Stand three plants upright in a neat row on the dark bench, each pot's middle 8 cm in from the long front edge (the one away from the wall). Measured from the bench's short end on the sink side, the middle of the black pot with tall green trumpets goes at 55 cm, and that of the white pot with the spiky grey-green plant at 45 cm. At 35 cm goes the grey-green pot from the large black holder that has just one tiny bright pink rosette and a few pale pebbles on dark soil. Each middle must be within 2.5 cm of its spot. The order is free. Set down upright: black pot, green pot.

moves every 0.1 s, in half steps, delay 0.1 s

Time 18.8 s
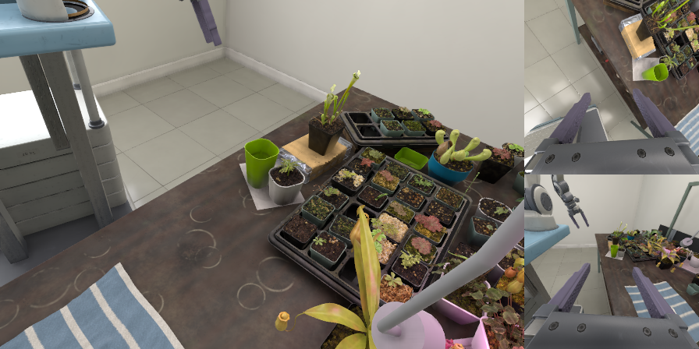C542 R388556326580526554555501417080e332475329 L480578456538591484531471410080e424457447

hold
R490504494 L506498490502504500500
R475510485 L517496473506508498500
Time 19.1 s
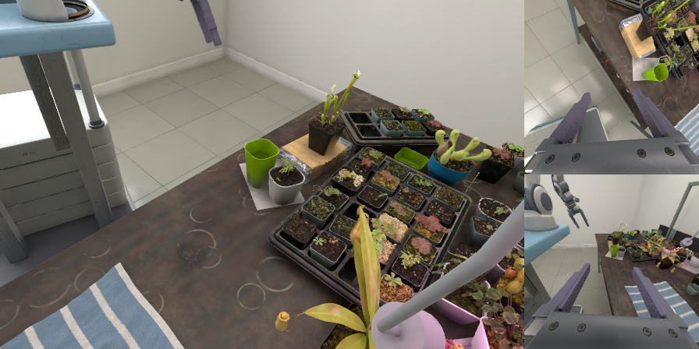C542 R388556326580526554555501417080e332475329 L480578456538591484531471409080e424457447

R453518470 L531496446510514498500
R432526457 L544496422514520495500
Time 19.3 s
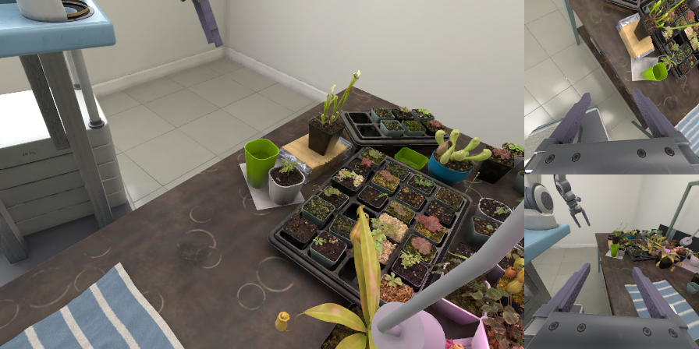C542 R386557325580526554555501417080e331476328 L482578454538591485529473408080e424457446

R413534446 L553498401518524495500
R401538441 L557500387520528493500
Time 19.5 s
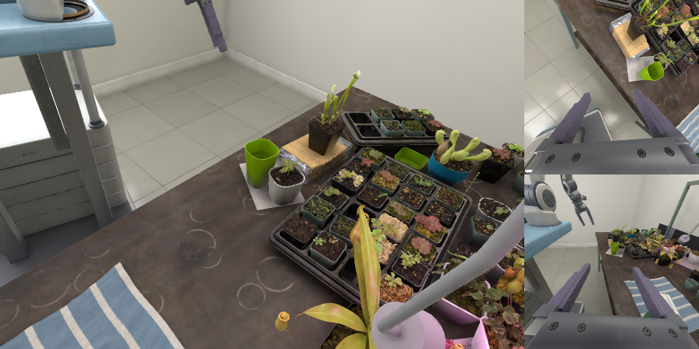C542 R381558322580526554555501417080e328478325 L485578449538592486524476406080e425457443

R401538441 L556504381520528493500
R407536444 L558508379518526491500
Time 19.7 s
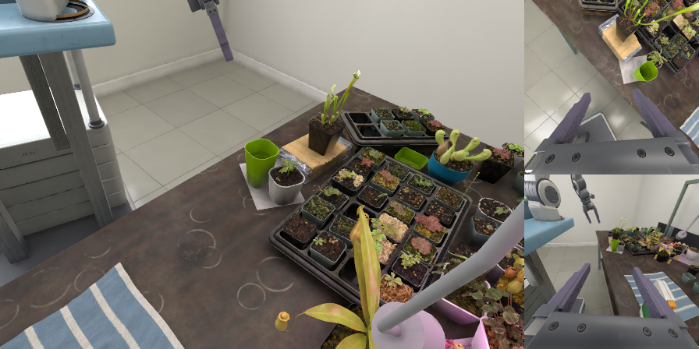C542 R371562315580526554555501417080e323483321 L491578436539592490514483402080e428457438

R426530453 L558512377518522491500
R444524465 L558514377518520489500
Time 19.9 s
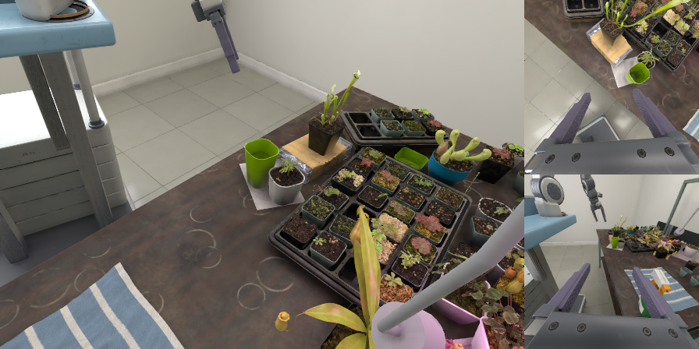C542 R364565312580526554555501417080e317487318 L495579429539591491508487401080e431458434

R465514480 L558514377517516485500
L562512377515512483500
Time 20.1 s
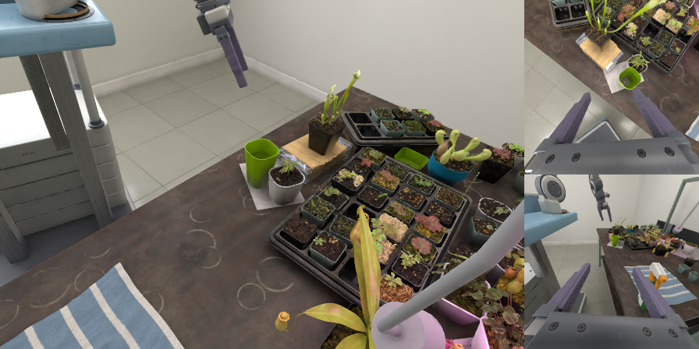C542 R358568307580526554555501417080e314491316 L501581415542590495500494400080e436460428

L564512377513510481500
R500500498 L564512377511508479500
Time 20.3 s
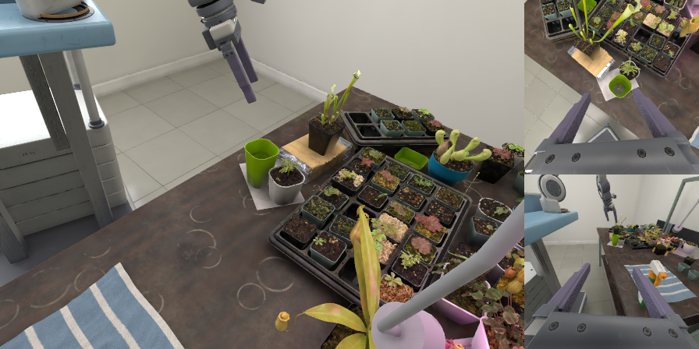C542 R356568307580526554555501417080e313492315 L507582404547588498496500400080e440463421

L564510379509504478500
L564508377507502476500
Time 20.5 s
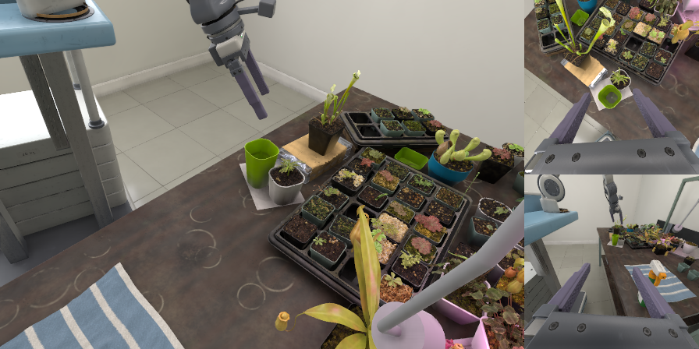C542 R356568307580526554555501417080e313492315 L512583393552585500494504400080e443466414

L564506377505498474500
L562504377503496472500
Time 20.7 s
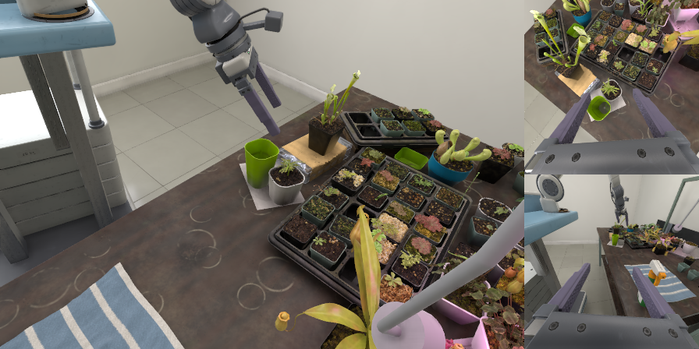C542 R356568307580526554555501417080e313492315 L518584383558581502494506400080e446471406

L562500377499494470500
L564496377496494468500
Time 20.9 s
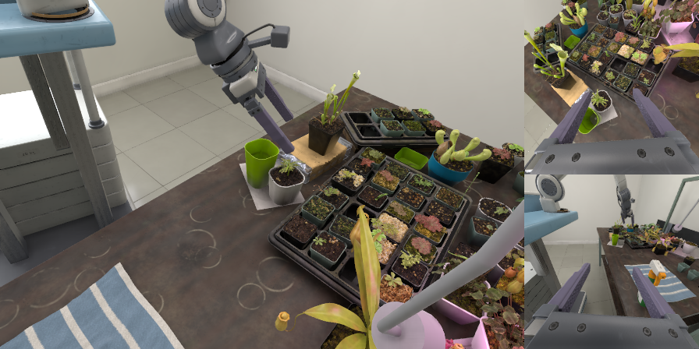C542 R357568307580526554555501417080e313492315 L524585372565576504496508400080e448476399

L560494381492492468500
L555492389491490470500
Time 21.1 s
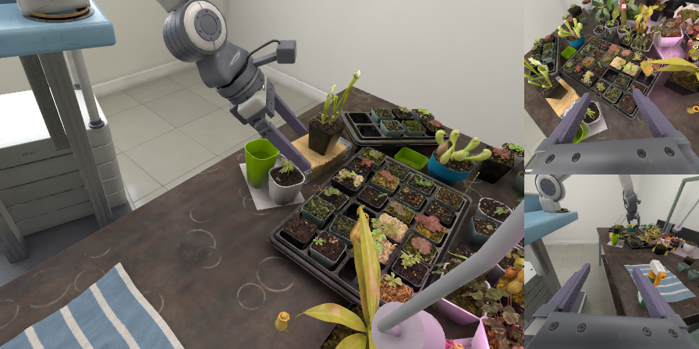C542 R357568307580526554555501417080e313492315 L530584361572570504499507400080e450482392

L544490408489490475500
L533490430491492480500
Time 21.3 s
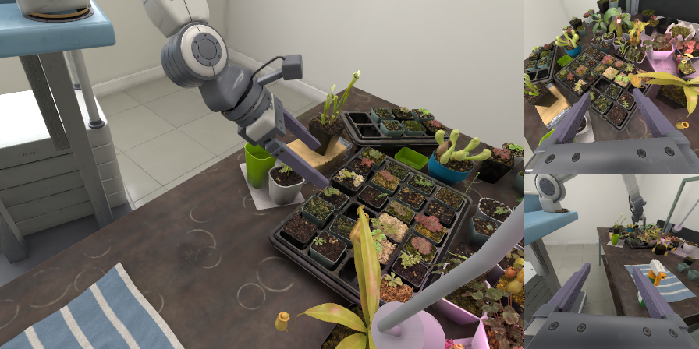C542 R357568307580526554555501417080e313492315 L535584351577563505503504400080e451488385

L520494457493496486500
hold
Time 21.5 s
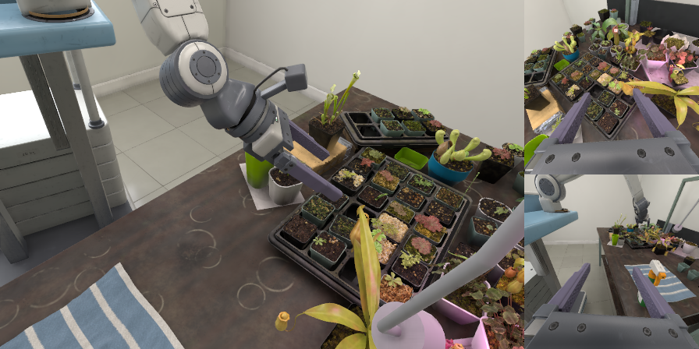C542 R357568307580526554555501417080e313492315 L537583346580560505505502400080e451493381

L504498494
hold
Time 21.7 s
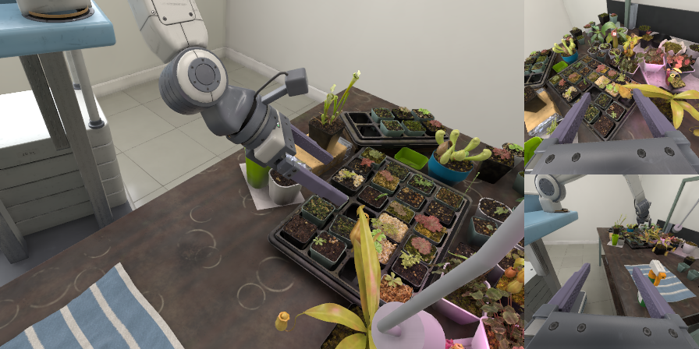C542 R357568307580526554555501417080e313492315 L538583344582557505506500400080e451495380

hold
hold
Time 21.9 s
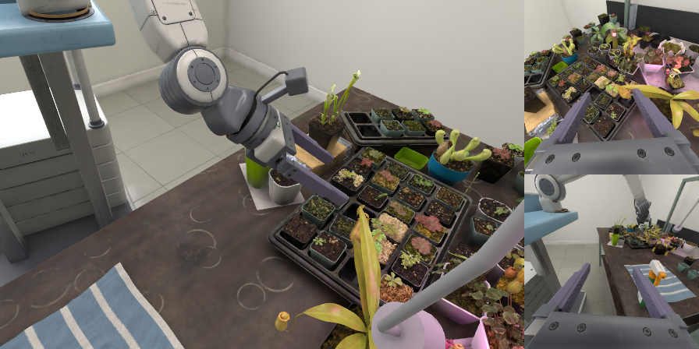C542 R357568307580526554555501417080e313492315 L538583344582557505506500400080e451495380

R500504500 L500504502
R500514500e500514500 L500516500e500516500
R500530500e500530500 L500532500e500532500
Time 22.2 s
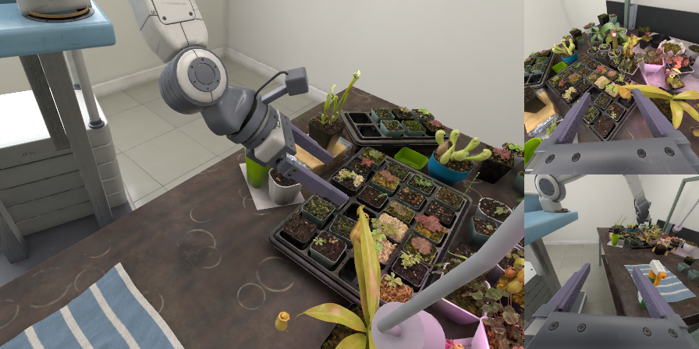C542 R357568307580526554555501417080e313492315 L538583344582557505506500400080e451495380

R500548500e500546500 L500548500e500548500
R500560502e500558496 L500560500e502556498
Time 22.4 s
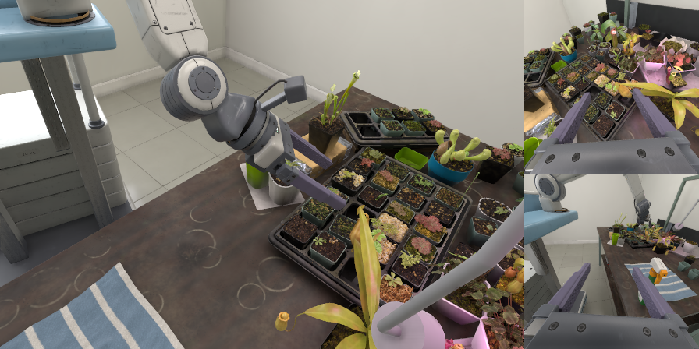C542 R357572306580526554555501417080e313495315 L538586344582557505506500400080e451497380

R500562502e500558496 L500562500e502558498
R500556500e500554498 L500556500e502554498
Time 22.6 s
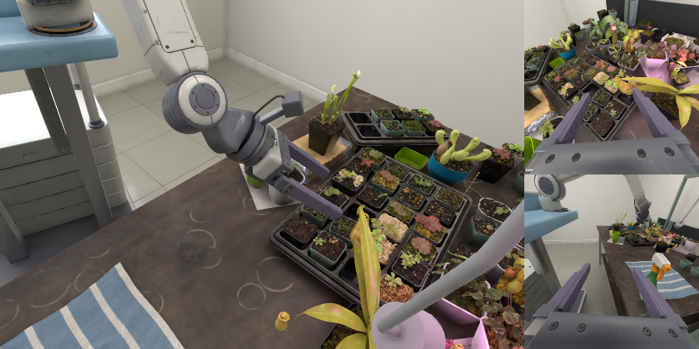C542 R357577307580526554555501417080e313500315 L538592344582557505506500400080e451502380

R500550500e500550500 L500550500e500550500
R500546500e500548500 L500546500e500548500
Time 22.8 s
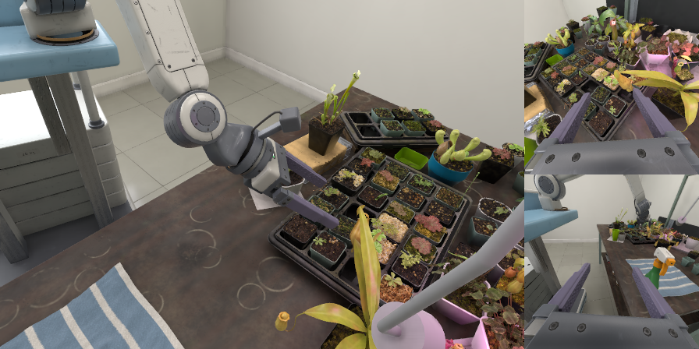C542 R357582307580526554555501417080e313505314 L538597344582557505506500400080e451507379

R500546500e500548502 L500546500e500548500
R500548500e500550500 L500548500e500550500
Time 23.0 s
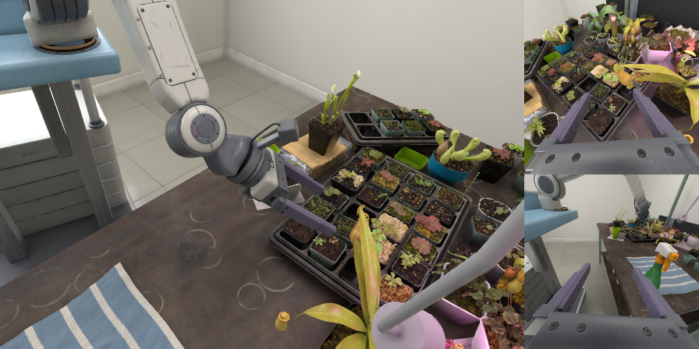C542 R357586307580526554555501417080e313509314 L538601344582557505506500400080e451512379

R500550500e500550500 L500550500e500550500
R500548500e500550500 L500550500e500548500
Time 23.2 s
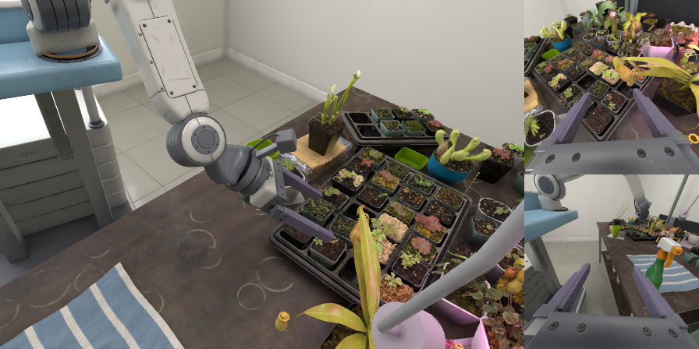C542 R357590307580526554555501417080e313513315 L538604344582557505506500400080e451516379

R500542500e500544502 L500542500e498544502
R500530500e500534506 L500530500e496536504
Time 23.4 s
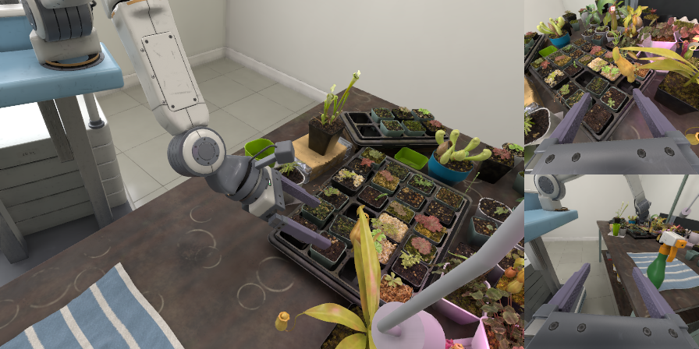C542 R357595307580526554555501417080e313518314 L538610344582557505506500400080e451520379

hold
hold
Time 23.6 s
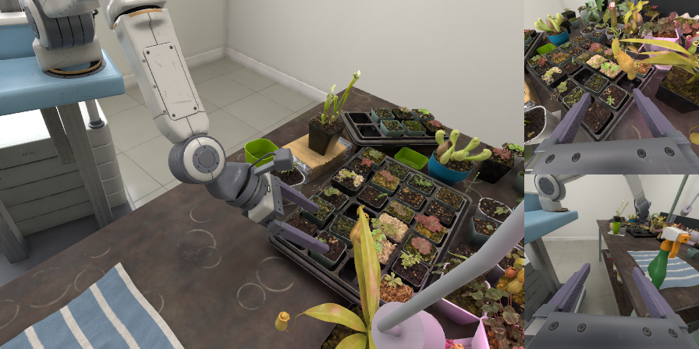C542 R357597307580526554555501417080e313521315 L538612344582557505506500400080e451524380

hold
hold
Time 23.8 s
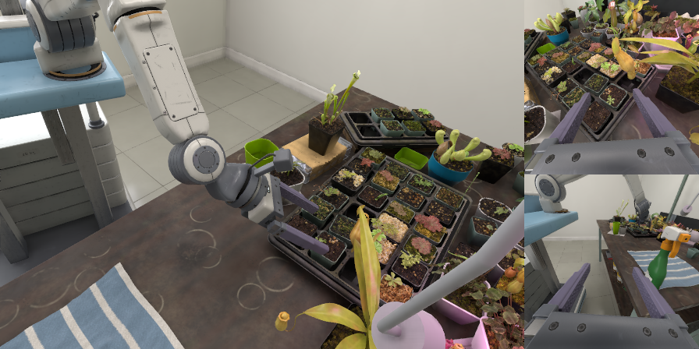C542 R357598307580526554555501417080e313522315 L538612344582557505506500400080e451525380

hold
hold
L510516502500498500497
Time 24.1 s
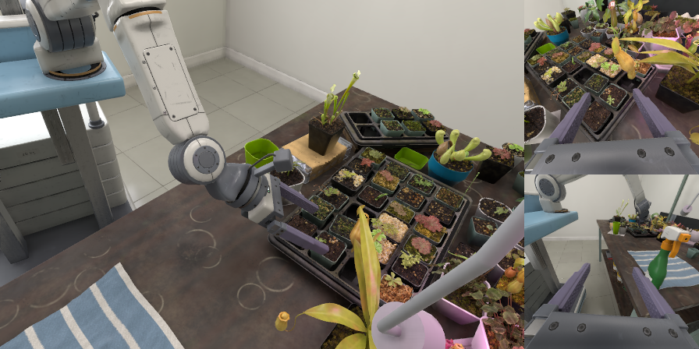C542 R357598307580526554555501417080e313522315 L538612344582557505506500400080e451525380

L520530501
L530544501
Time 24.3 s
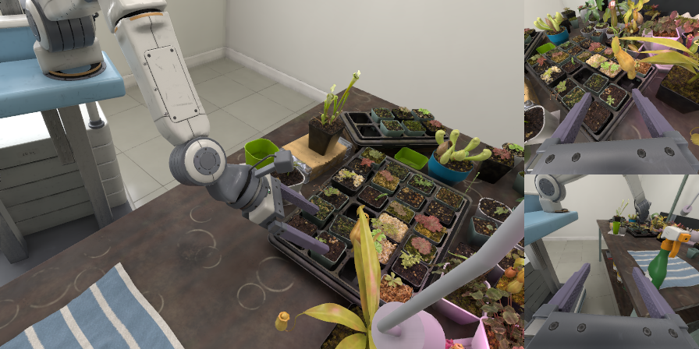C542 R357598307580526554555501417080e313522315 L538613344582557505506500400077e451525380

L534544498500498500500
L528538501
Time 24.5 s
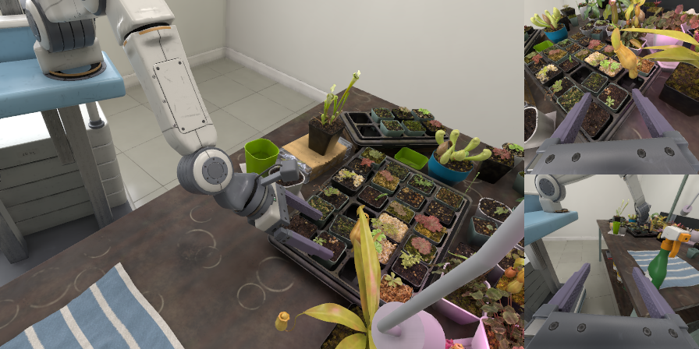C542 R357598307580526554555501417080e313522315 L542618344582557506507500400077e453529379

L522530499
L514522499
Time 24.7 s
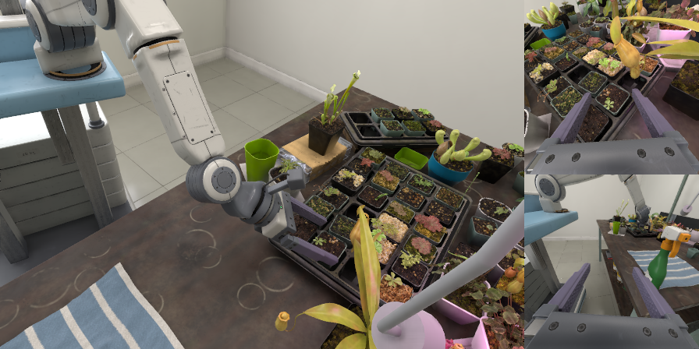C542 R357598307580526554555501417080e313522315 L544621344582557506508500400077e455533378

L512520499
L510516502
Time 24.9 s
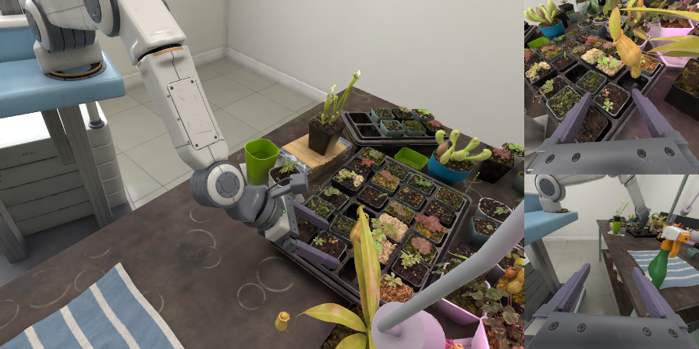C542 R357598307580526554555501417080e313522315 L546623343582557506508500400077e456535378

L508512502
L506506502
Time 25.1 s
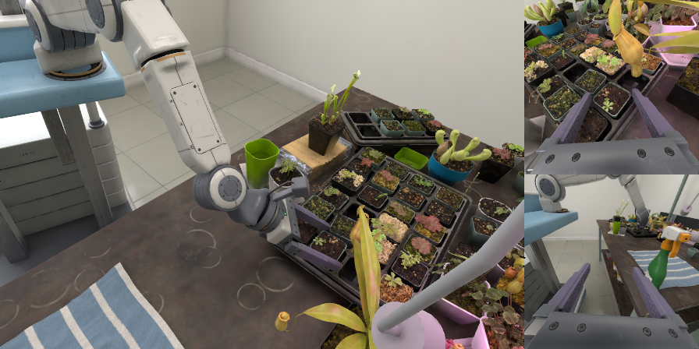C542 R357598307580526554555501417080e313522315 L546625344582557506508500400077e457537378

hold
hold
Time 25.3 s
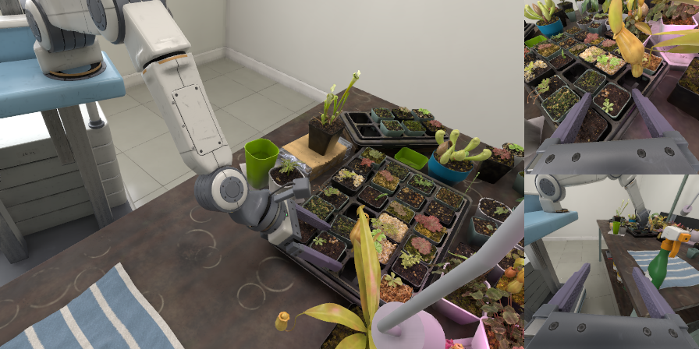C542 R357598307580526554555501417080e313522315 L547625344582557506508500400077e458538378

L500502500500500500496
hold
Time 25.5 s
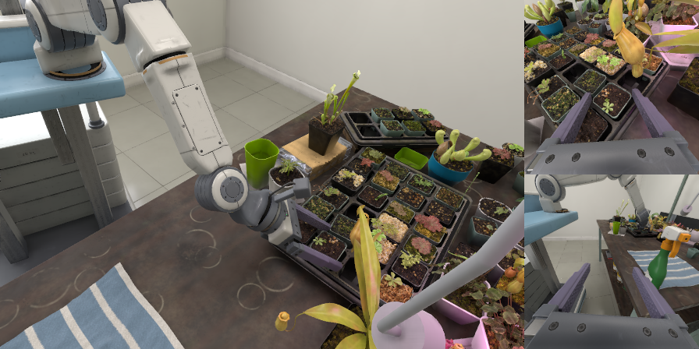C542 R357598307580526554555501417080e313522315 L547625344582557506508500400077e458538378

L500502500500500500496
hold
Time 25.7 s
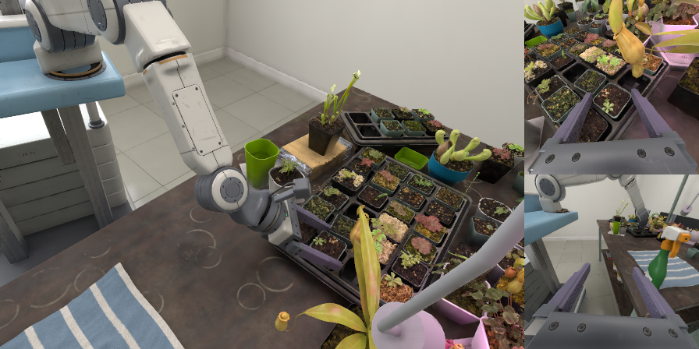C542 R357598307580526554555501417080e313522315 L547625344582557506508500400070e458538378

L500502500500500500496
hold
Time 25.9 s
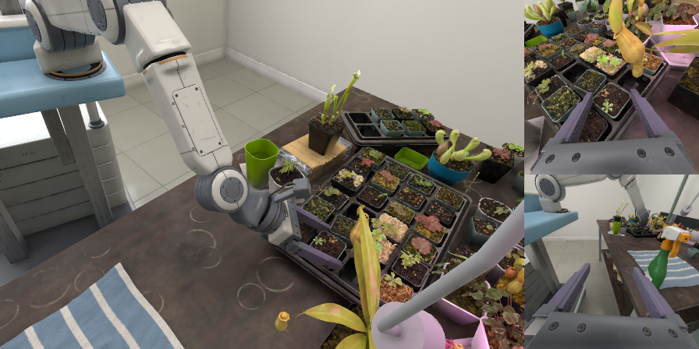C542 R357598307580526554555501417080e313522315 L547625344582557506508500400070e458538378

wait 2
L500486500
L500470500
L500454500
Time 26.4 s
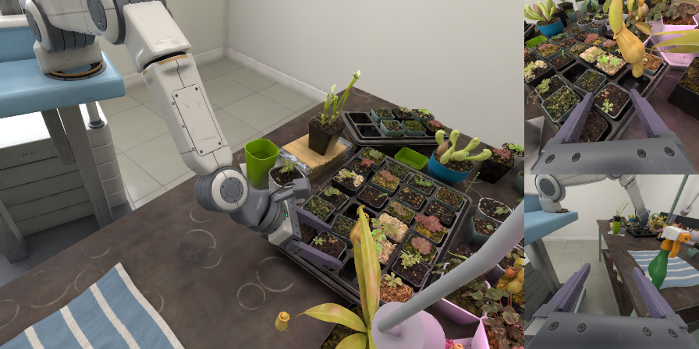C542 R357598307580526554555501417080e313522315 L547625344582557506508500400069e458538378

L500450500
L500446500
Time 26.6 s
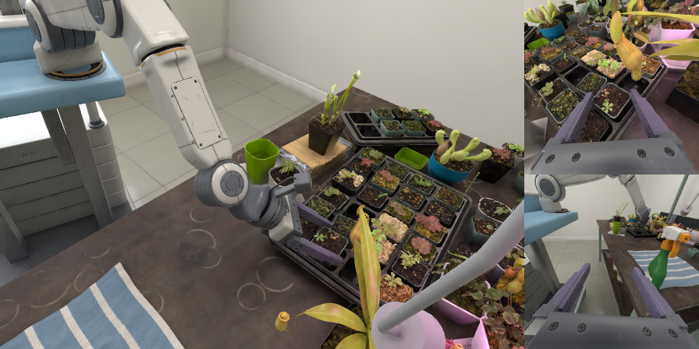C542 R357598307580526554555501417080e313522315 L547621344582557506508500400069e457535379

L494440500
L472432497
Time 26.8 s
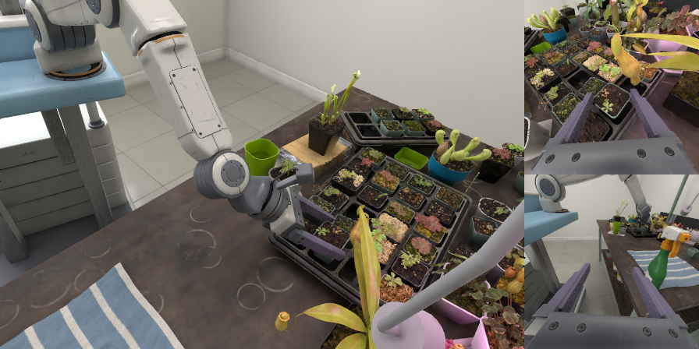C542 R357598307580526554555501417080e313522315 L547618344582557506508500400069e456532379

L444430495
L410446494500502500500
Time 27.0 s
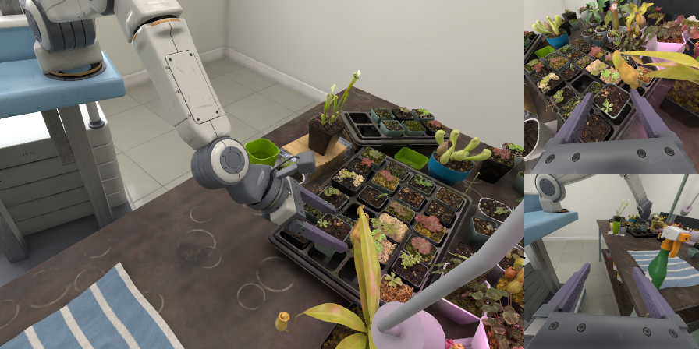C542 R357598307580526554555501417080e313522315 L546611344582557506508500400069e454528381

L386468493
L374484494500504500500
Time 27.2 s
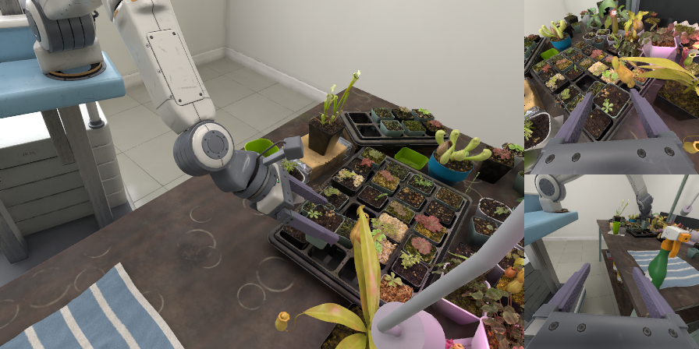C542 R357598307580526554555501417080e313522315 L538605343582557506507500400069e449521381

L369492492
L367496492
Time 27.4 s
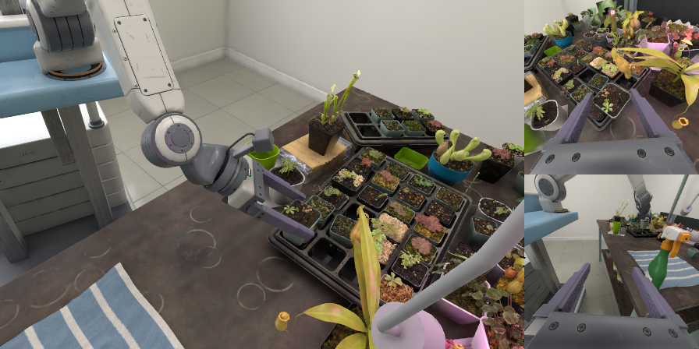C542 R357598307580526554555501417080e313522315 L527603342582557505506500400069e443516381

L367500490500502502500
L367502492
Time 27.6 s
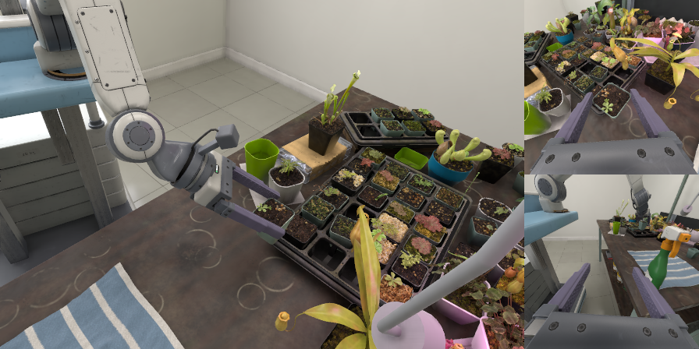C542 R357598307580526554555501417080e313522315 L516603342582557504505500400069e437512380

L369506492502504502500
L369510492
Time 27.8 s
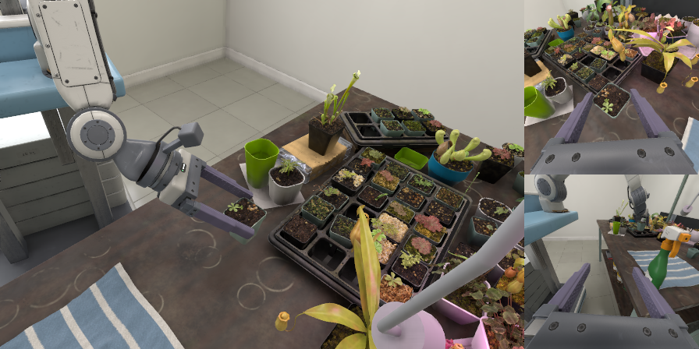C542 R357598307580526554555501417080e313522315 L507603341582557503504500400069e431509380

L369514492500504500500
L369520492
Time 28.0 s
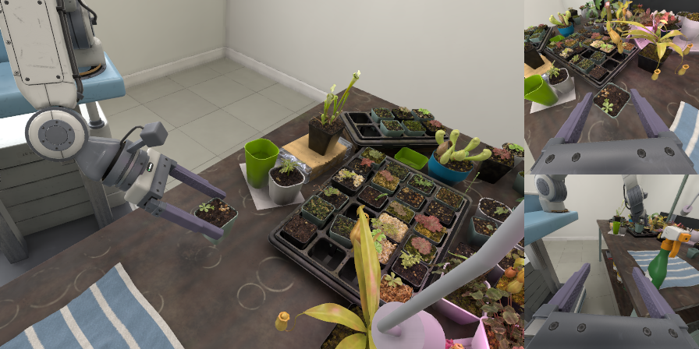C542 R357598307580526554555501417080e313522315 L495603340582558503503500400069e425508379

L371524492500502500500
L373530492500502500500
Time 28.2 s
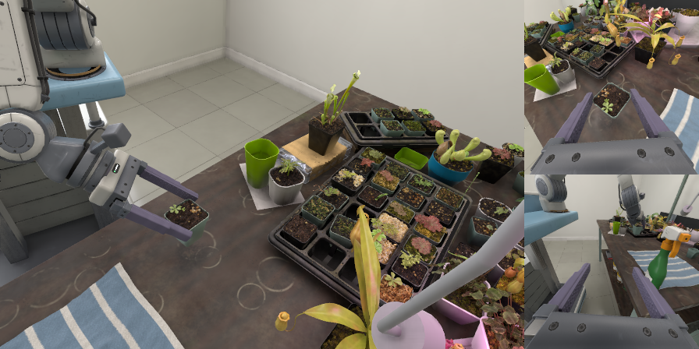C542 R357598307580526554555501417080e313522315 L481605339582557501502500400069e418507377

L373534492
L373536492500502500500
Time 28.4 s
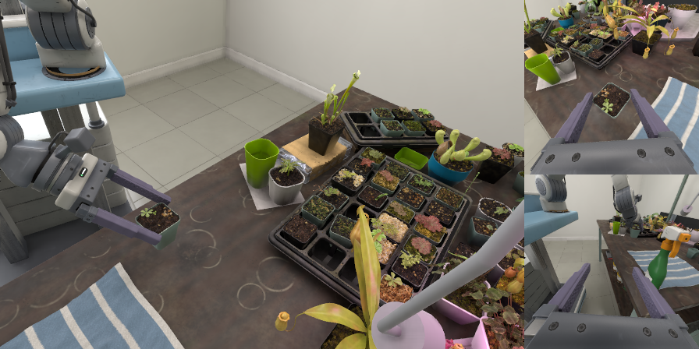C542 R357598307580526554555501417080e313522315 L469608338582557501501500400069e412508375

L377540492
L400550495500502502500
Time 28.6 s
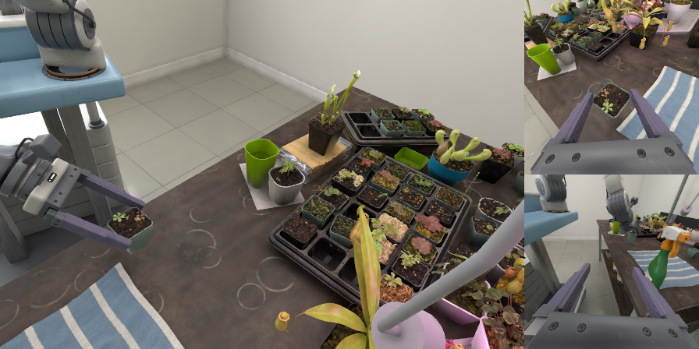C542 R357598307580526554555501417080e313522315 L458611338582557500501500400069e405510372

L428558495500502502500
L460558498
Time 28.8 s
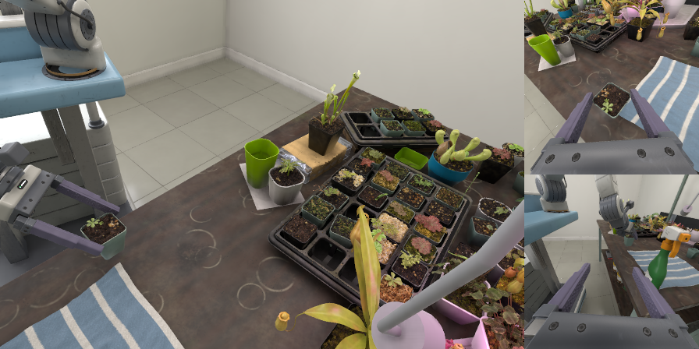C542 R357598307580526554555501417080e313522315 L450614337582557500500500400069e398513370

L482548499500502500500
L496530500
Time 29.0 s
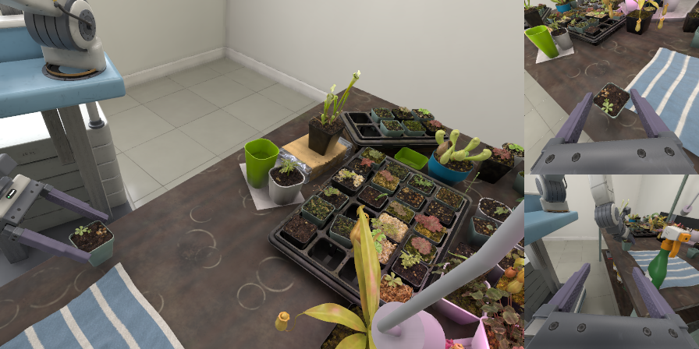C542 R357598307580526554555501417080e313522315 L443620337582557500500500400069e395517367

hold
hold
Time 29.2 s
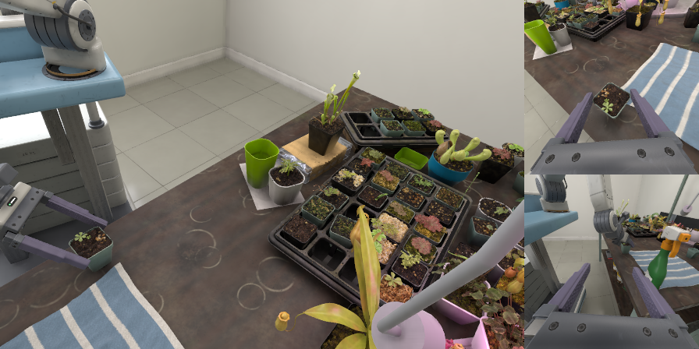C542 R357598307580526554555501417080e313522315 L443623337582557499499500400069e394520365

hold
L500500500
L500504500
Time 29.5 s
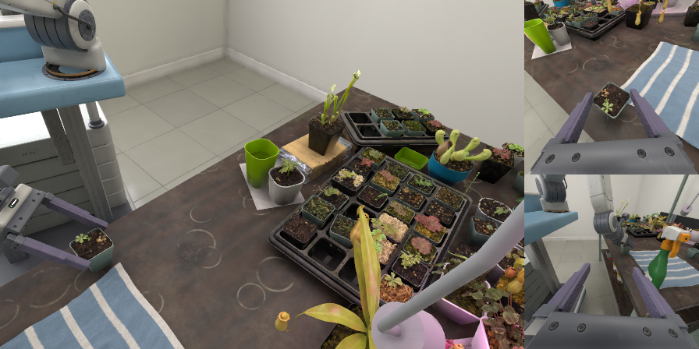C542 R357598307580526554555501417080e313522315 L443624337582557499499500400069e394520365

L500508500
L500512500
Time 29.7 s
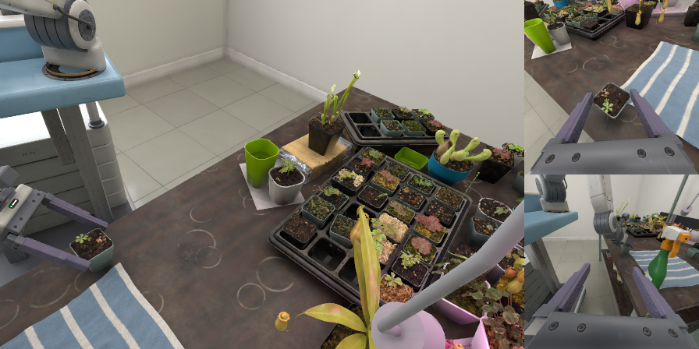C542 R357598307580526554555501417080e313522315 L443624337582557499499500400069e394520365

L500512500
L500512500
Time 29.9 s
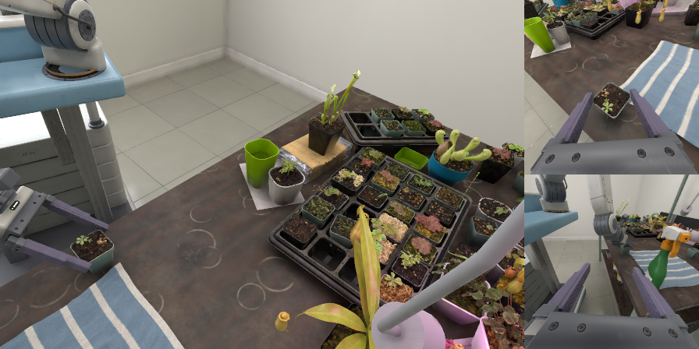C542 R357598307580526554555501417080e313522315 L443626337582557499499500400069e394521365

L500510500
L500500500
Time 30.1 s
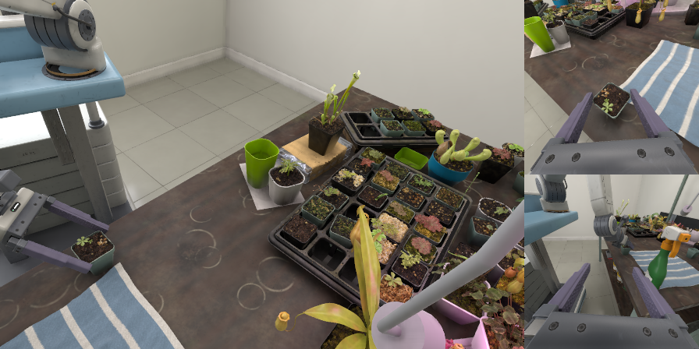C542 R357598307580526554555501417080e313522315 L443626337582557499499500400069e394522364

hold
hold
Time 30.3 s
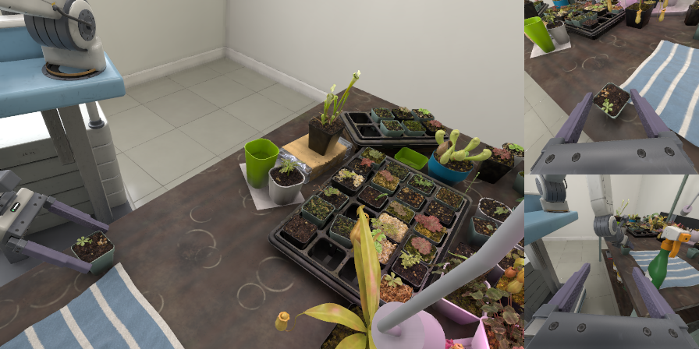C542 R357598307580526554555501417080e313522315 L443626336582557499499500400069e394522364

hold
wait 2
L500500500500500500510
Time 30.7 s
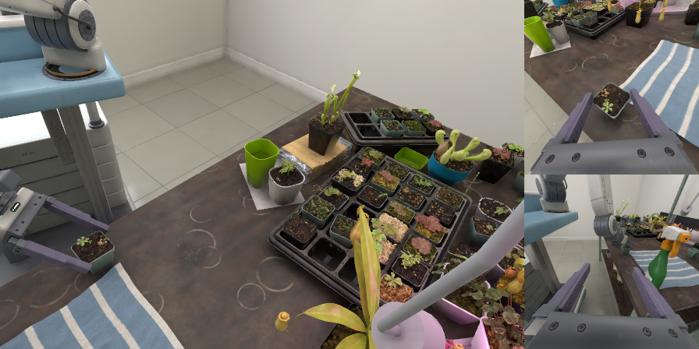C542 R357598307580526554555501417080e313522315 L443626336582557499499500400069e394522364

hold
hold
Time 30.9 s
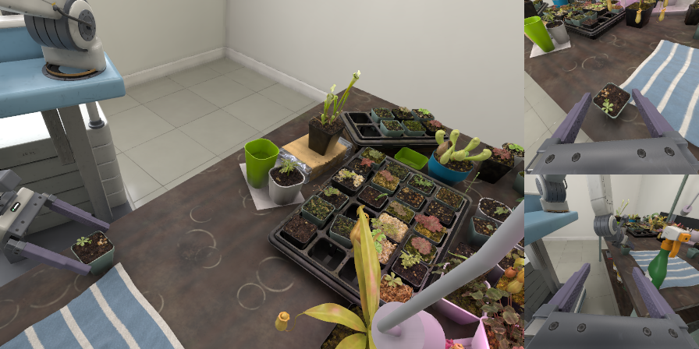C542 R357598307580526554555501417080e313522315 L443626336582557499499500400079e394522364

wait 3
L490484500
L478464501
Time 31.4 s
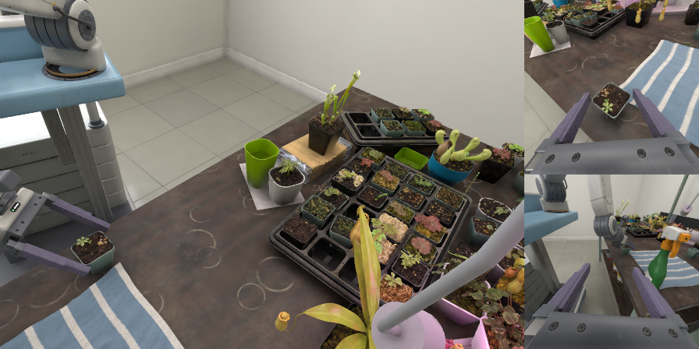C542 R357598307580526554555501417080e313522315 L443626336582557499499500400079e394522364

L462436502
L462422506500502504500
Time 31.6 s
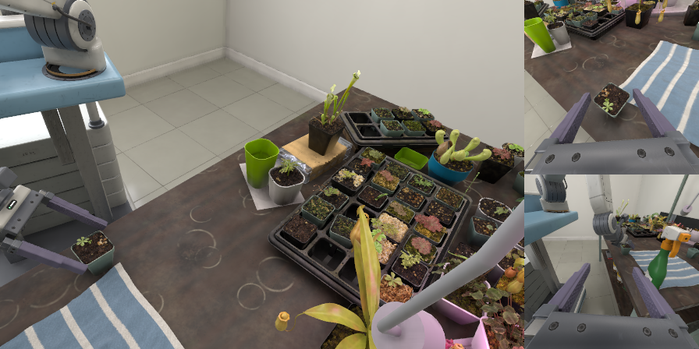C542 R357598307580526554555501417080e313522315 L441624336582557499499500400079e393520366

L499428516501508512500
L547444530501516524500
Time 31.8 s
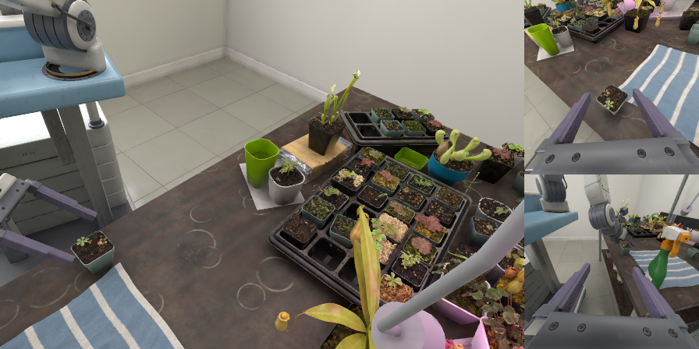C542 R357598307580526554555501417080e313522315 L438617337582558499498500400079e391515370

L588468546504522532500
L603484555506526536500
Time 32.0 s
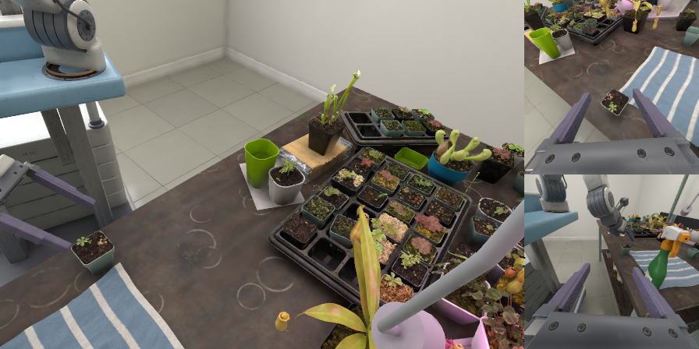C542 R357598307580526554555501417080e313522315 L440612339578562496494500400079e395507376

L607494563506528536500
L605494565506530534500
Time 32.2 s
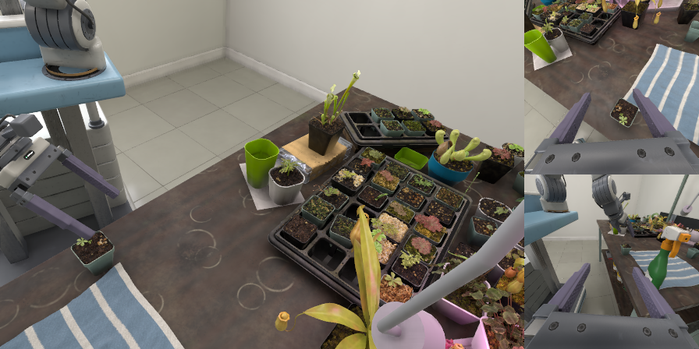C542 R357598307580526554555501417080e313522315 L447610342572569492489500401079e404500384

L605488567507534528500
L605484565507536524500
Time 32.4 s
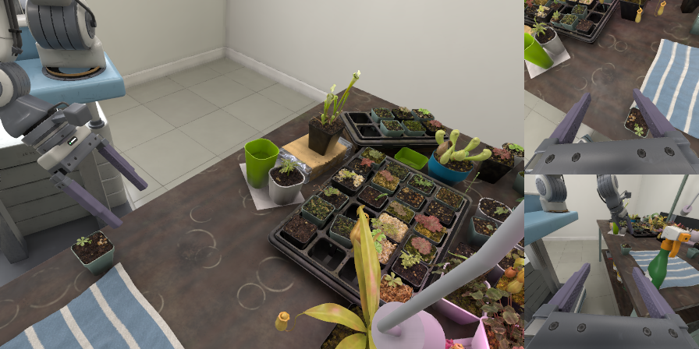C542 R356598307580526554555501417080e313522315 L459609349561578486478500403079e412495392

L607480565507540518500
L609478563505540512500
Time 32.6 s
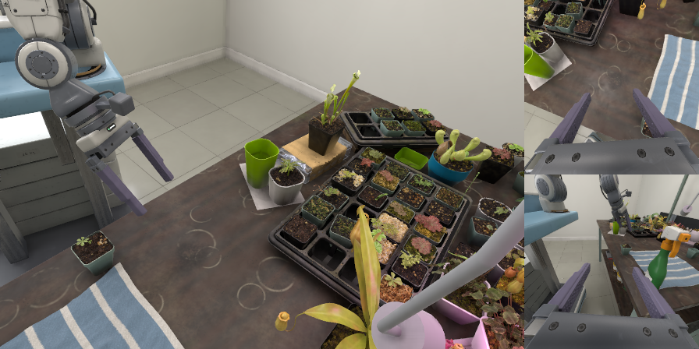C542 R356598307580526554555501417080e313522315 L468608355553583481467500406079e419492400

L611478563504542506500
L611478563502542504500
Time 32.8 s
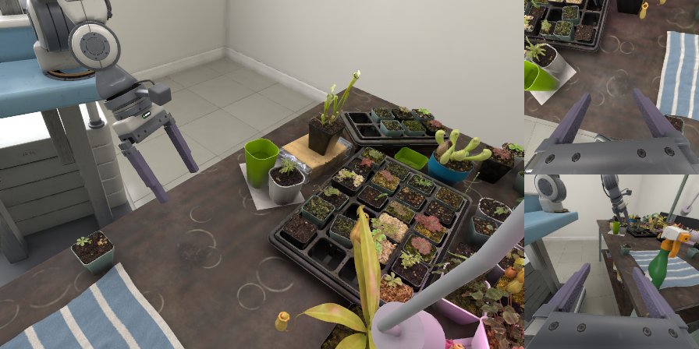C542 R357598307580526554555501417080e313522315 L478606361546586476455500411079e424490407

L611482567502544502500
L609484569500544500500
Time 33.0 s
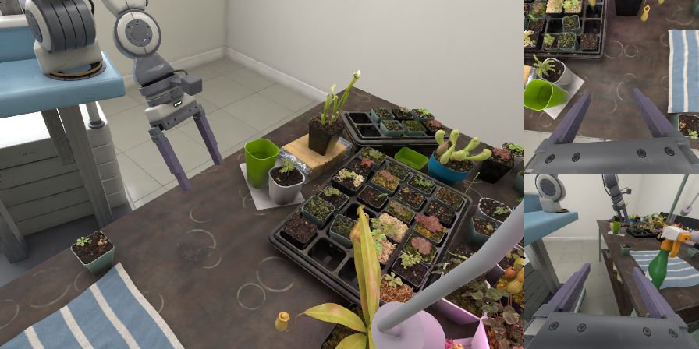C542 R357598307580526554555501417080e313522315 L487604366541586471444500417079e428490412

L609486569498544496500
L609486569496544494500
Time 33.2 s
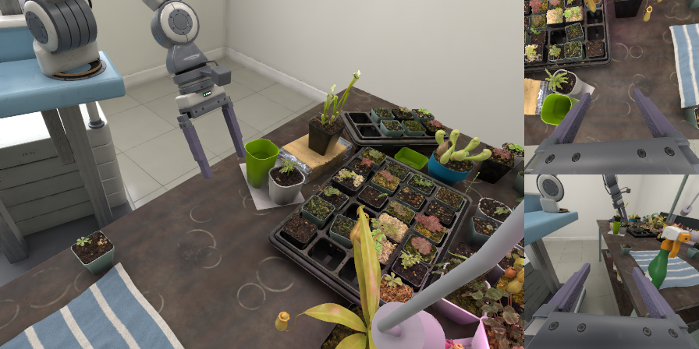C542 R357598307580526554555501417080e313522315 L497603372536587466433499426079e434491416

L609490567494542494500
L607498563492540494500
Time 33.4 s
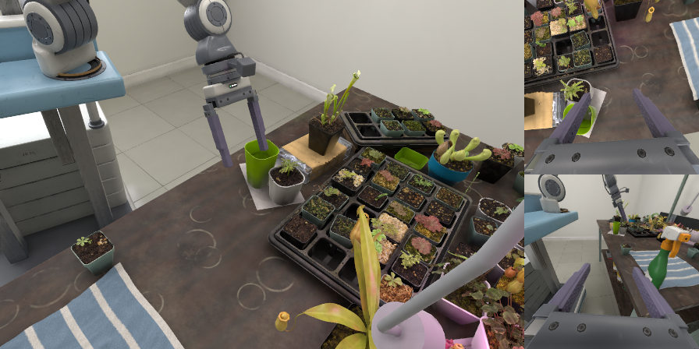C542 R357598307580526554555501417080e313522315 L507602378533586460423500436079e440493420

L597518551492532494500
L580540536492524494500
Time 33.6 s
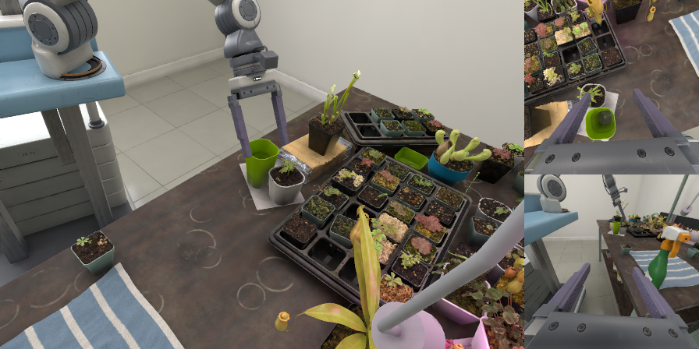C542 R357598307580526554555501417080e313522315 L516601384529584455416499446079e447496424

L551548518
L526544505
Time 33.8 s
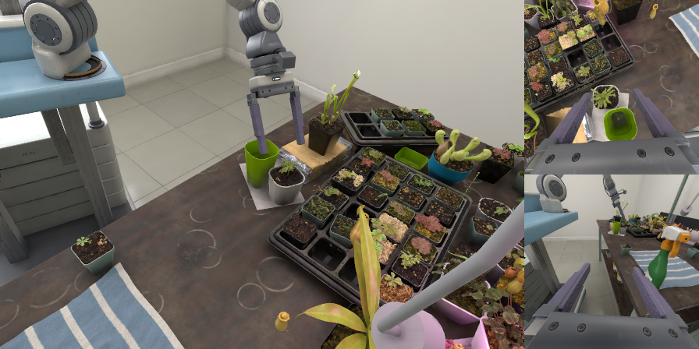C542 R357598307580526554555501417080e313522315 L523603387526583451412499452079e455501427

L508528498
L502516498
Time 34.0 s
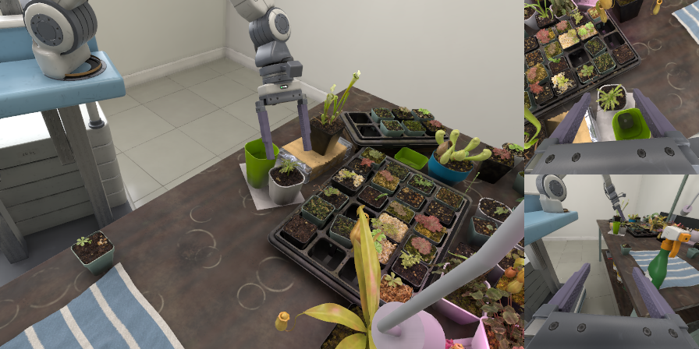C542 R357598307580526554555501417080e313522315 L527608389525582449410499456079e459505427

hold
hold
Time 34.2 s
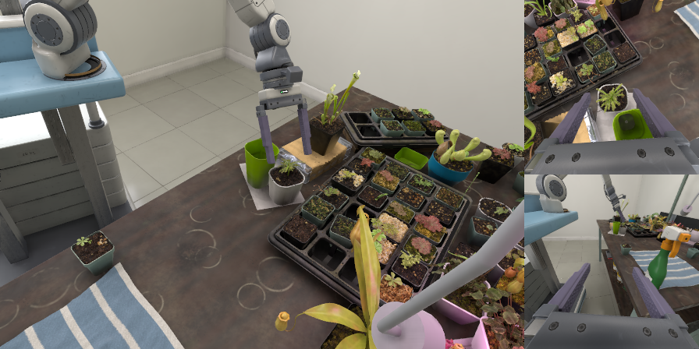C542 R357598307580526554555501417080e313522315 L528610389525582449410500455079e460506427

hold
L502516494502498500500
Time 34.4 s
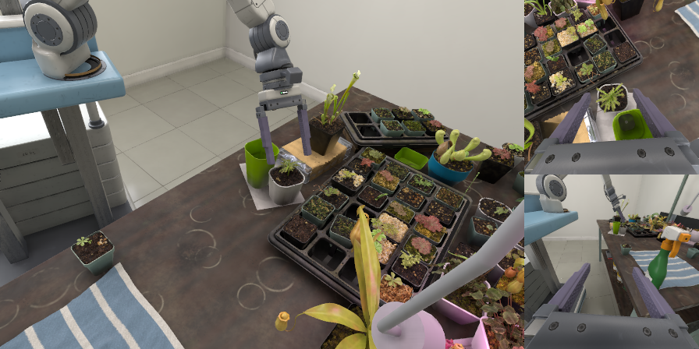C542 R357598307580526554555501417080e313522315 L528611389525582449411500455079e460506427

L505532488504494500500
L505544486
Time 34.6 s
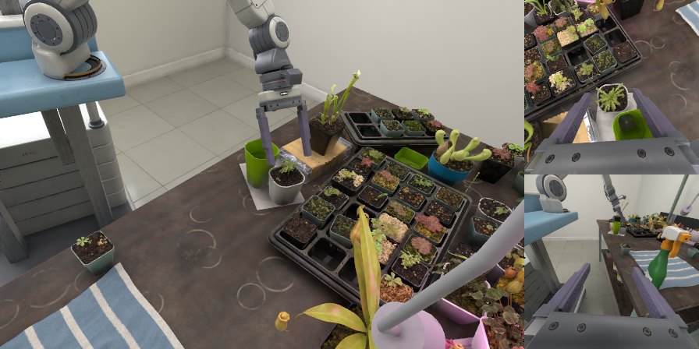C542 R357598307580526554555501417080e313522315 L528612388526582449411500455079e460506427

L505544488
L506542492
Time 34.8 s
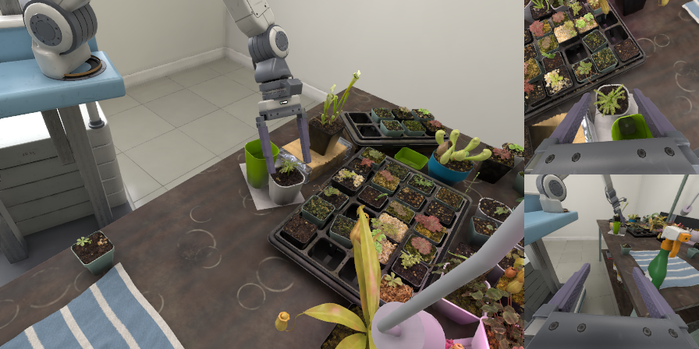C542 R357598307580526554555501417080e313522315 L528616387527583451412500453079e462508425

L506542492
L504538492
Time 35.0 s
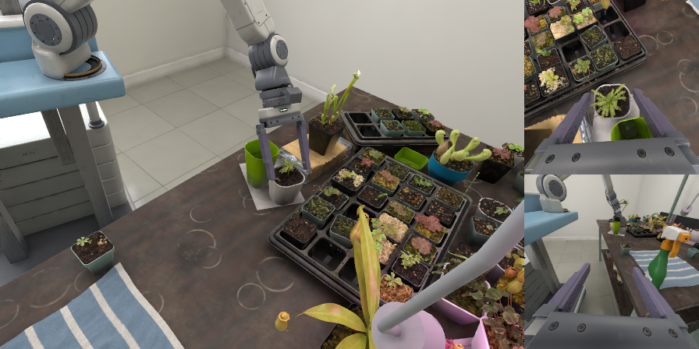C542 R357598307580526554555501417080e313522315 L529619386527583451412500453079e464510425

L502532494
L502520496
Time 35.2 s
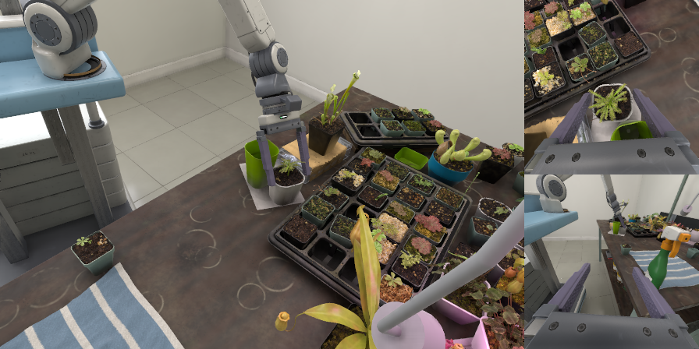C542 R357598307580526554555501417080e313522315 L529623385527583451412500453079e466513424

hold
hold
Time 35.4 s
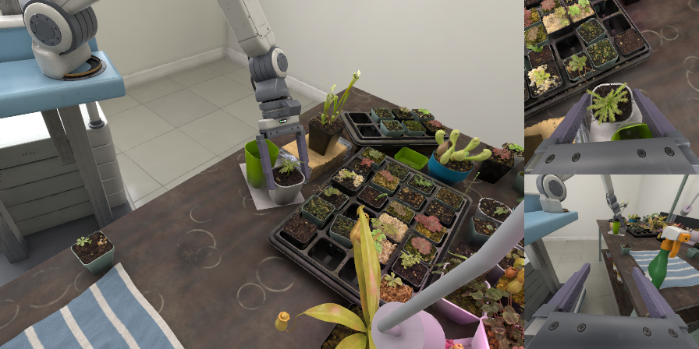C542 R357598307580526554555501417080e313522315 L529625385527583451412500453079e467514423

L500500500500500500496
hold
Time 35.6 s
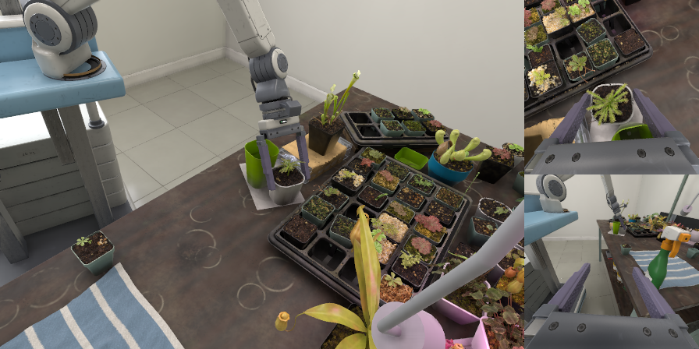C542 R357598307580526554555501417080e313522315 L529625385527583451412501453079e467515423

L500500500500500500496
hold
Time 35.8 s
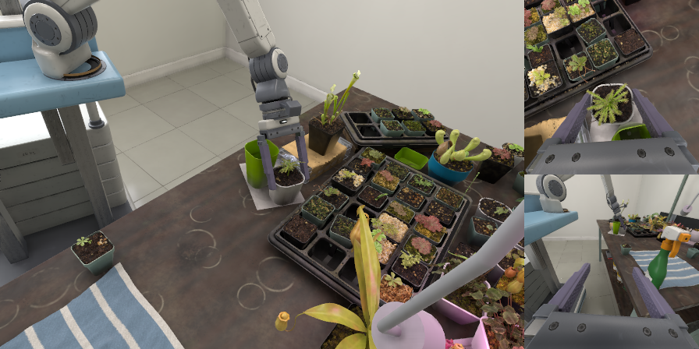C542 R357598307580526554555501417080e313522315 L529625385527583451412500453075e467515423

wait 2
L500484500
L498464498
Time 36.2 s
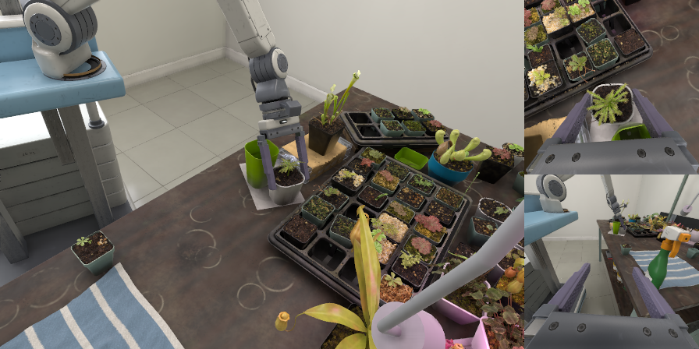C542 R357598307580526554555501417080e313522315 L529625385527583451412500453075e467515423

L489440488500504500500
L475430475500510500500
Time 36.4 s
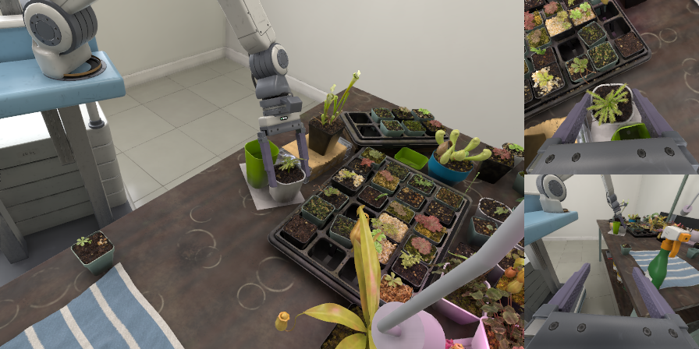C542 R357598307580526554555501417080e313522315 L529622385527583451412501453075e466513423

L449442448500522500500
L424464426500534500500
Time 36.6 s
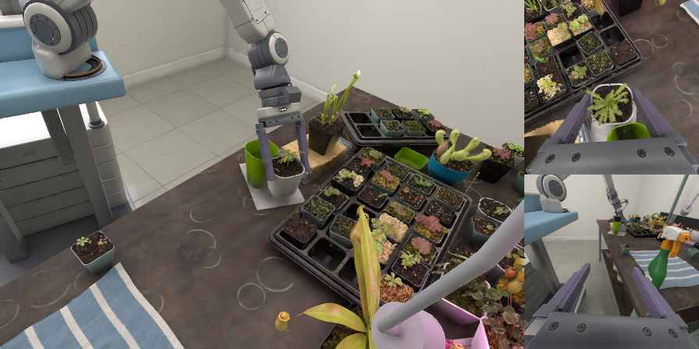C542 R357598307580526554555501417080e313522315 L527615382525583450410501456075e463509423

L406488410500542500500
L398498409500544500500
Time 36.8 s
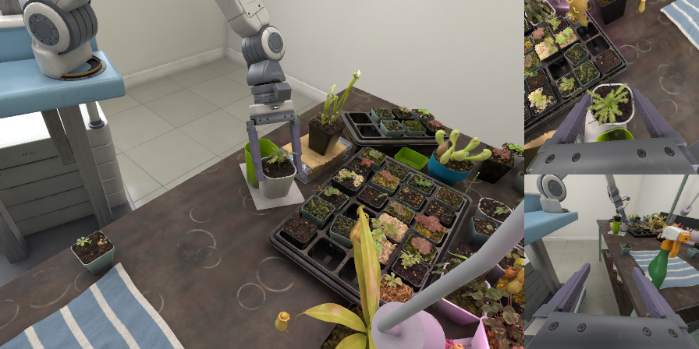C542 R357598307580526554555501417080e313522315 L520613375519583448406501466075e459506421

L390502415500544502500
L384504421500546502500
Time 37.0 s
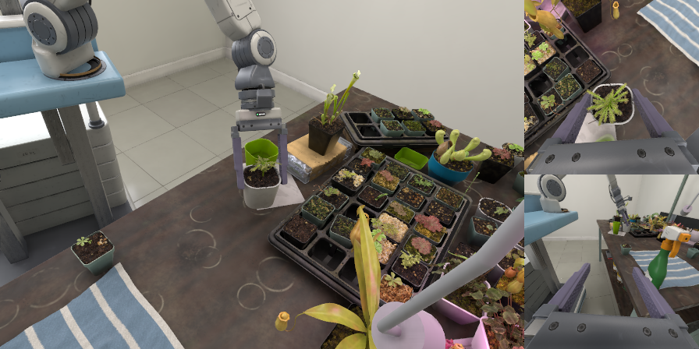C542 R357598307580526554555501417080e313522315 L511613367512583446402501479075e457505417

L379504432500546500500
L375504444498546500500
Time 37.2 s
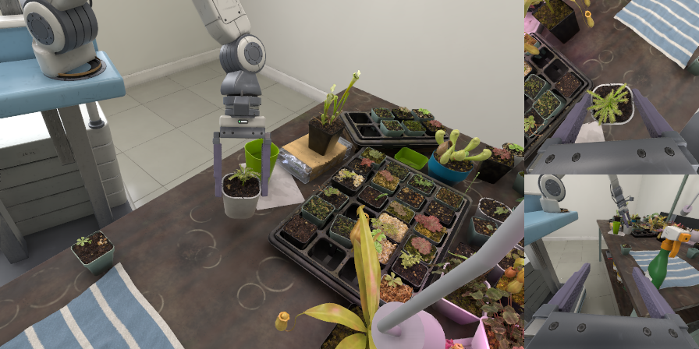C542 R357598307580526554555501417080e313522315 L500613360504583445400500493075e455504414

L370504458498544500500
L366502470500544502500
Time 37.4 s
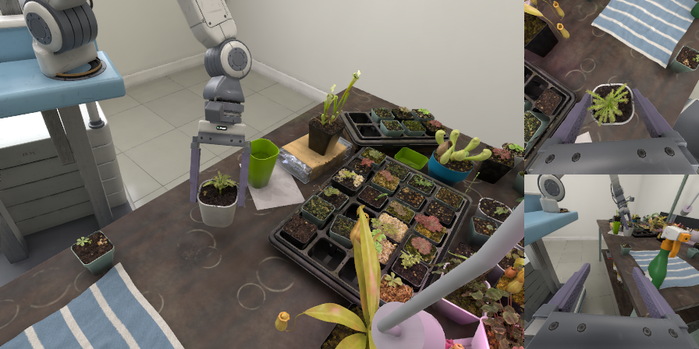C542 R357598307580526554555501417080e313522315 L489614355497583444400501507075e452503411

L363504483500544502500
L365506488500542500500
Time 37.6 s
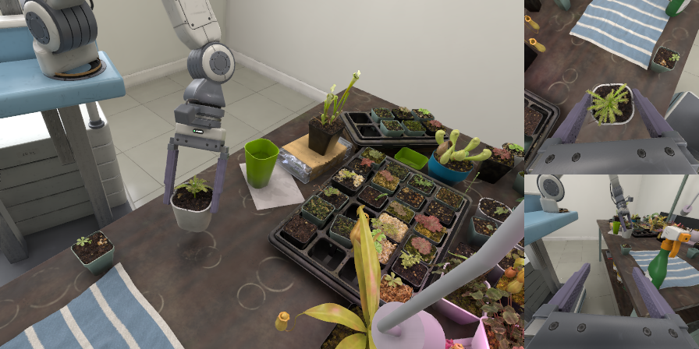C542 R357598307580526554555501417080e313522315 L477614352489583445402501520075e449501408

L386522493500536500500
L414538496500528500500
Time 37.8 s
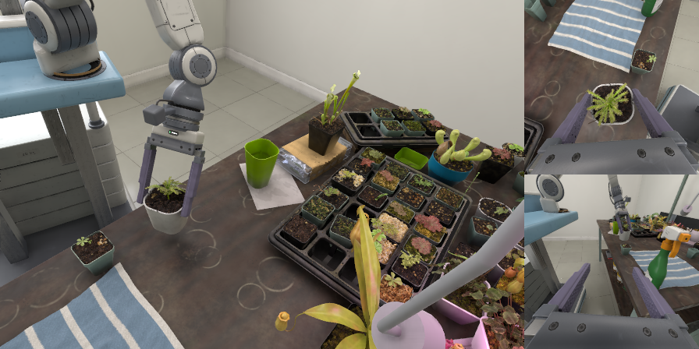C542 R357598307580526554555501417080e313522315 L468615351484583447405501530075e445500407

L452548498
L478544501
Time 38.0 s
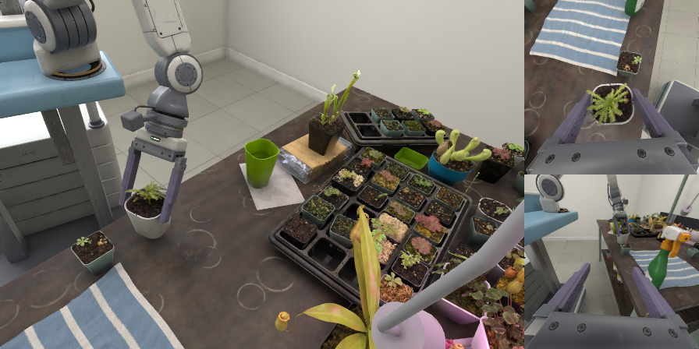C542 R357598307580526554555501417080e313522315 L458619351478583449408501540075e444500404

L494528500
hold
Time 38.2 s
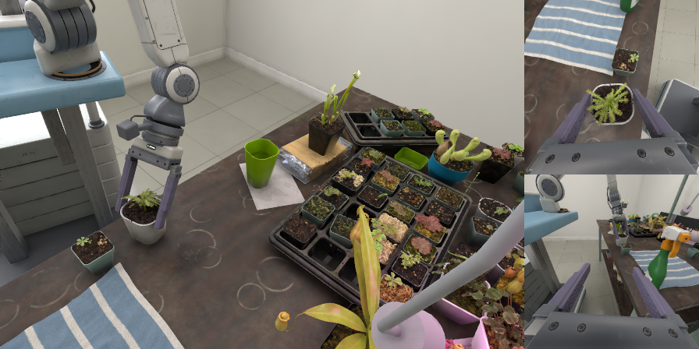C542 R357598307580526554555501417080e313522315 L456623351477583449409501541075e446502402

hold
hold
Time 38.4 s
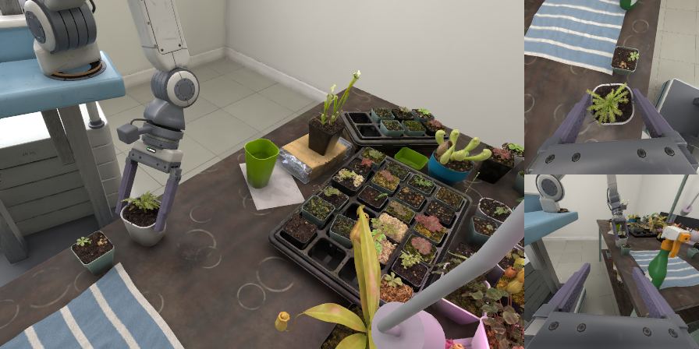C542 R357598307580526554555501417080e313522315 L456624351477583449409501541075e447503401

hold
L500504500
L500508500
L500512500
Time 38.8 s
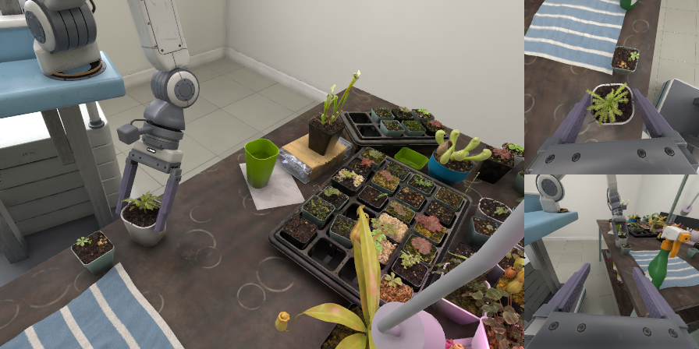C542 R357598307580526554555501417080e313522315 L456624351477583449409501541075e447504401

L502510500
L502510500
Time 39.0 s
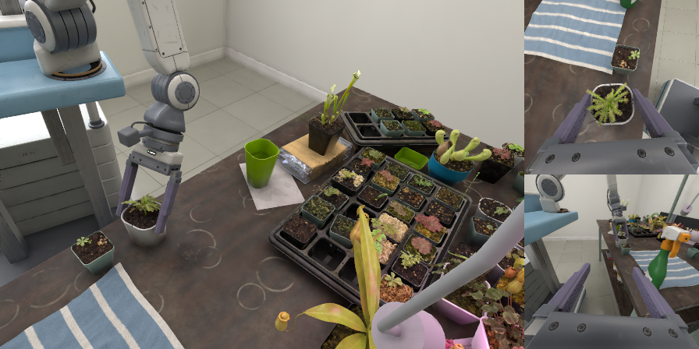C542 R357598307580526554555501417080e313522315 L456625351477583449409501541075e448504400

L500498500
hold
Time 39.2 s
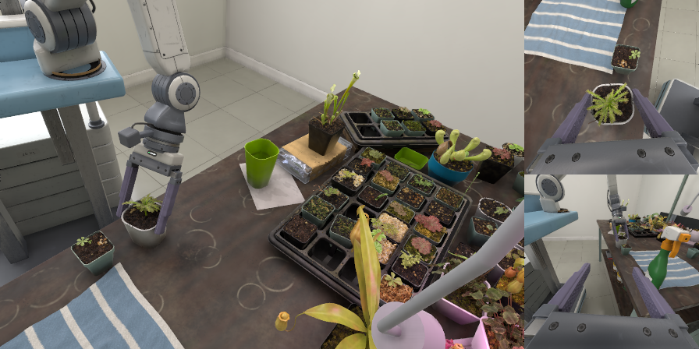C542 R356598307580526554555501417080e313522315 L456625351477583449409500541075e448505400

hold
hold
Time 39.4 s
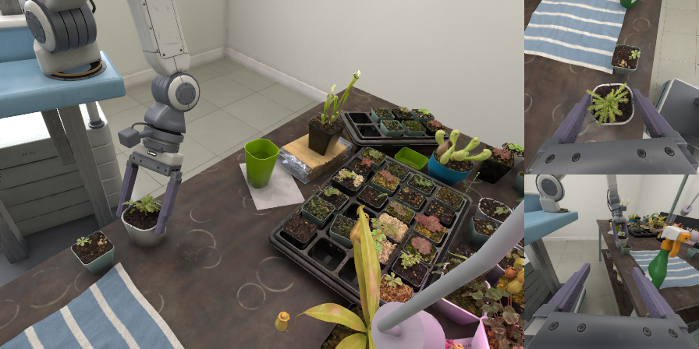C542 R357598307580526554555501417080e313522315 L456625350477583449409501541075e448505400

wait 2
L500500502500500500510
L502500502
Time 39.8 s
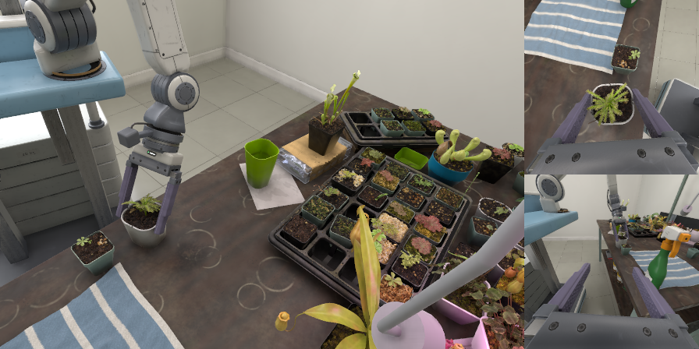C542 R357598307580526554555501417080e313522315 L456625350477583449409501541075e448505400

hold
hold
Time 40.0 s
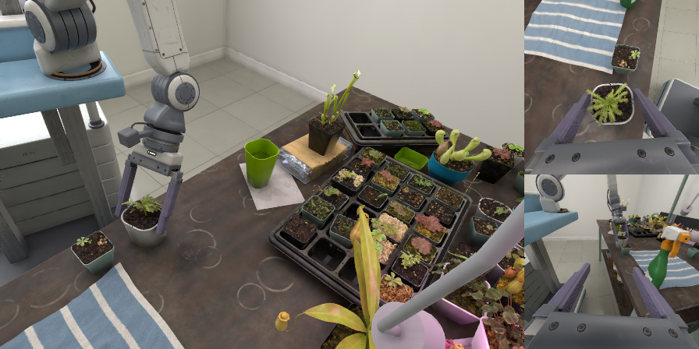C542 R357598307580526554555501417080e313522315 L456625351477583449409501541080e448505400

hold
L500482502
L500460506
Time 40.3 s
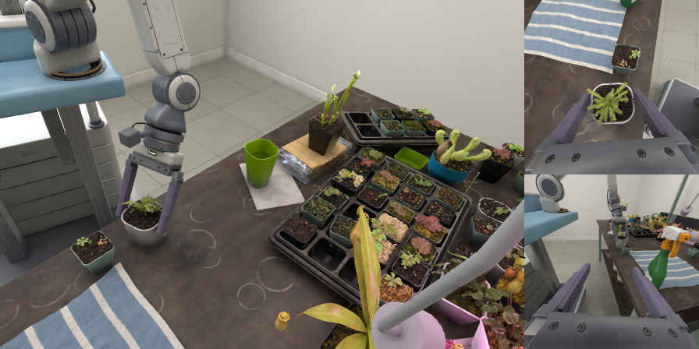C542 R357598307580526554555501417080e313522315 L457625351477583449409501541080e448505400

L505428512
L513412523500498502500
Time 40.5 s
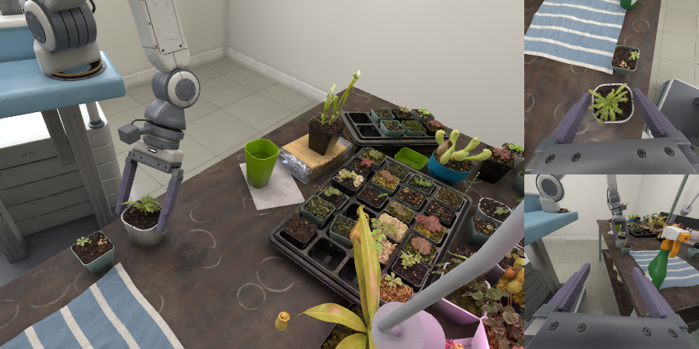C542 R357598307580526554555501417080e313522315 L457622351477583449409501541080e446503402

L538414544496488502500
L561432565494478504500
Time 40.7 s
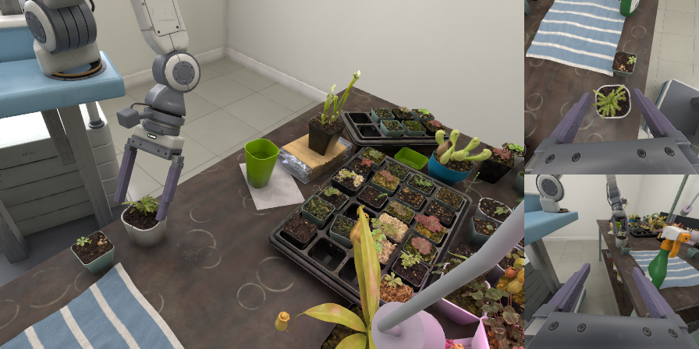C542 R357598307580526554555501417080e313522315 L457615353478583449409501541080e442498406

L582456582490468504500
L592474590490464504500
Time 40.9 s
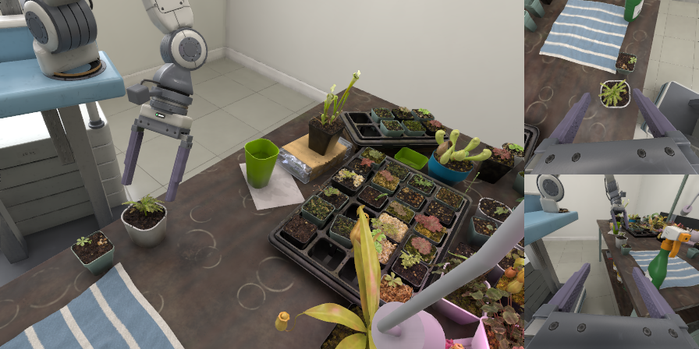C542 R357598307580526554555501417080e313522315 L462608358480582446406500535080e440495412

L597486594488460503500
L599488593488460503500
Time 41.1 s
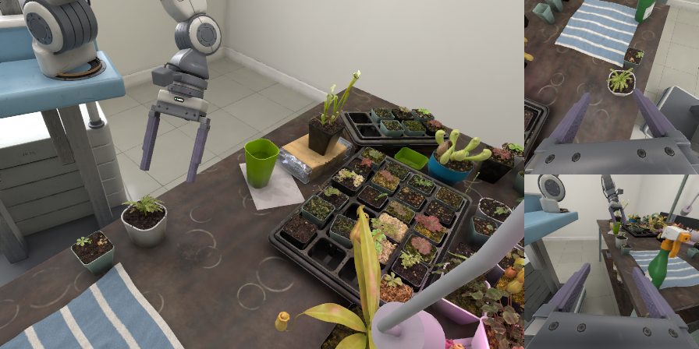C542 R357598307580526554555501417080e313522315 L470605366485580441403500525080e441494418

L599490593488460501500
L601490593488460501500
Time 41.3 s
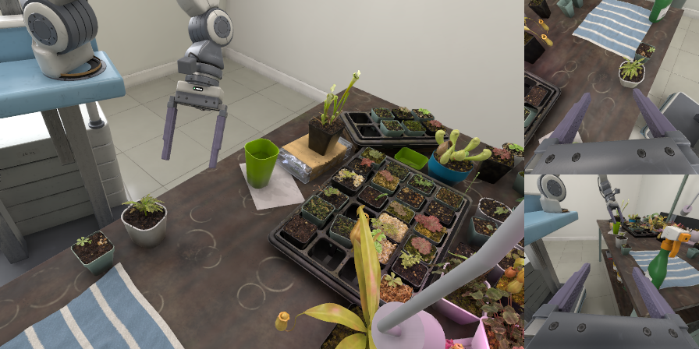C542 R356598307580526554555501417080e313522315 L479604374492577437401500513080e444494424

L601490595488460499500
L601488595488460499500
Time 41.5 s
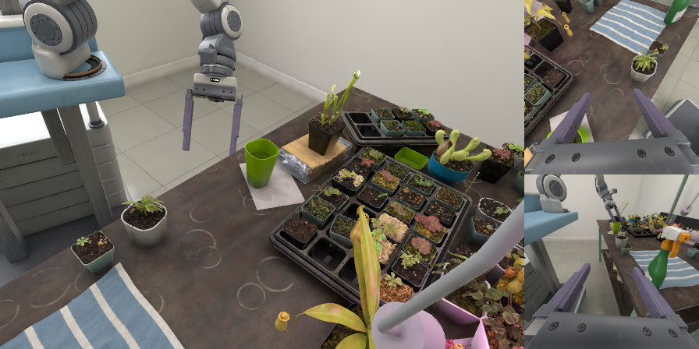C542 R357598307580526554555501417080e313522315 L488603382499575433400500501080e446495429

L601488595488460499500
L601488595488460497500
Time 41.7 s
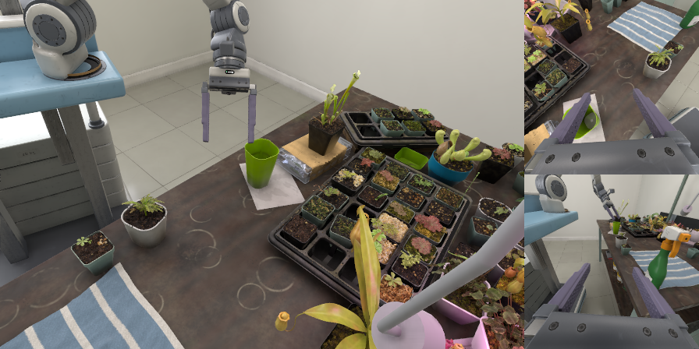C542 R357598307580526554555501417080e313522315 L497602391508572431401500488080e449497434

L601488597490460496500
L601488599490460496500
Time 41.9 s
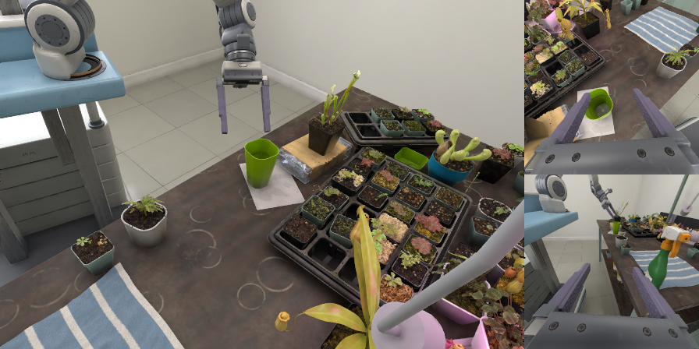C542 R357598307580526554555501417080e313522315 L505601400517569430403500476080e451498439

L601488599490460494500
L601490597490460494500
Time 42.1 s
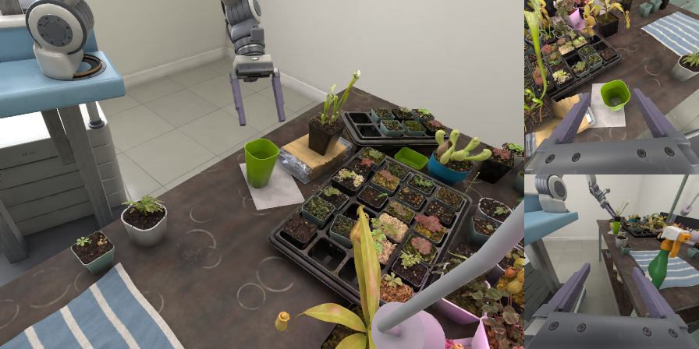C542 R357598307580526554555501417080e313522315 L514600408526567430406500465080e453500444

L605492593490458492500
L608498587490460492500
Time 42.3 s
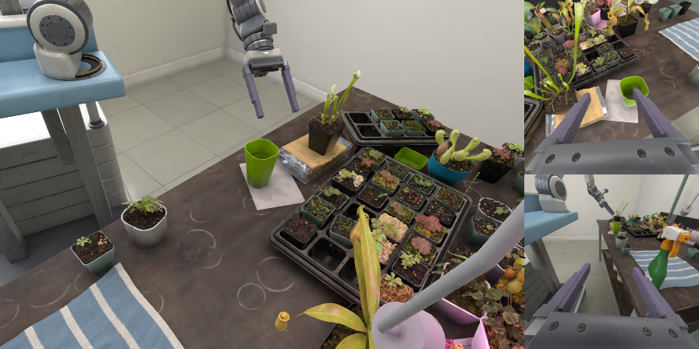C542 R357598307580526554555501417080e313522315 L523599417536564432411500454080e455503448

L607510565492464492500
L598522537494472494500
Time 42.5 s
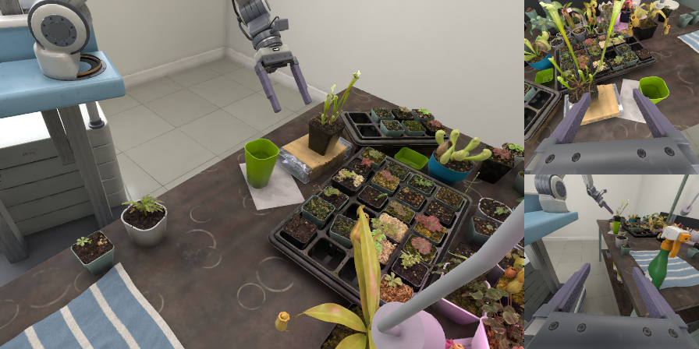C542 R357598307580526554555501417080e313522315 L533599425545561435418500443080e457506451

L572528509496482496500
L548526490
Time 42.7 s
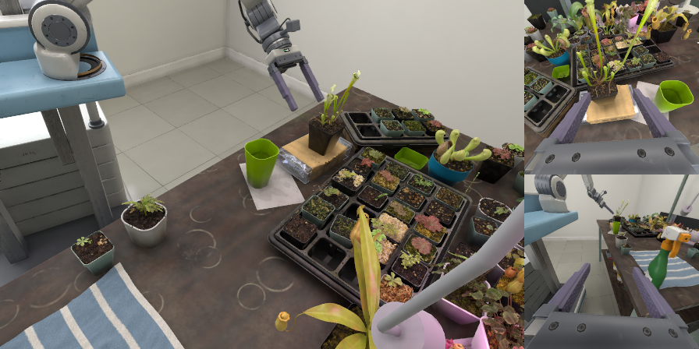C542 R357598307580526554555501417080e313522315 L542600430552559438424500435080e461510453

L523516487
L510508490
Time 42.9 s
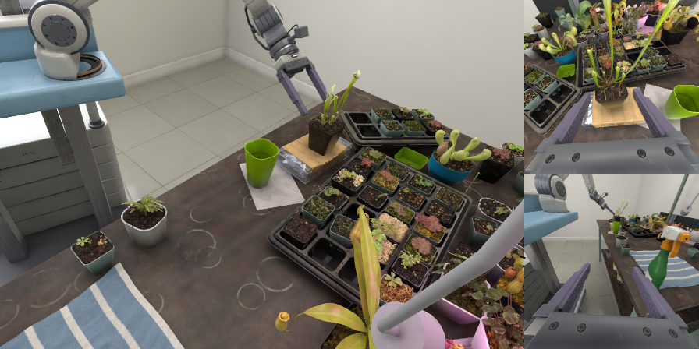C542 R357598307580526554555501417080e313522315 L547603429555558439426499433080e464513453

L504502496
hold
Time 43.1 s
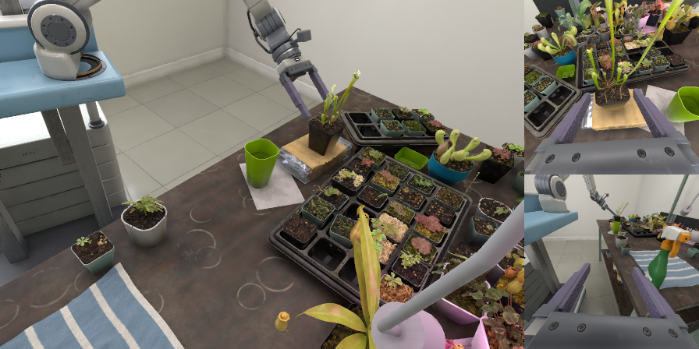C542 R357598307580526554555501417080e313522315 L548604428555557439426500433080e465514452

hold
hold
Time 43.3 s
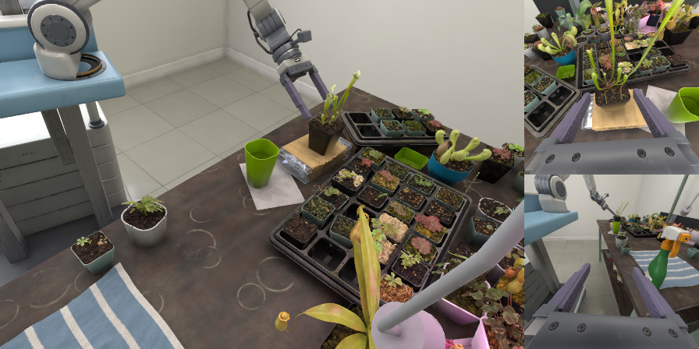C542 R357598307580526554555501417080e313522315 L548604428555557439426500433080e465514452

L504506494500494500500
L509512488500488500500
L517520479500484500500
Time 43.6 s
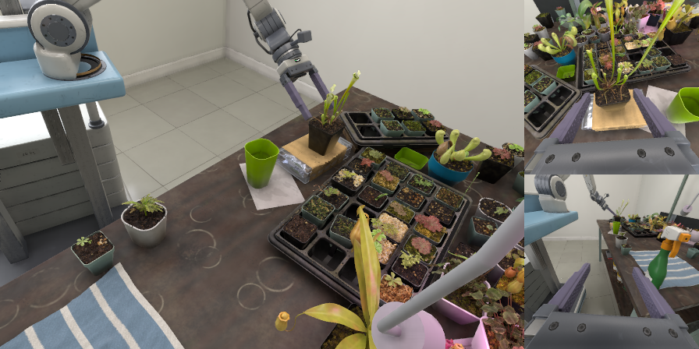C542 R357598307580526554555501417080e313522315 L548604428555557439426500433080e465514452

L523524477500486500500
L525524477500490500500
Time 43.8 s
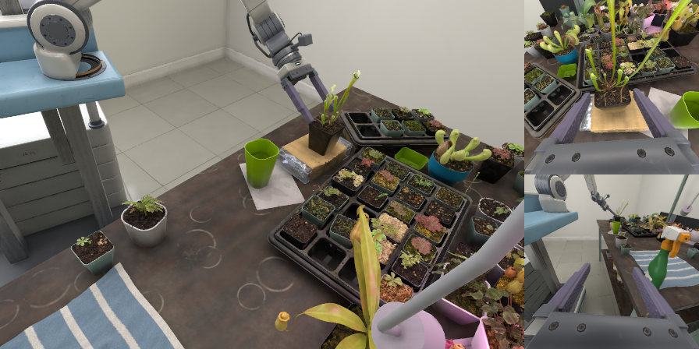C542 R357598307580526554555501417080e313522315 L550606426558557443430500429080e466514450

L525524477
L525522479
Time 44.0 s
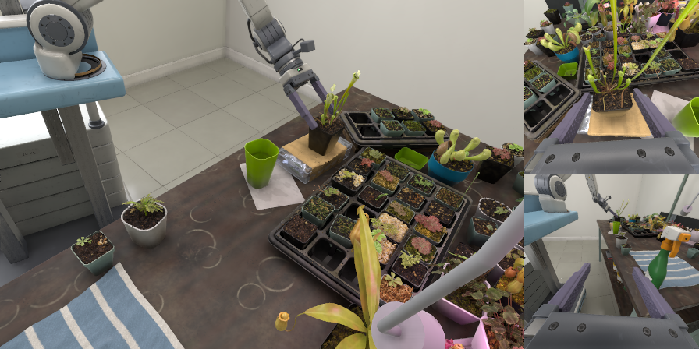C542 R357598307580526554555501417080e313522315 L552608424560557445433500426080e467516448

L523522479
L521520481
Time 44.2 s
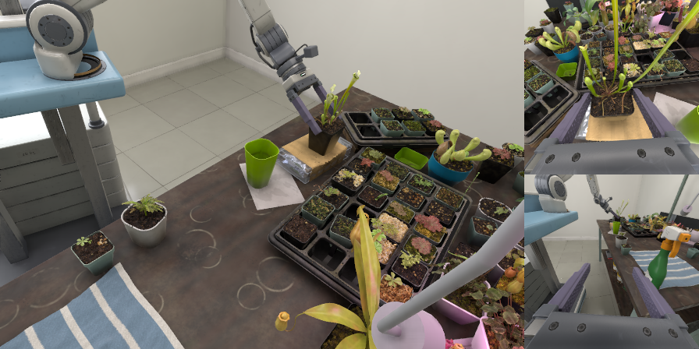C542 R357598307580526554555501417080e313522315 L554610422561557445433500426080e469518447

L517516483
L512510489
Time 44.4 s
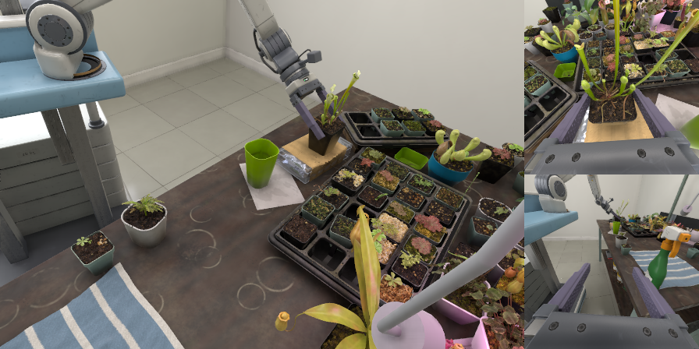C542 R357598307580526554555501417080e313522315 L556612420561557445433500426080e471520446

hold
hold
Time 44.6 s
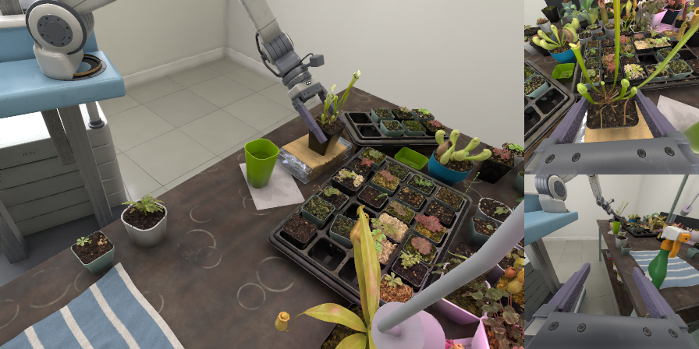C542 R357598307580526554555501417080e313522315 L557613419561557445433500426080e472521446

L500500500500500500496
hold
hold
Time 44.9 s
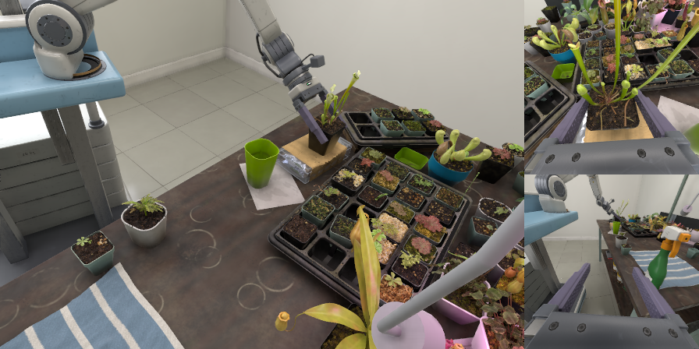C542 R357598307580526554555501417080e313522315 L558613419561557445433500426080e472521446

hold
L500500500500500500496
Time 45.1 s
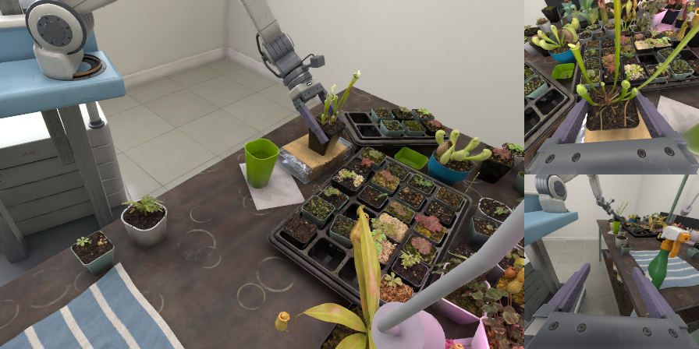C542 R357598307580526554555501417080e313522315 L558613419561557445433500426076e472521446

hold
L500500500500500500496
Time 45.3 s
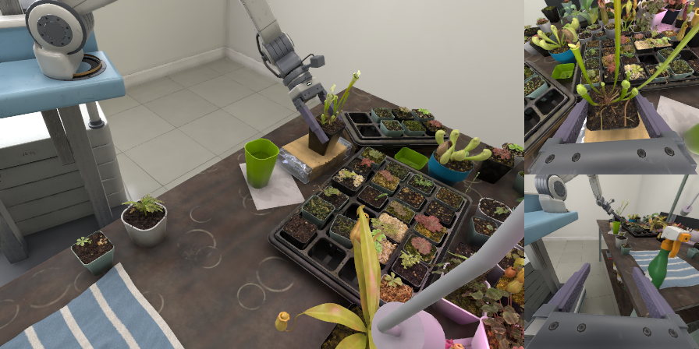C542 R357598307580526554555501417080e313522315 L558613419561557445433500426073e472521446

hold
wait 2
L500484500
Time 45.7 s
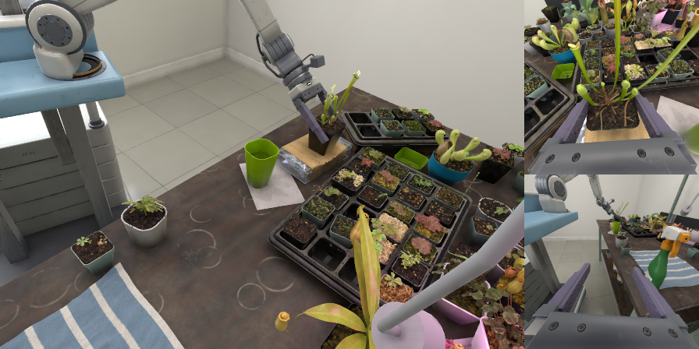C542 R357598307580526554555501417080e313522315 L558613419561557445433500426073e472521446

L498466500
L494438496
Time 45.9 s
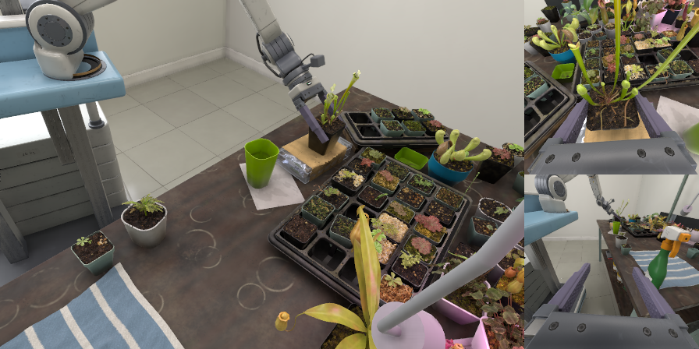C542 R357598307580526554555501417080e313522315 L558612419561557445433500426073e472521446

L484420491500504500500
L461412474500514500500
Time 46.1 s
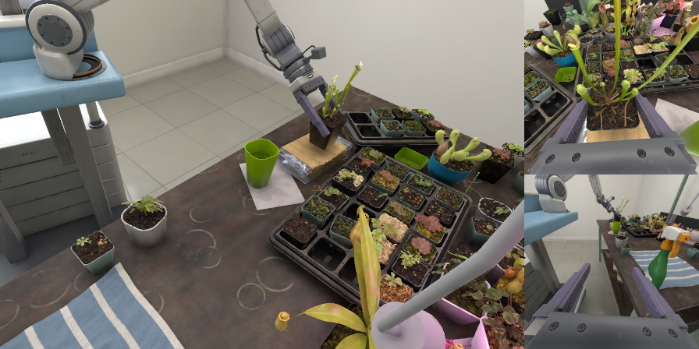C542 R357598307580526554555501417080e313522315 L558608419561557445433500426073e470518445

L436416457500524500500
L411434442500534500500
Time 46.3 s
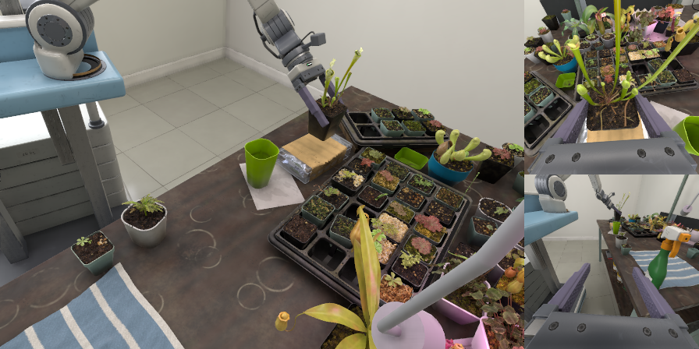C542 R357598307580526554555501417080e313522315 L555601417559557444431500427073e466513444

L395454433500538500500
L386472427500542500500
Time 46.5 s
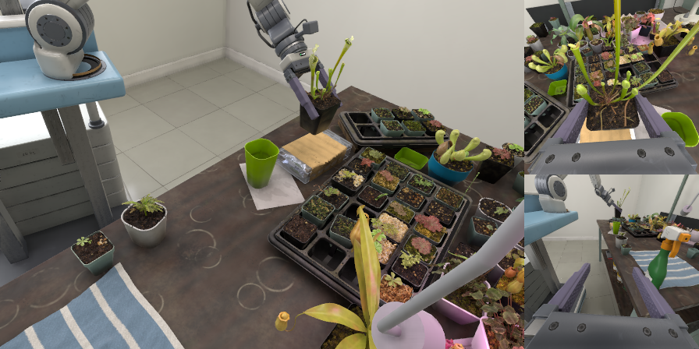C542 R357598307580526554555501417080e313522315 L548594412554557439425500434073e461507443

L382482426500542500500
L380488426500544500500
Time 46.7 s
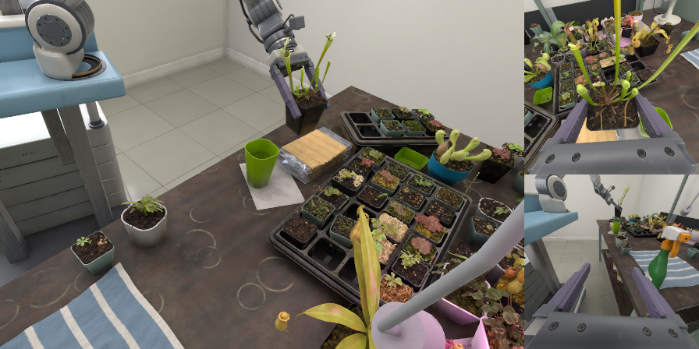C542 R357598307580526554555501417080e313522315 L538591406546558433418500443073e457503441

L380492426500544500500
L380496426500544500500
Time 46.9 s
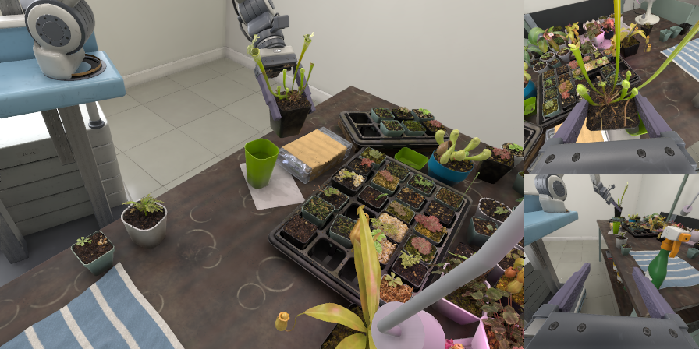C542 R357598307580526554555501417080e313522315 L525590398535558426410501457073e453500440

L380502426500544500500
L380508428500542502500
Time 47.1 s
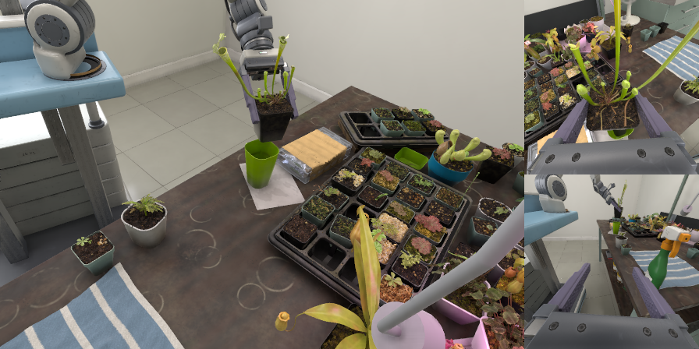C542 R357598307580526554555501417080e313522315 L515590391525558422405501470073e451498438

L381514430500542502500
L383522432500542502500
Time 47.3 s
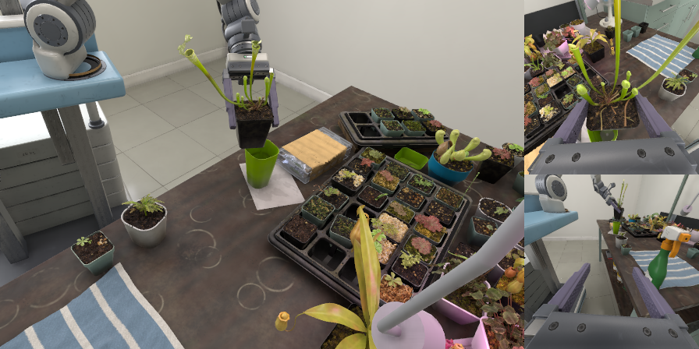C542 R357598307580526554555501417080e313522315 L504591385515558420402500482073e449497435

L385530433498542500500
L389544435500540500500
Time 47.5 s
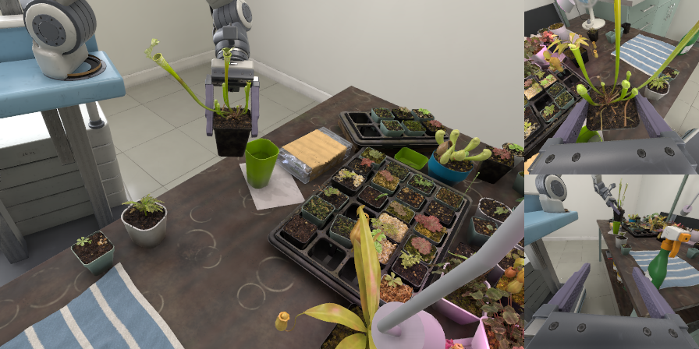C542 R357598307580526554555501417080e313522315 L494593379504558419400500495073e448496433

L395558441500538500500
L416578452500530500500
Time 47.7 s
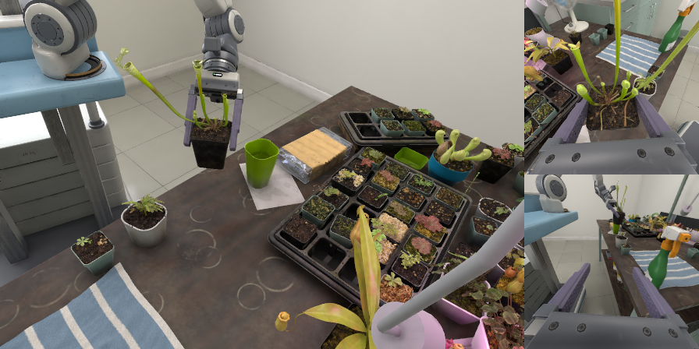C542 R357598307580526554555501417080e313522315 L484597373494558419400500507073e449497430

L438596467500522500500
L465602484
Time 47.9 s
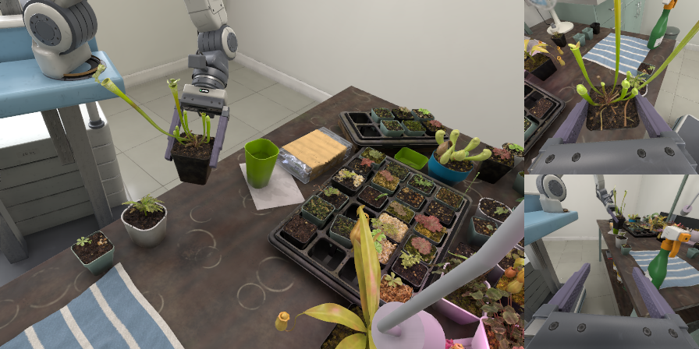C542 R357598307580526554555501417080e313522315 L477604368487558419401500516073e452500426

L486598495
L498578500
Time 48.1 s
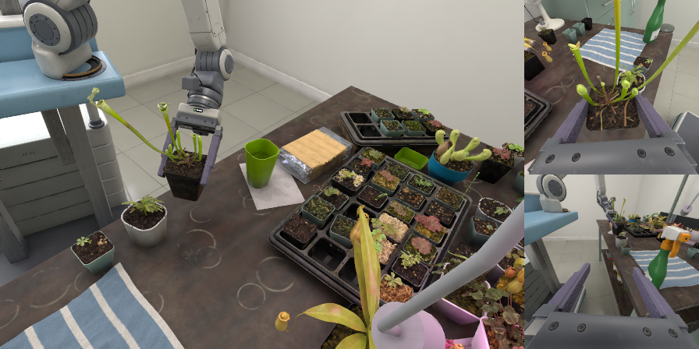C542 R357598307580526554555501417080e313522315 L474613367484558420402500520073e459505423

L500556500500500500500
L500530500
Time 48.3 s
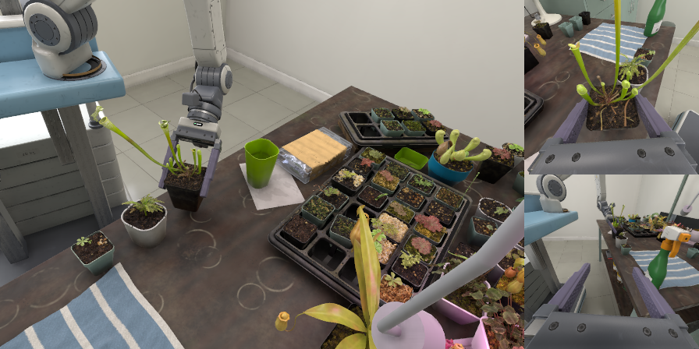C542 R357598307580526554555501417080e313522315 L474620367484558420402500520073e464511422

hold
hold
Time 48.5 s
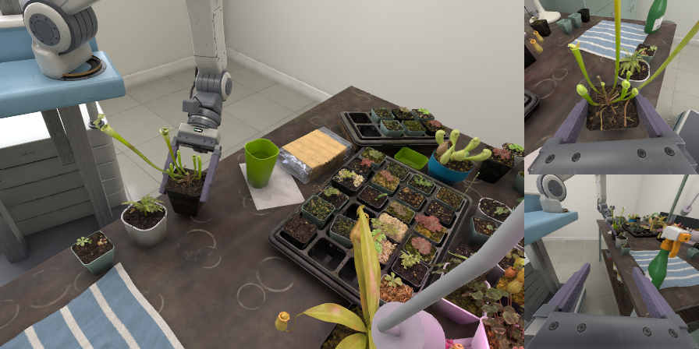C542 R357598307580526554555501417080e313522315 L474623367484558420402500520073e467515421

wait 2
L500502502
L500508502
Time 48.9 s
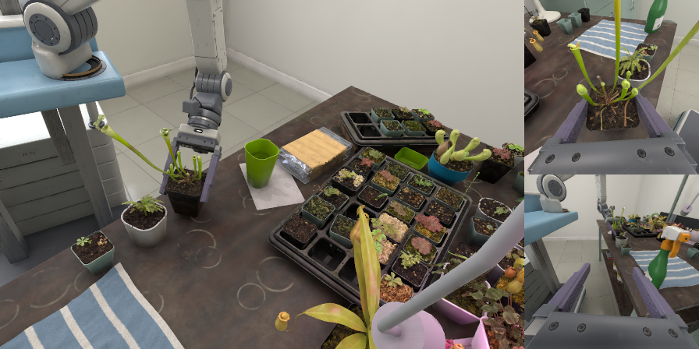C542 R357598307580526554555501417080e313522315 L474623367484558420402500520073e467515421

L500512500
L500512500
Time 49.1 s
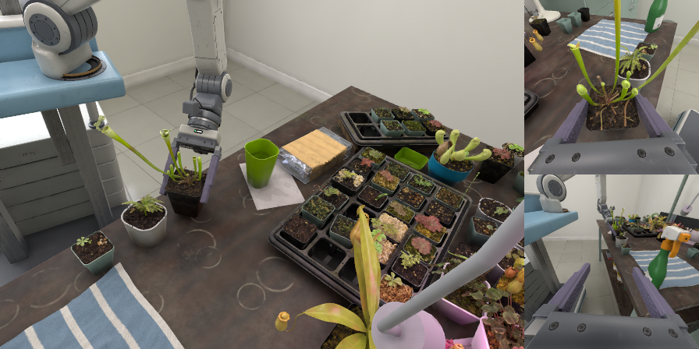C542 R357598307580526554555501417080e313522315 L474624367484558420402500520073e467515421

L500510500
L500510500
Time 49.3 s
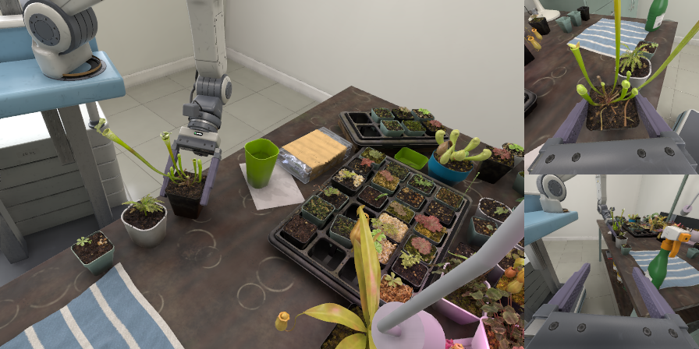C542 R357598307580526554555501417080e313522315 L474625367484557420402500520073e468516421

L500498500
hold
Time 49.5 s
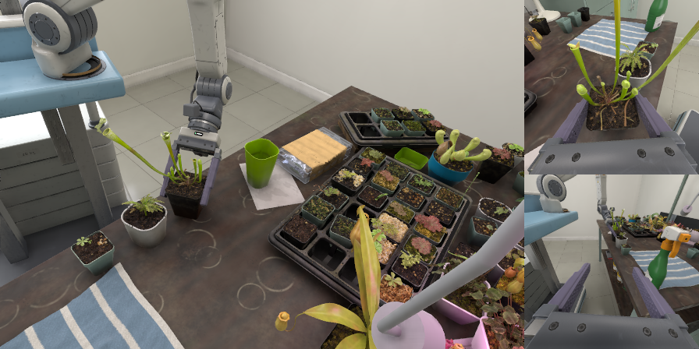C542 R356598307580526554555501417080e313522315 L474625367484557420402500520073e469517421

hold
hold
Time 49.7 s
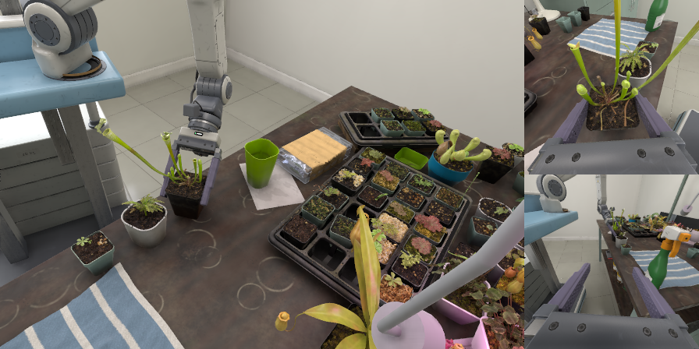C542 R357598307580526554555501417080e313522315 L474625367484558420402500520073e468516421

hold
hold
L500500502500500500510
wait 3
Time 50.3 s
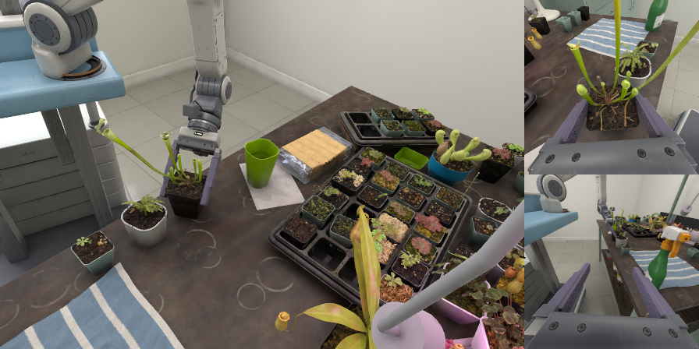C542 R357598307580526554555501417080e313522315 L474625367484558420402500520073e468516421

hold
hold
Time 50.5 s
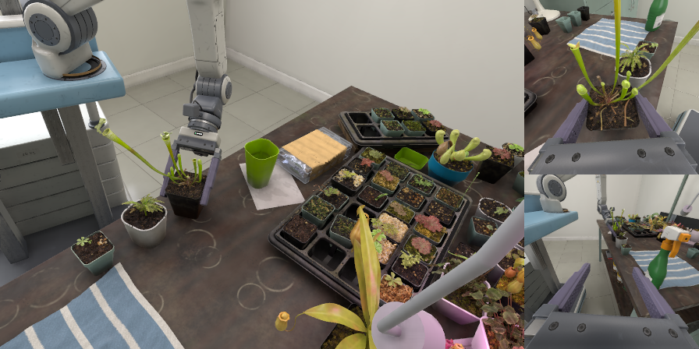C542 R357598307580526554555501417080e313522315 L474625367484558420402500520073e468516421

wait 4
L502496504
L505486518
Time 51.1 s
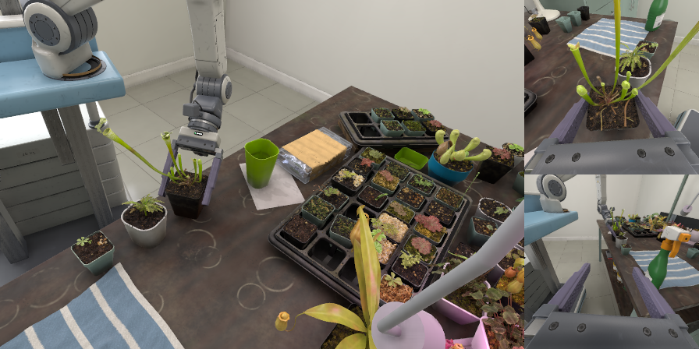C542 R357598307580526554555501417080e313522315 L474625367484558420402500520080e468516421

L510472538
L513456561
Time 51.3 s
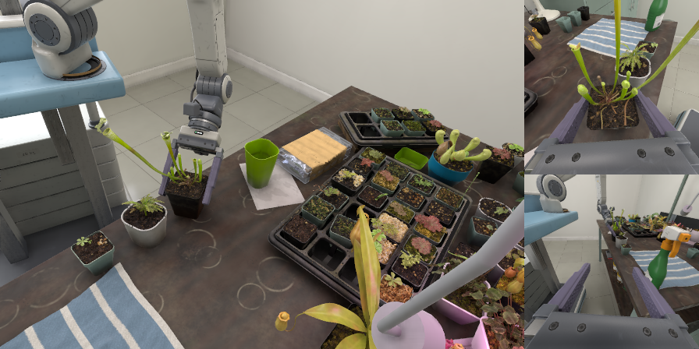C542 R357598307580526554555501417080e313522315 L474624368484558420402500520080e468516422

L516446577
L516440583
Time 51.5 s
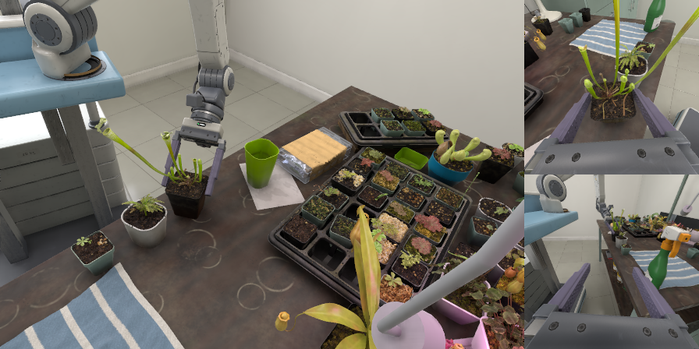C542 R357598307580526554555501417080e313522315 L475621373484558420402500520080e466513426

L516444577
L513456561
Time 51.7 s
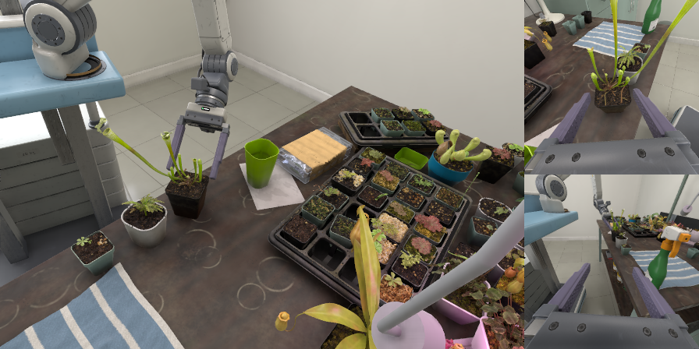C542 R357598307580526554555501417080e313522315 L477615380484558420402501520080e463509432

L508470542
hold
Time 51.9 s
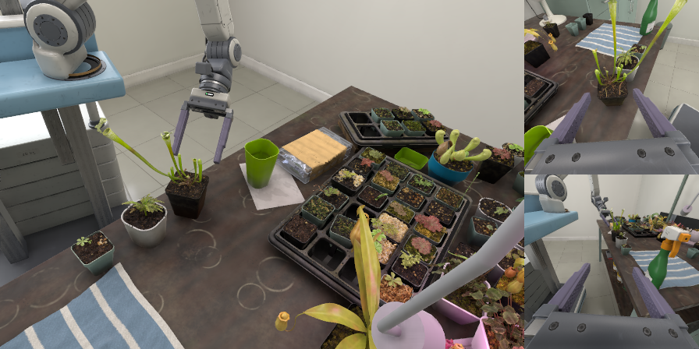C542 R357598307580526554555501417080e313522315 L478611386484558420402500519080e460506436

L500494508
hold
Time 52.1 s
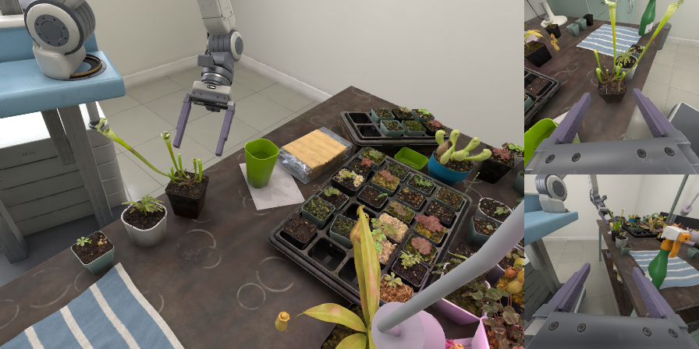C542 R357598307580526554555501417080e313522315 L478609389484558420402500520080e459505438

hold
hold
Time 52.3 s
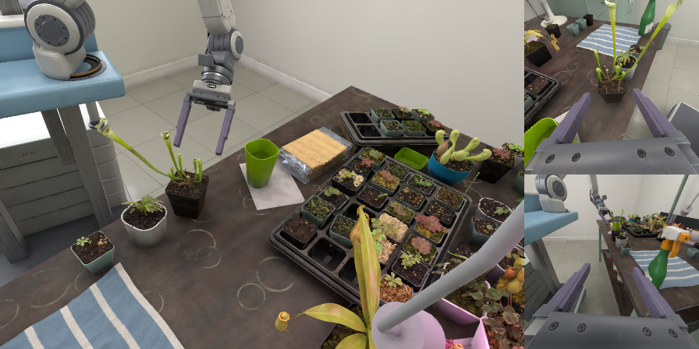C542 R357598307580526554555501417080e313522315 L478609389484558420402500520080e459505438

hold
hold
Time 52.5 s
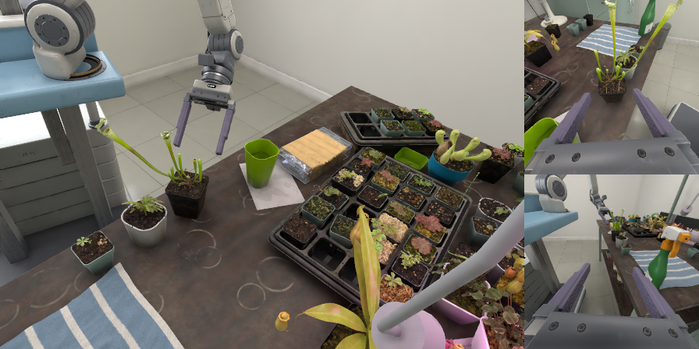C542 R357598307580526554555501417080e313522315 L478609389484558420402500520080e459505438

hold
hold
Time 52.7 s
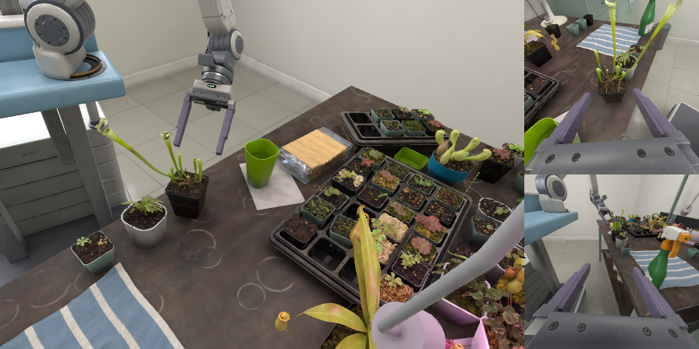C542 R357598307580526554555501417080e313522315 L478609389484558420402500520080e459505438

hold
hold
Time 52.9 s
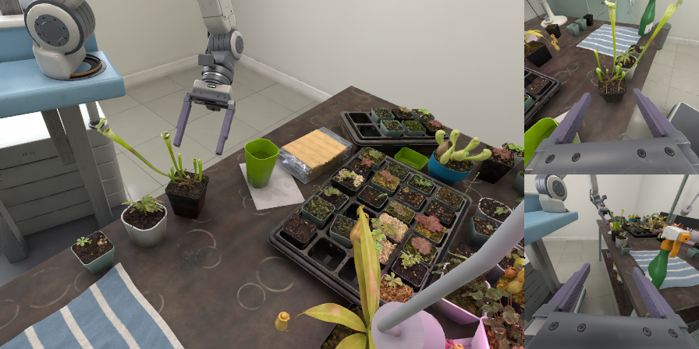C542 R357598307580526554555501417080e313522315 L478609389484558420402500520080e459505438

hold
hold
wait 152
done
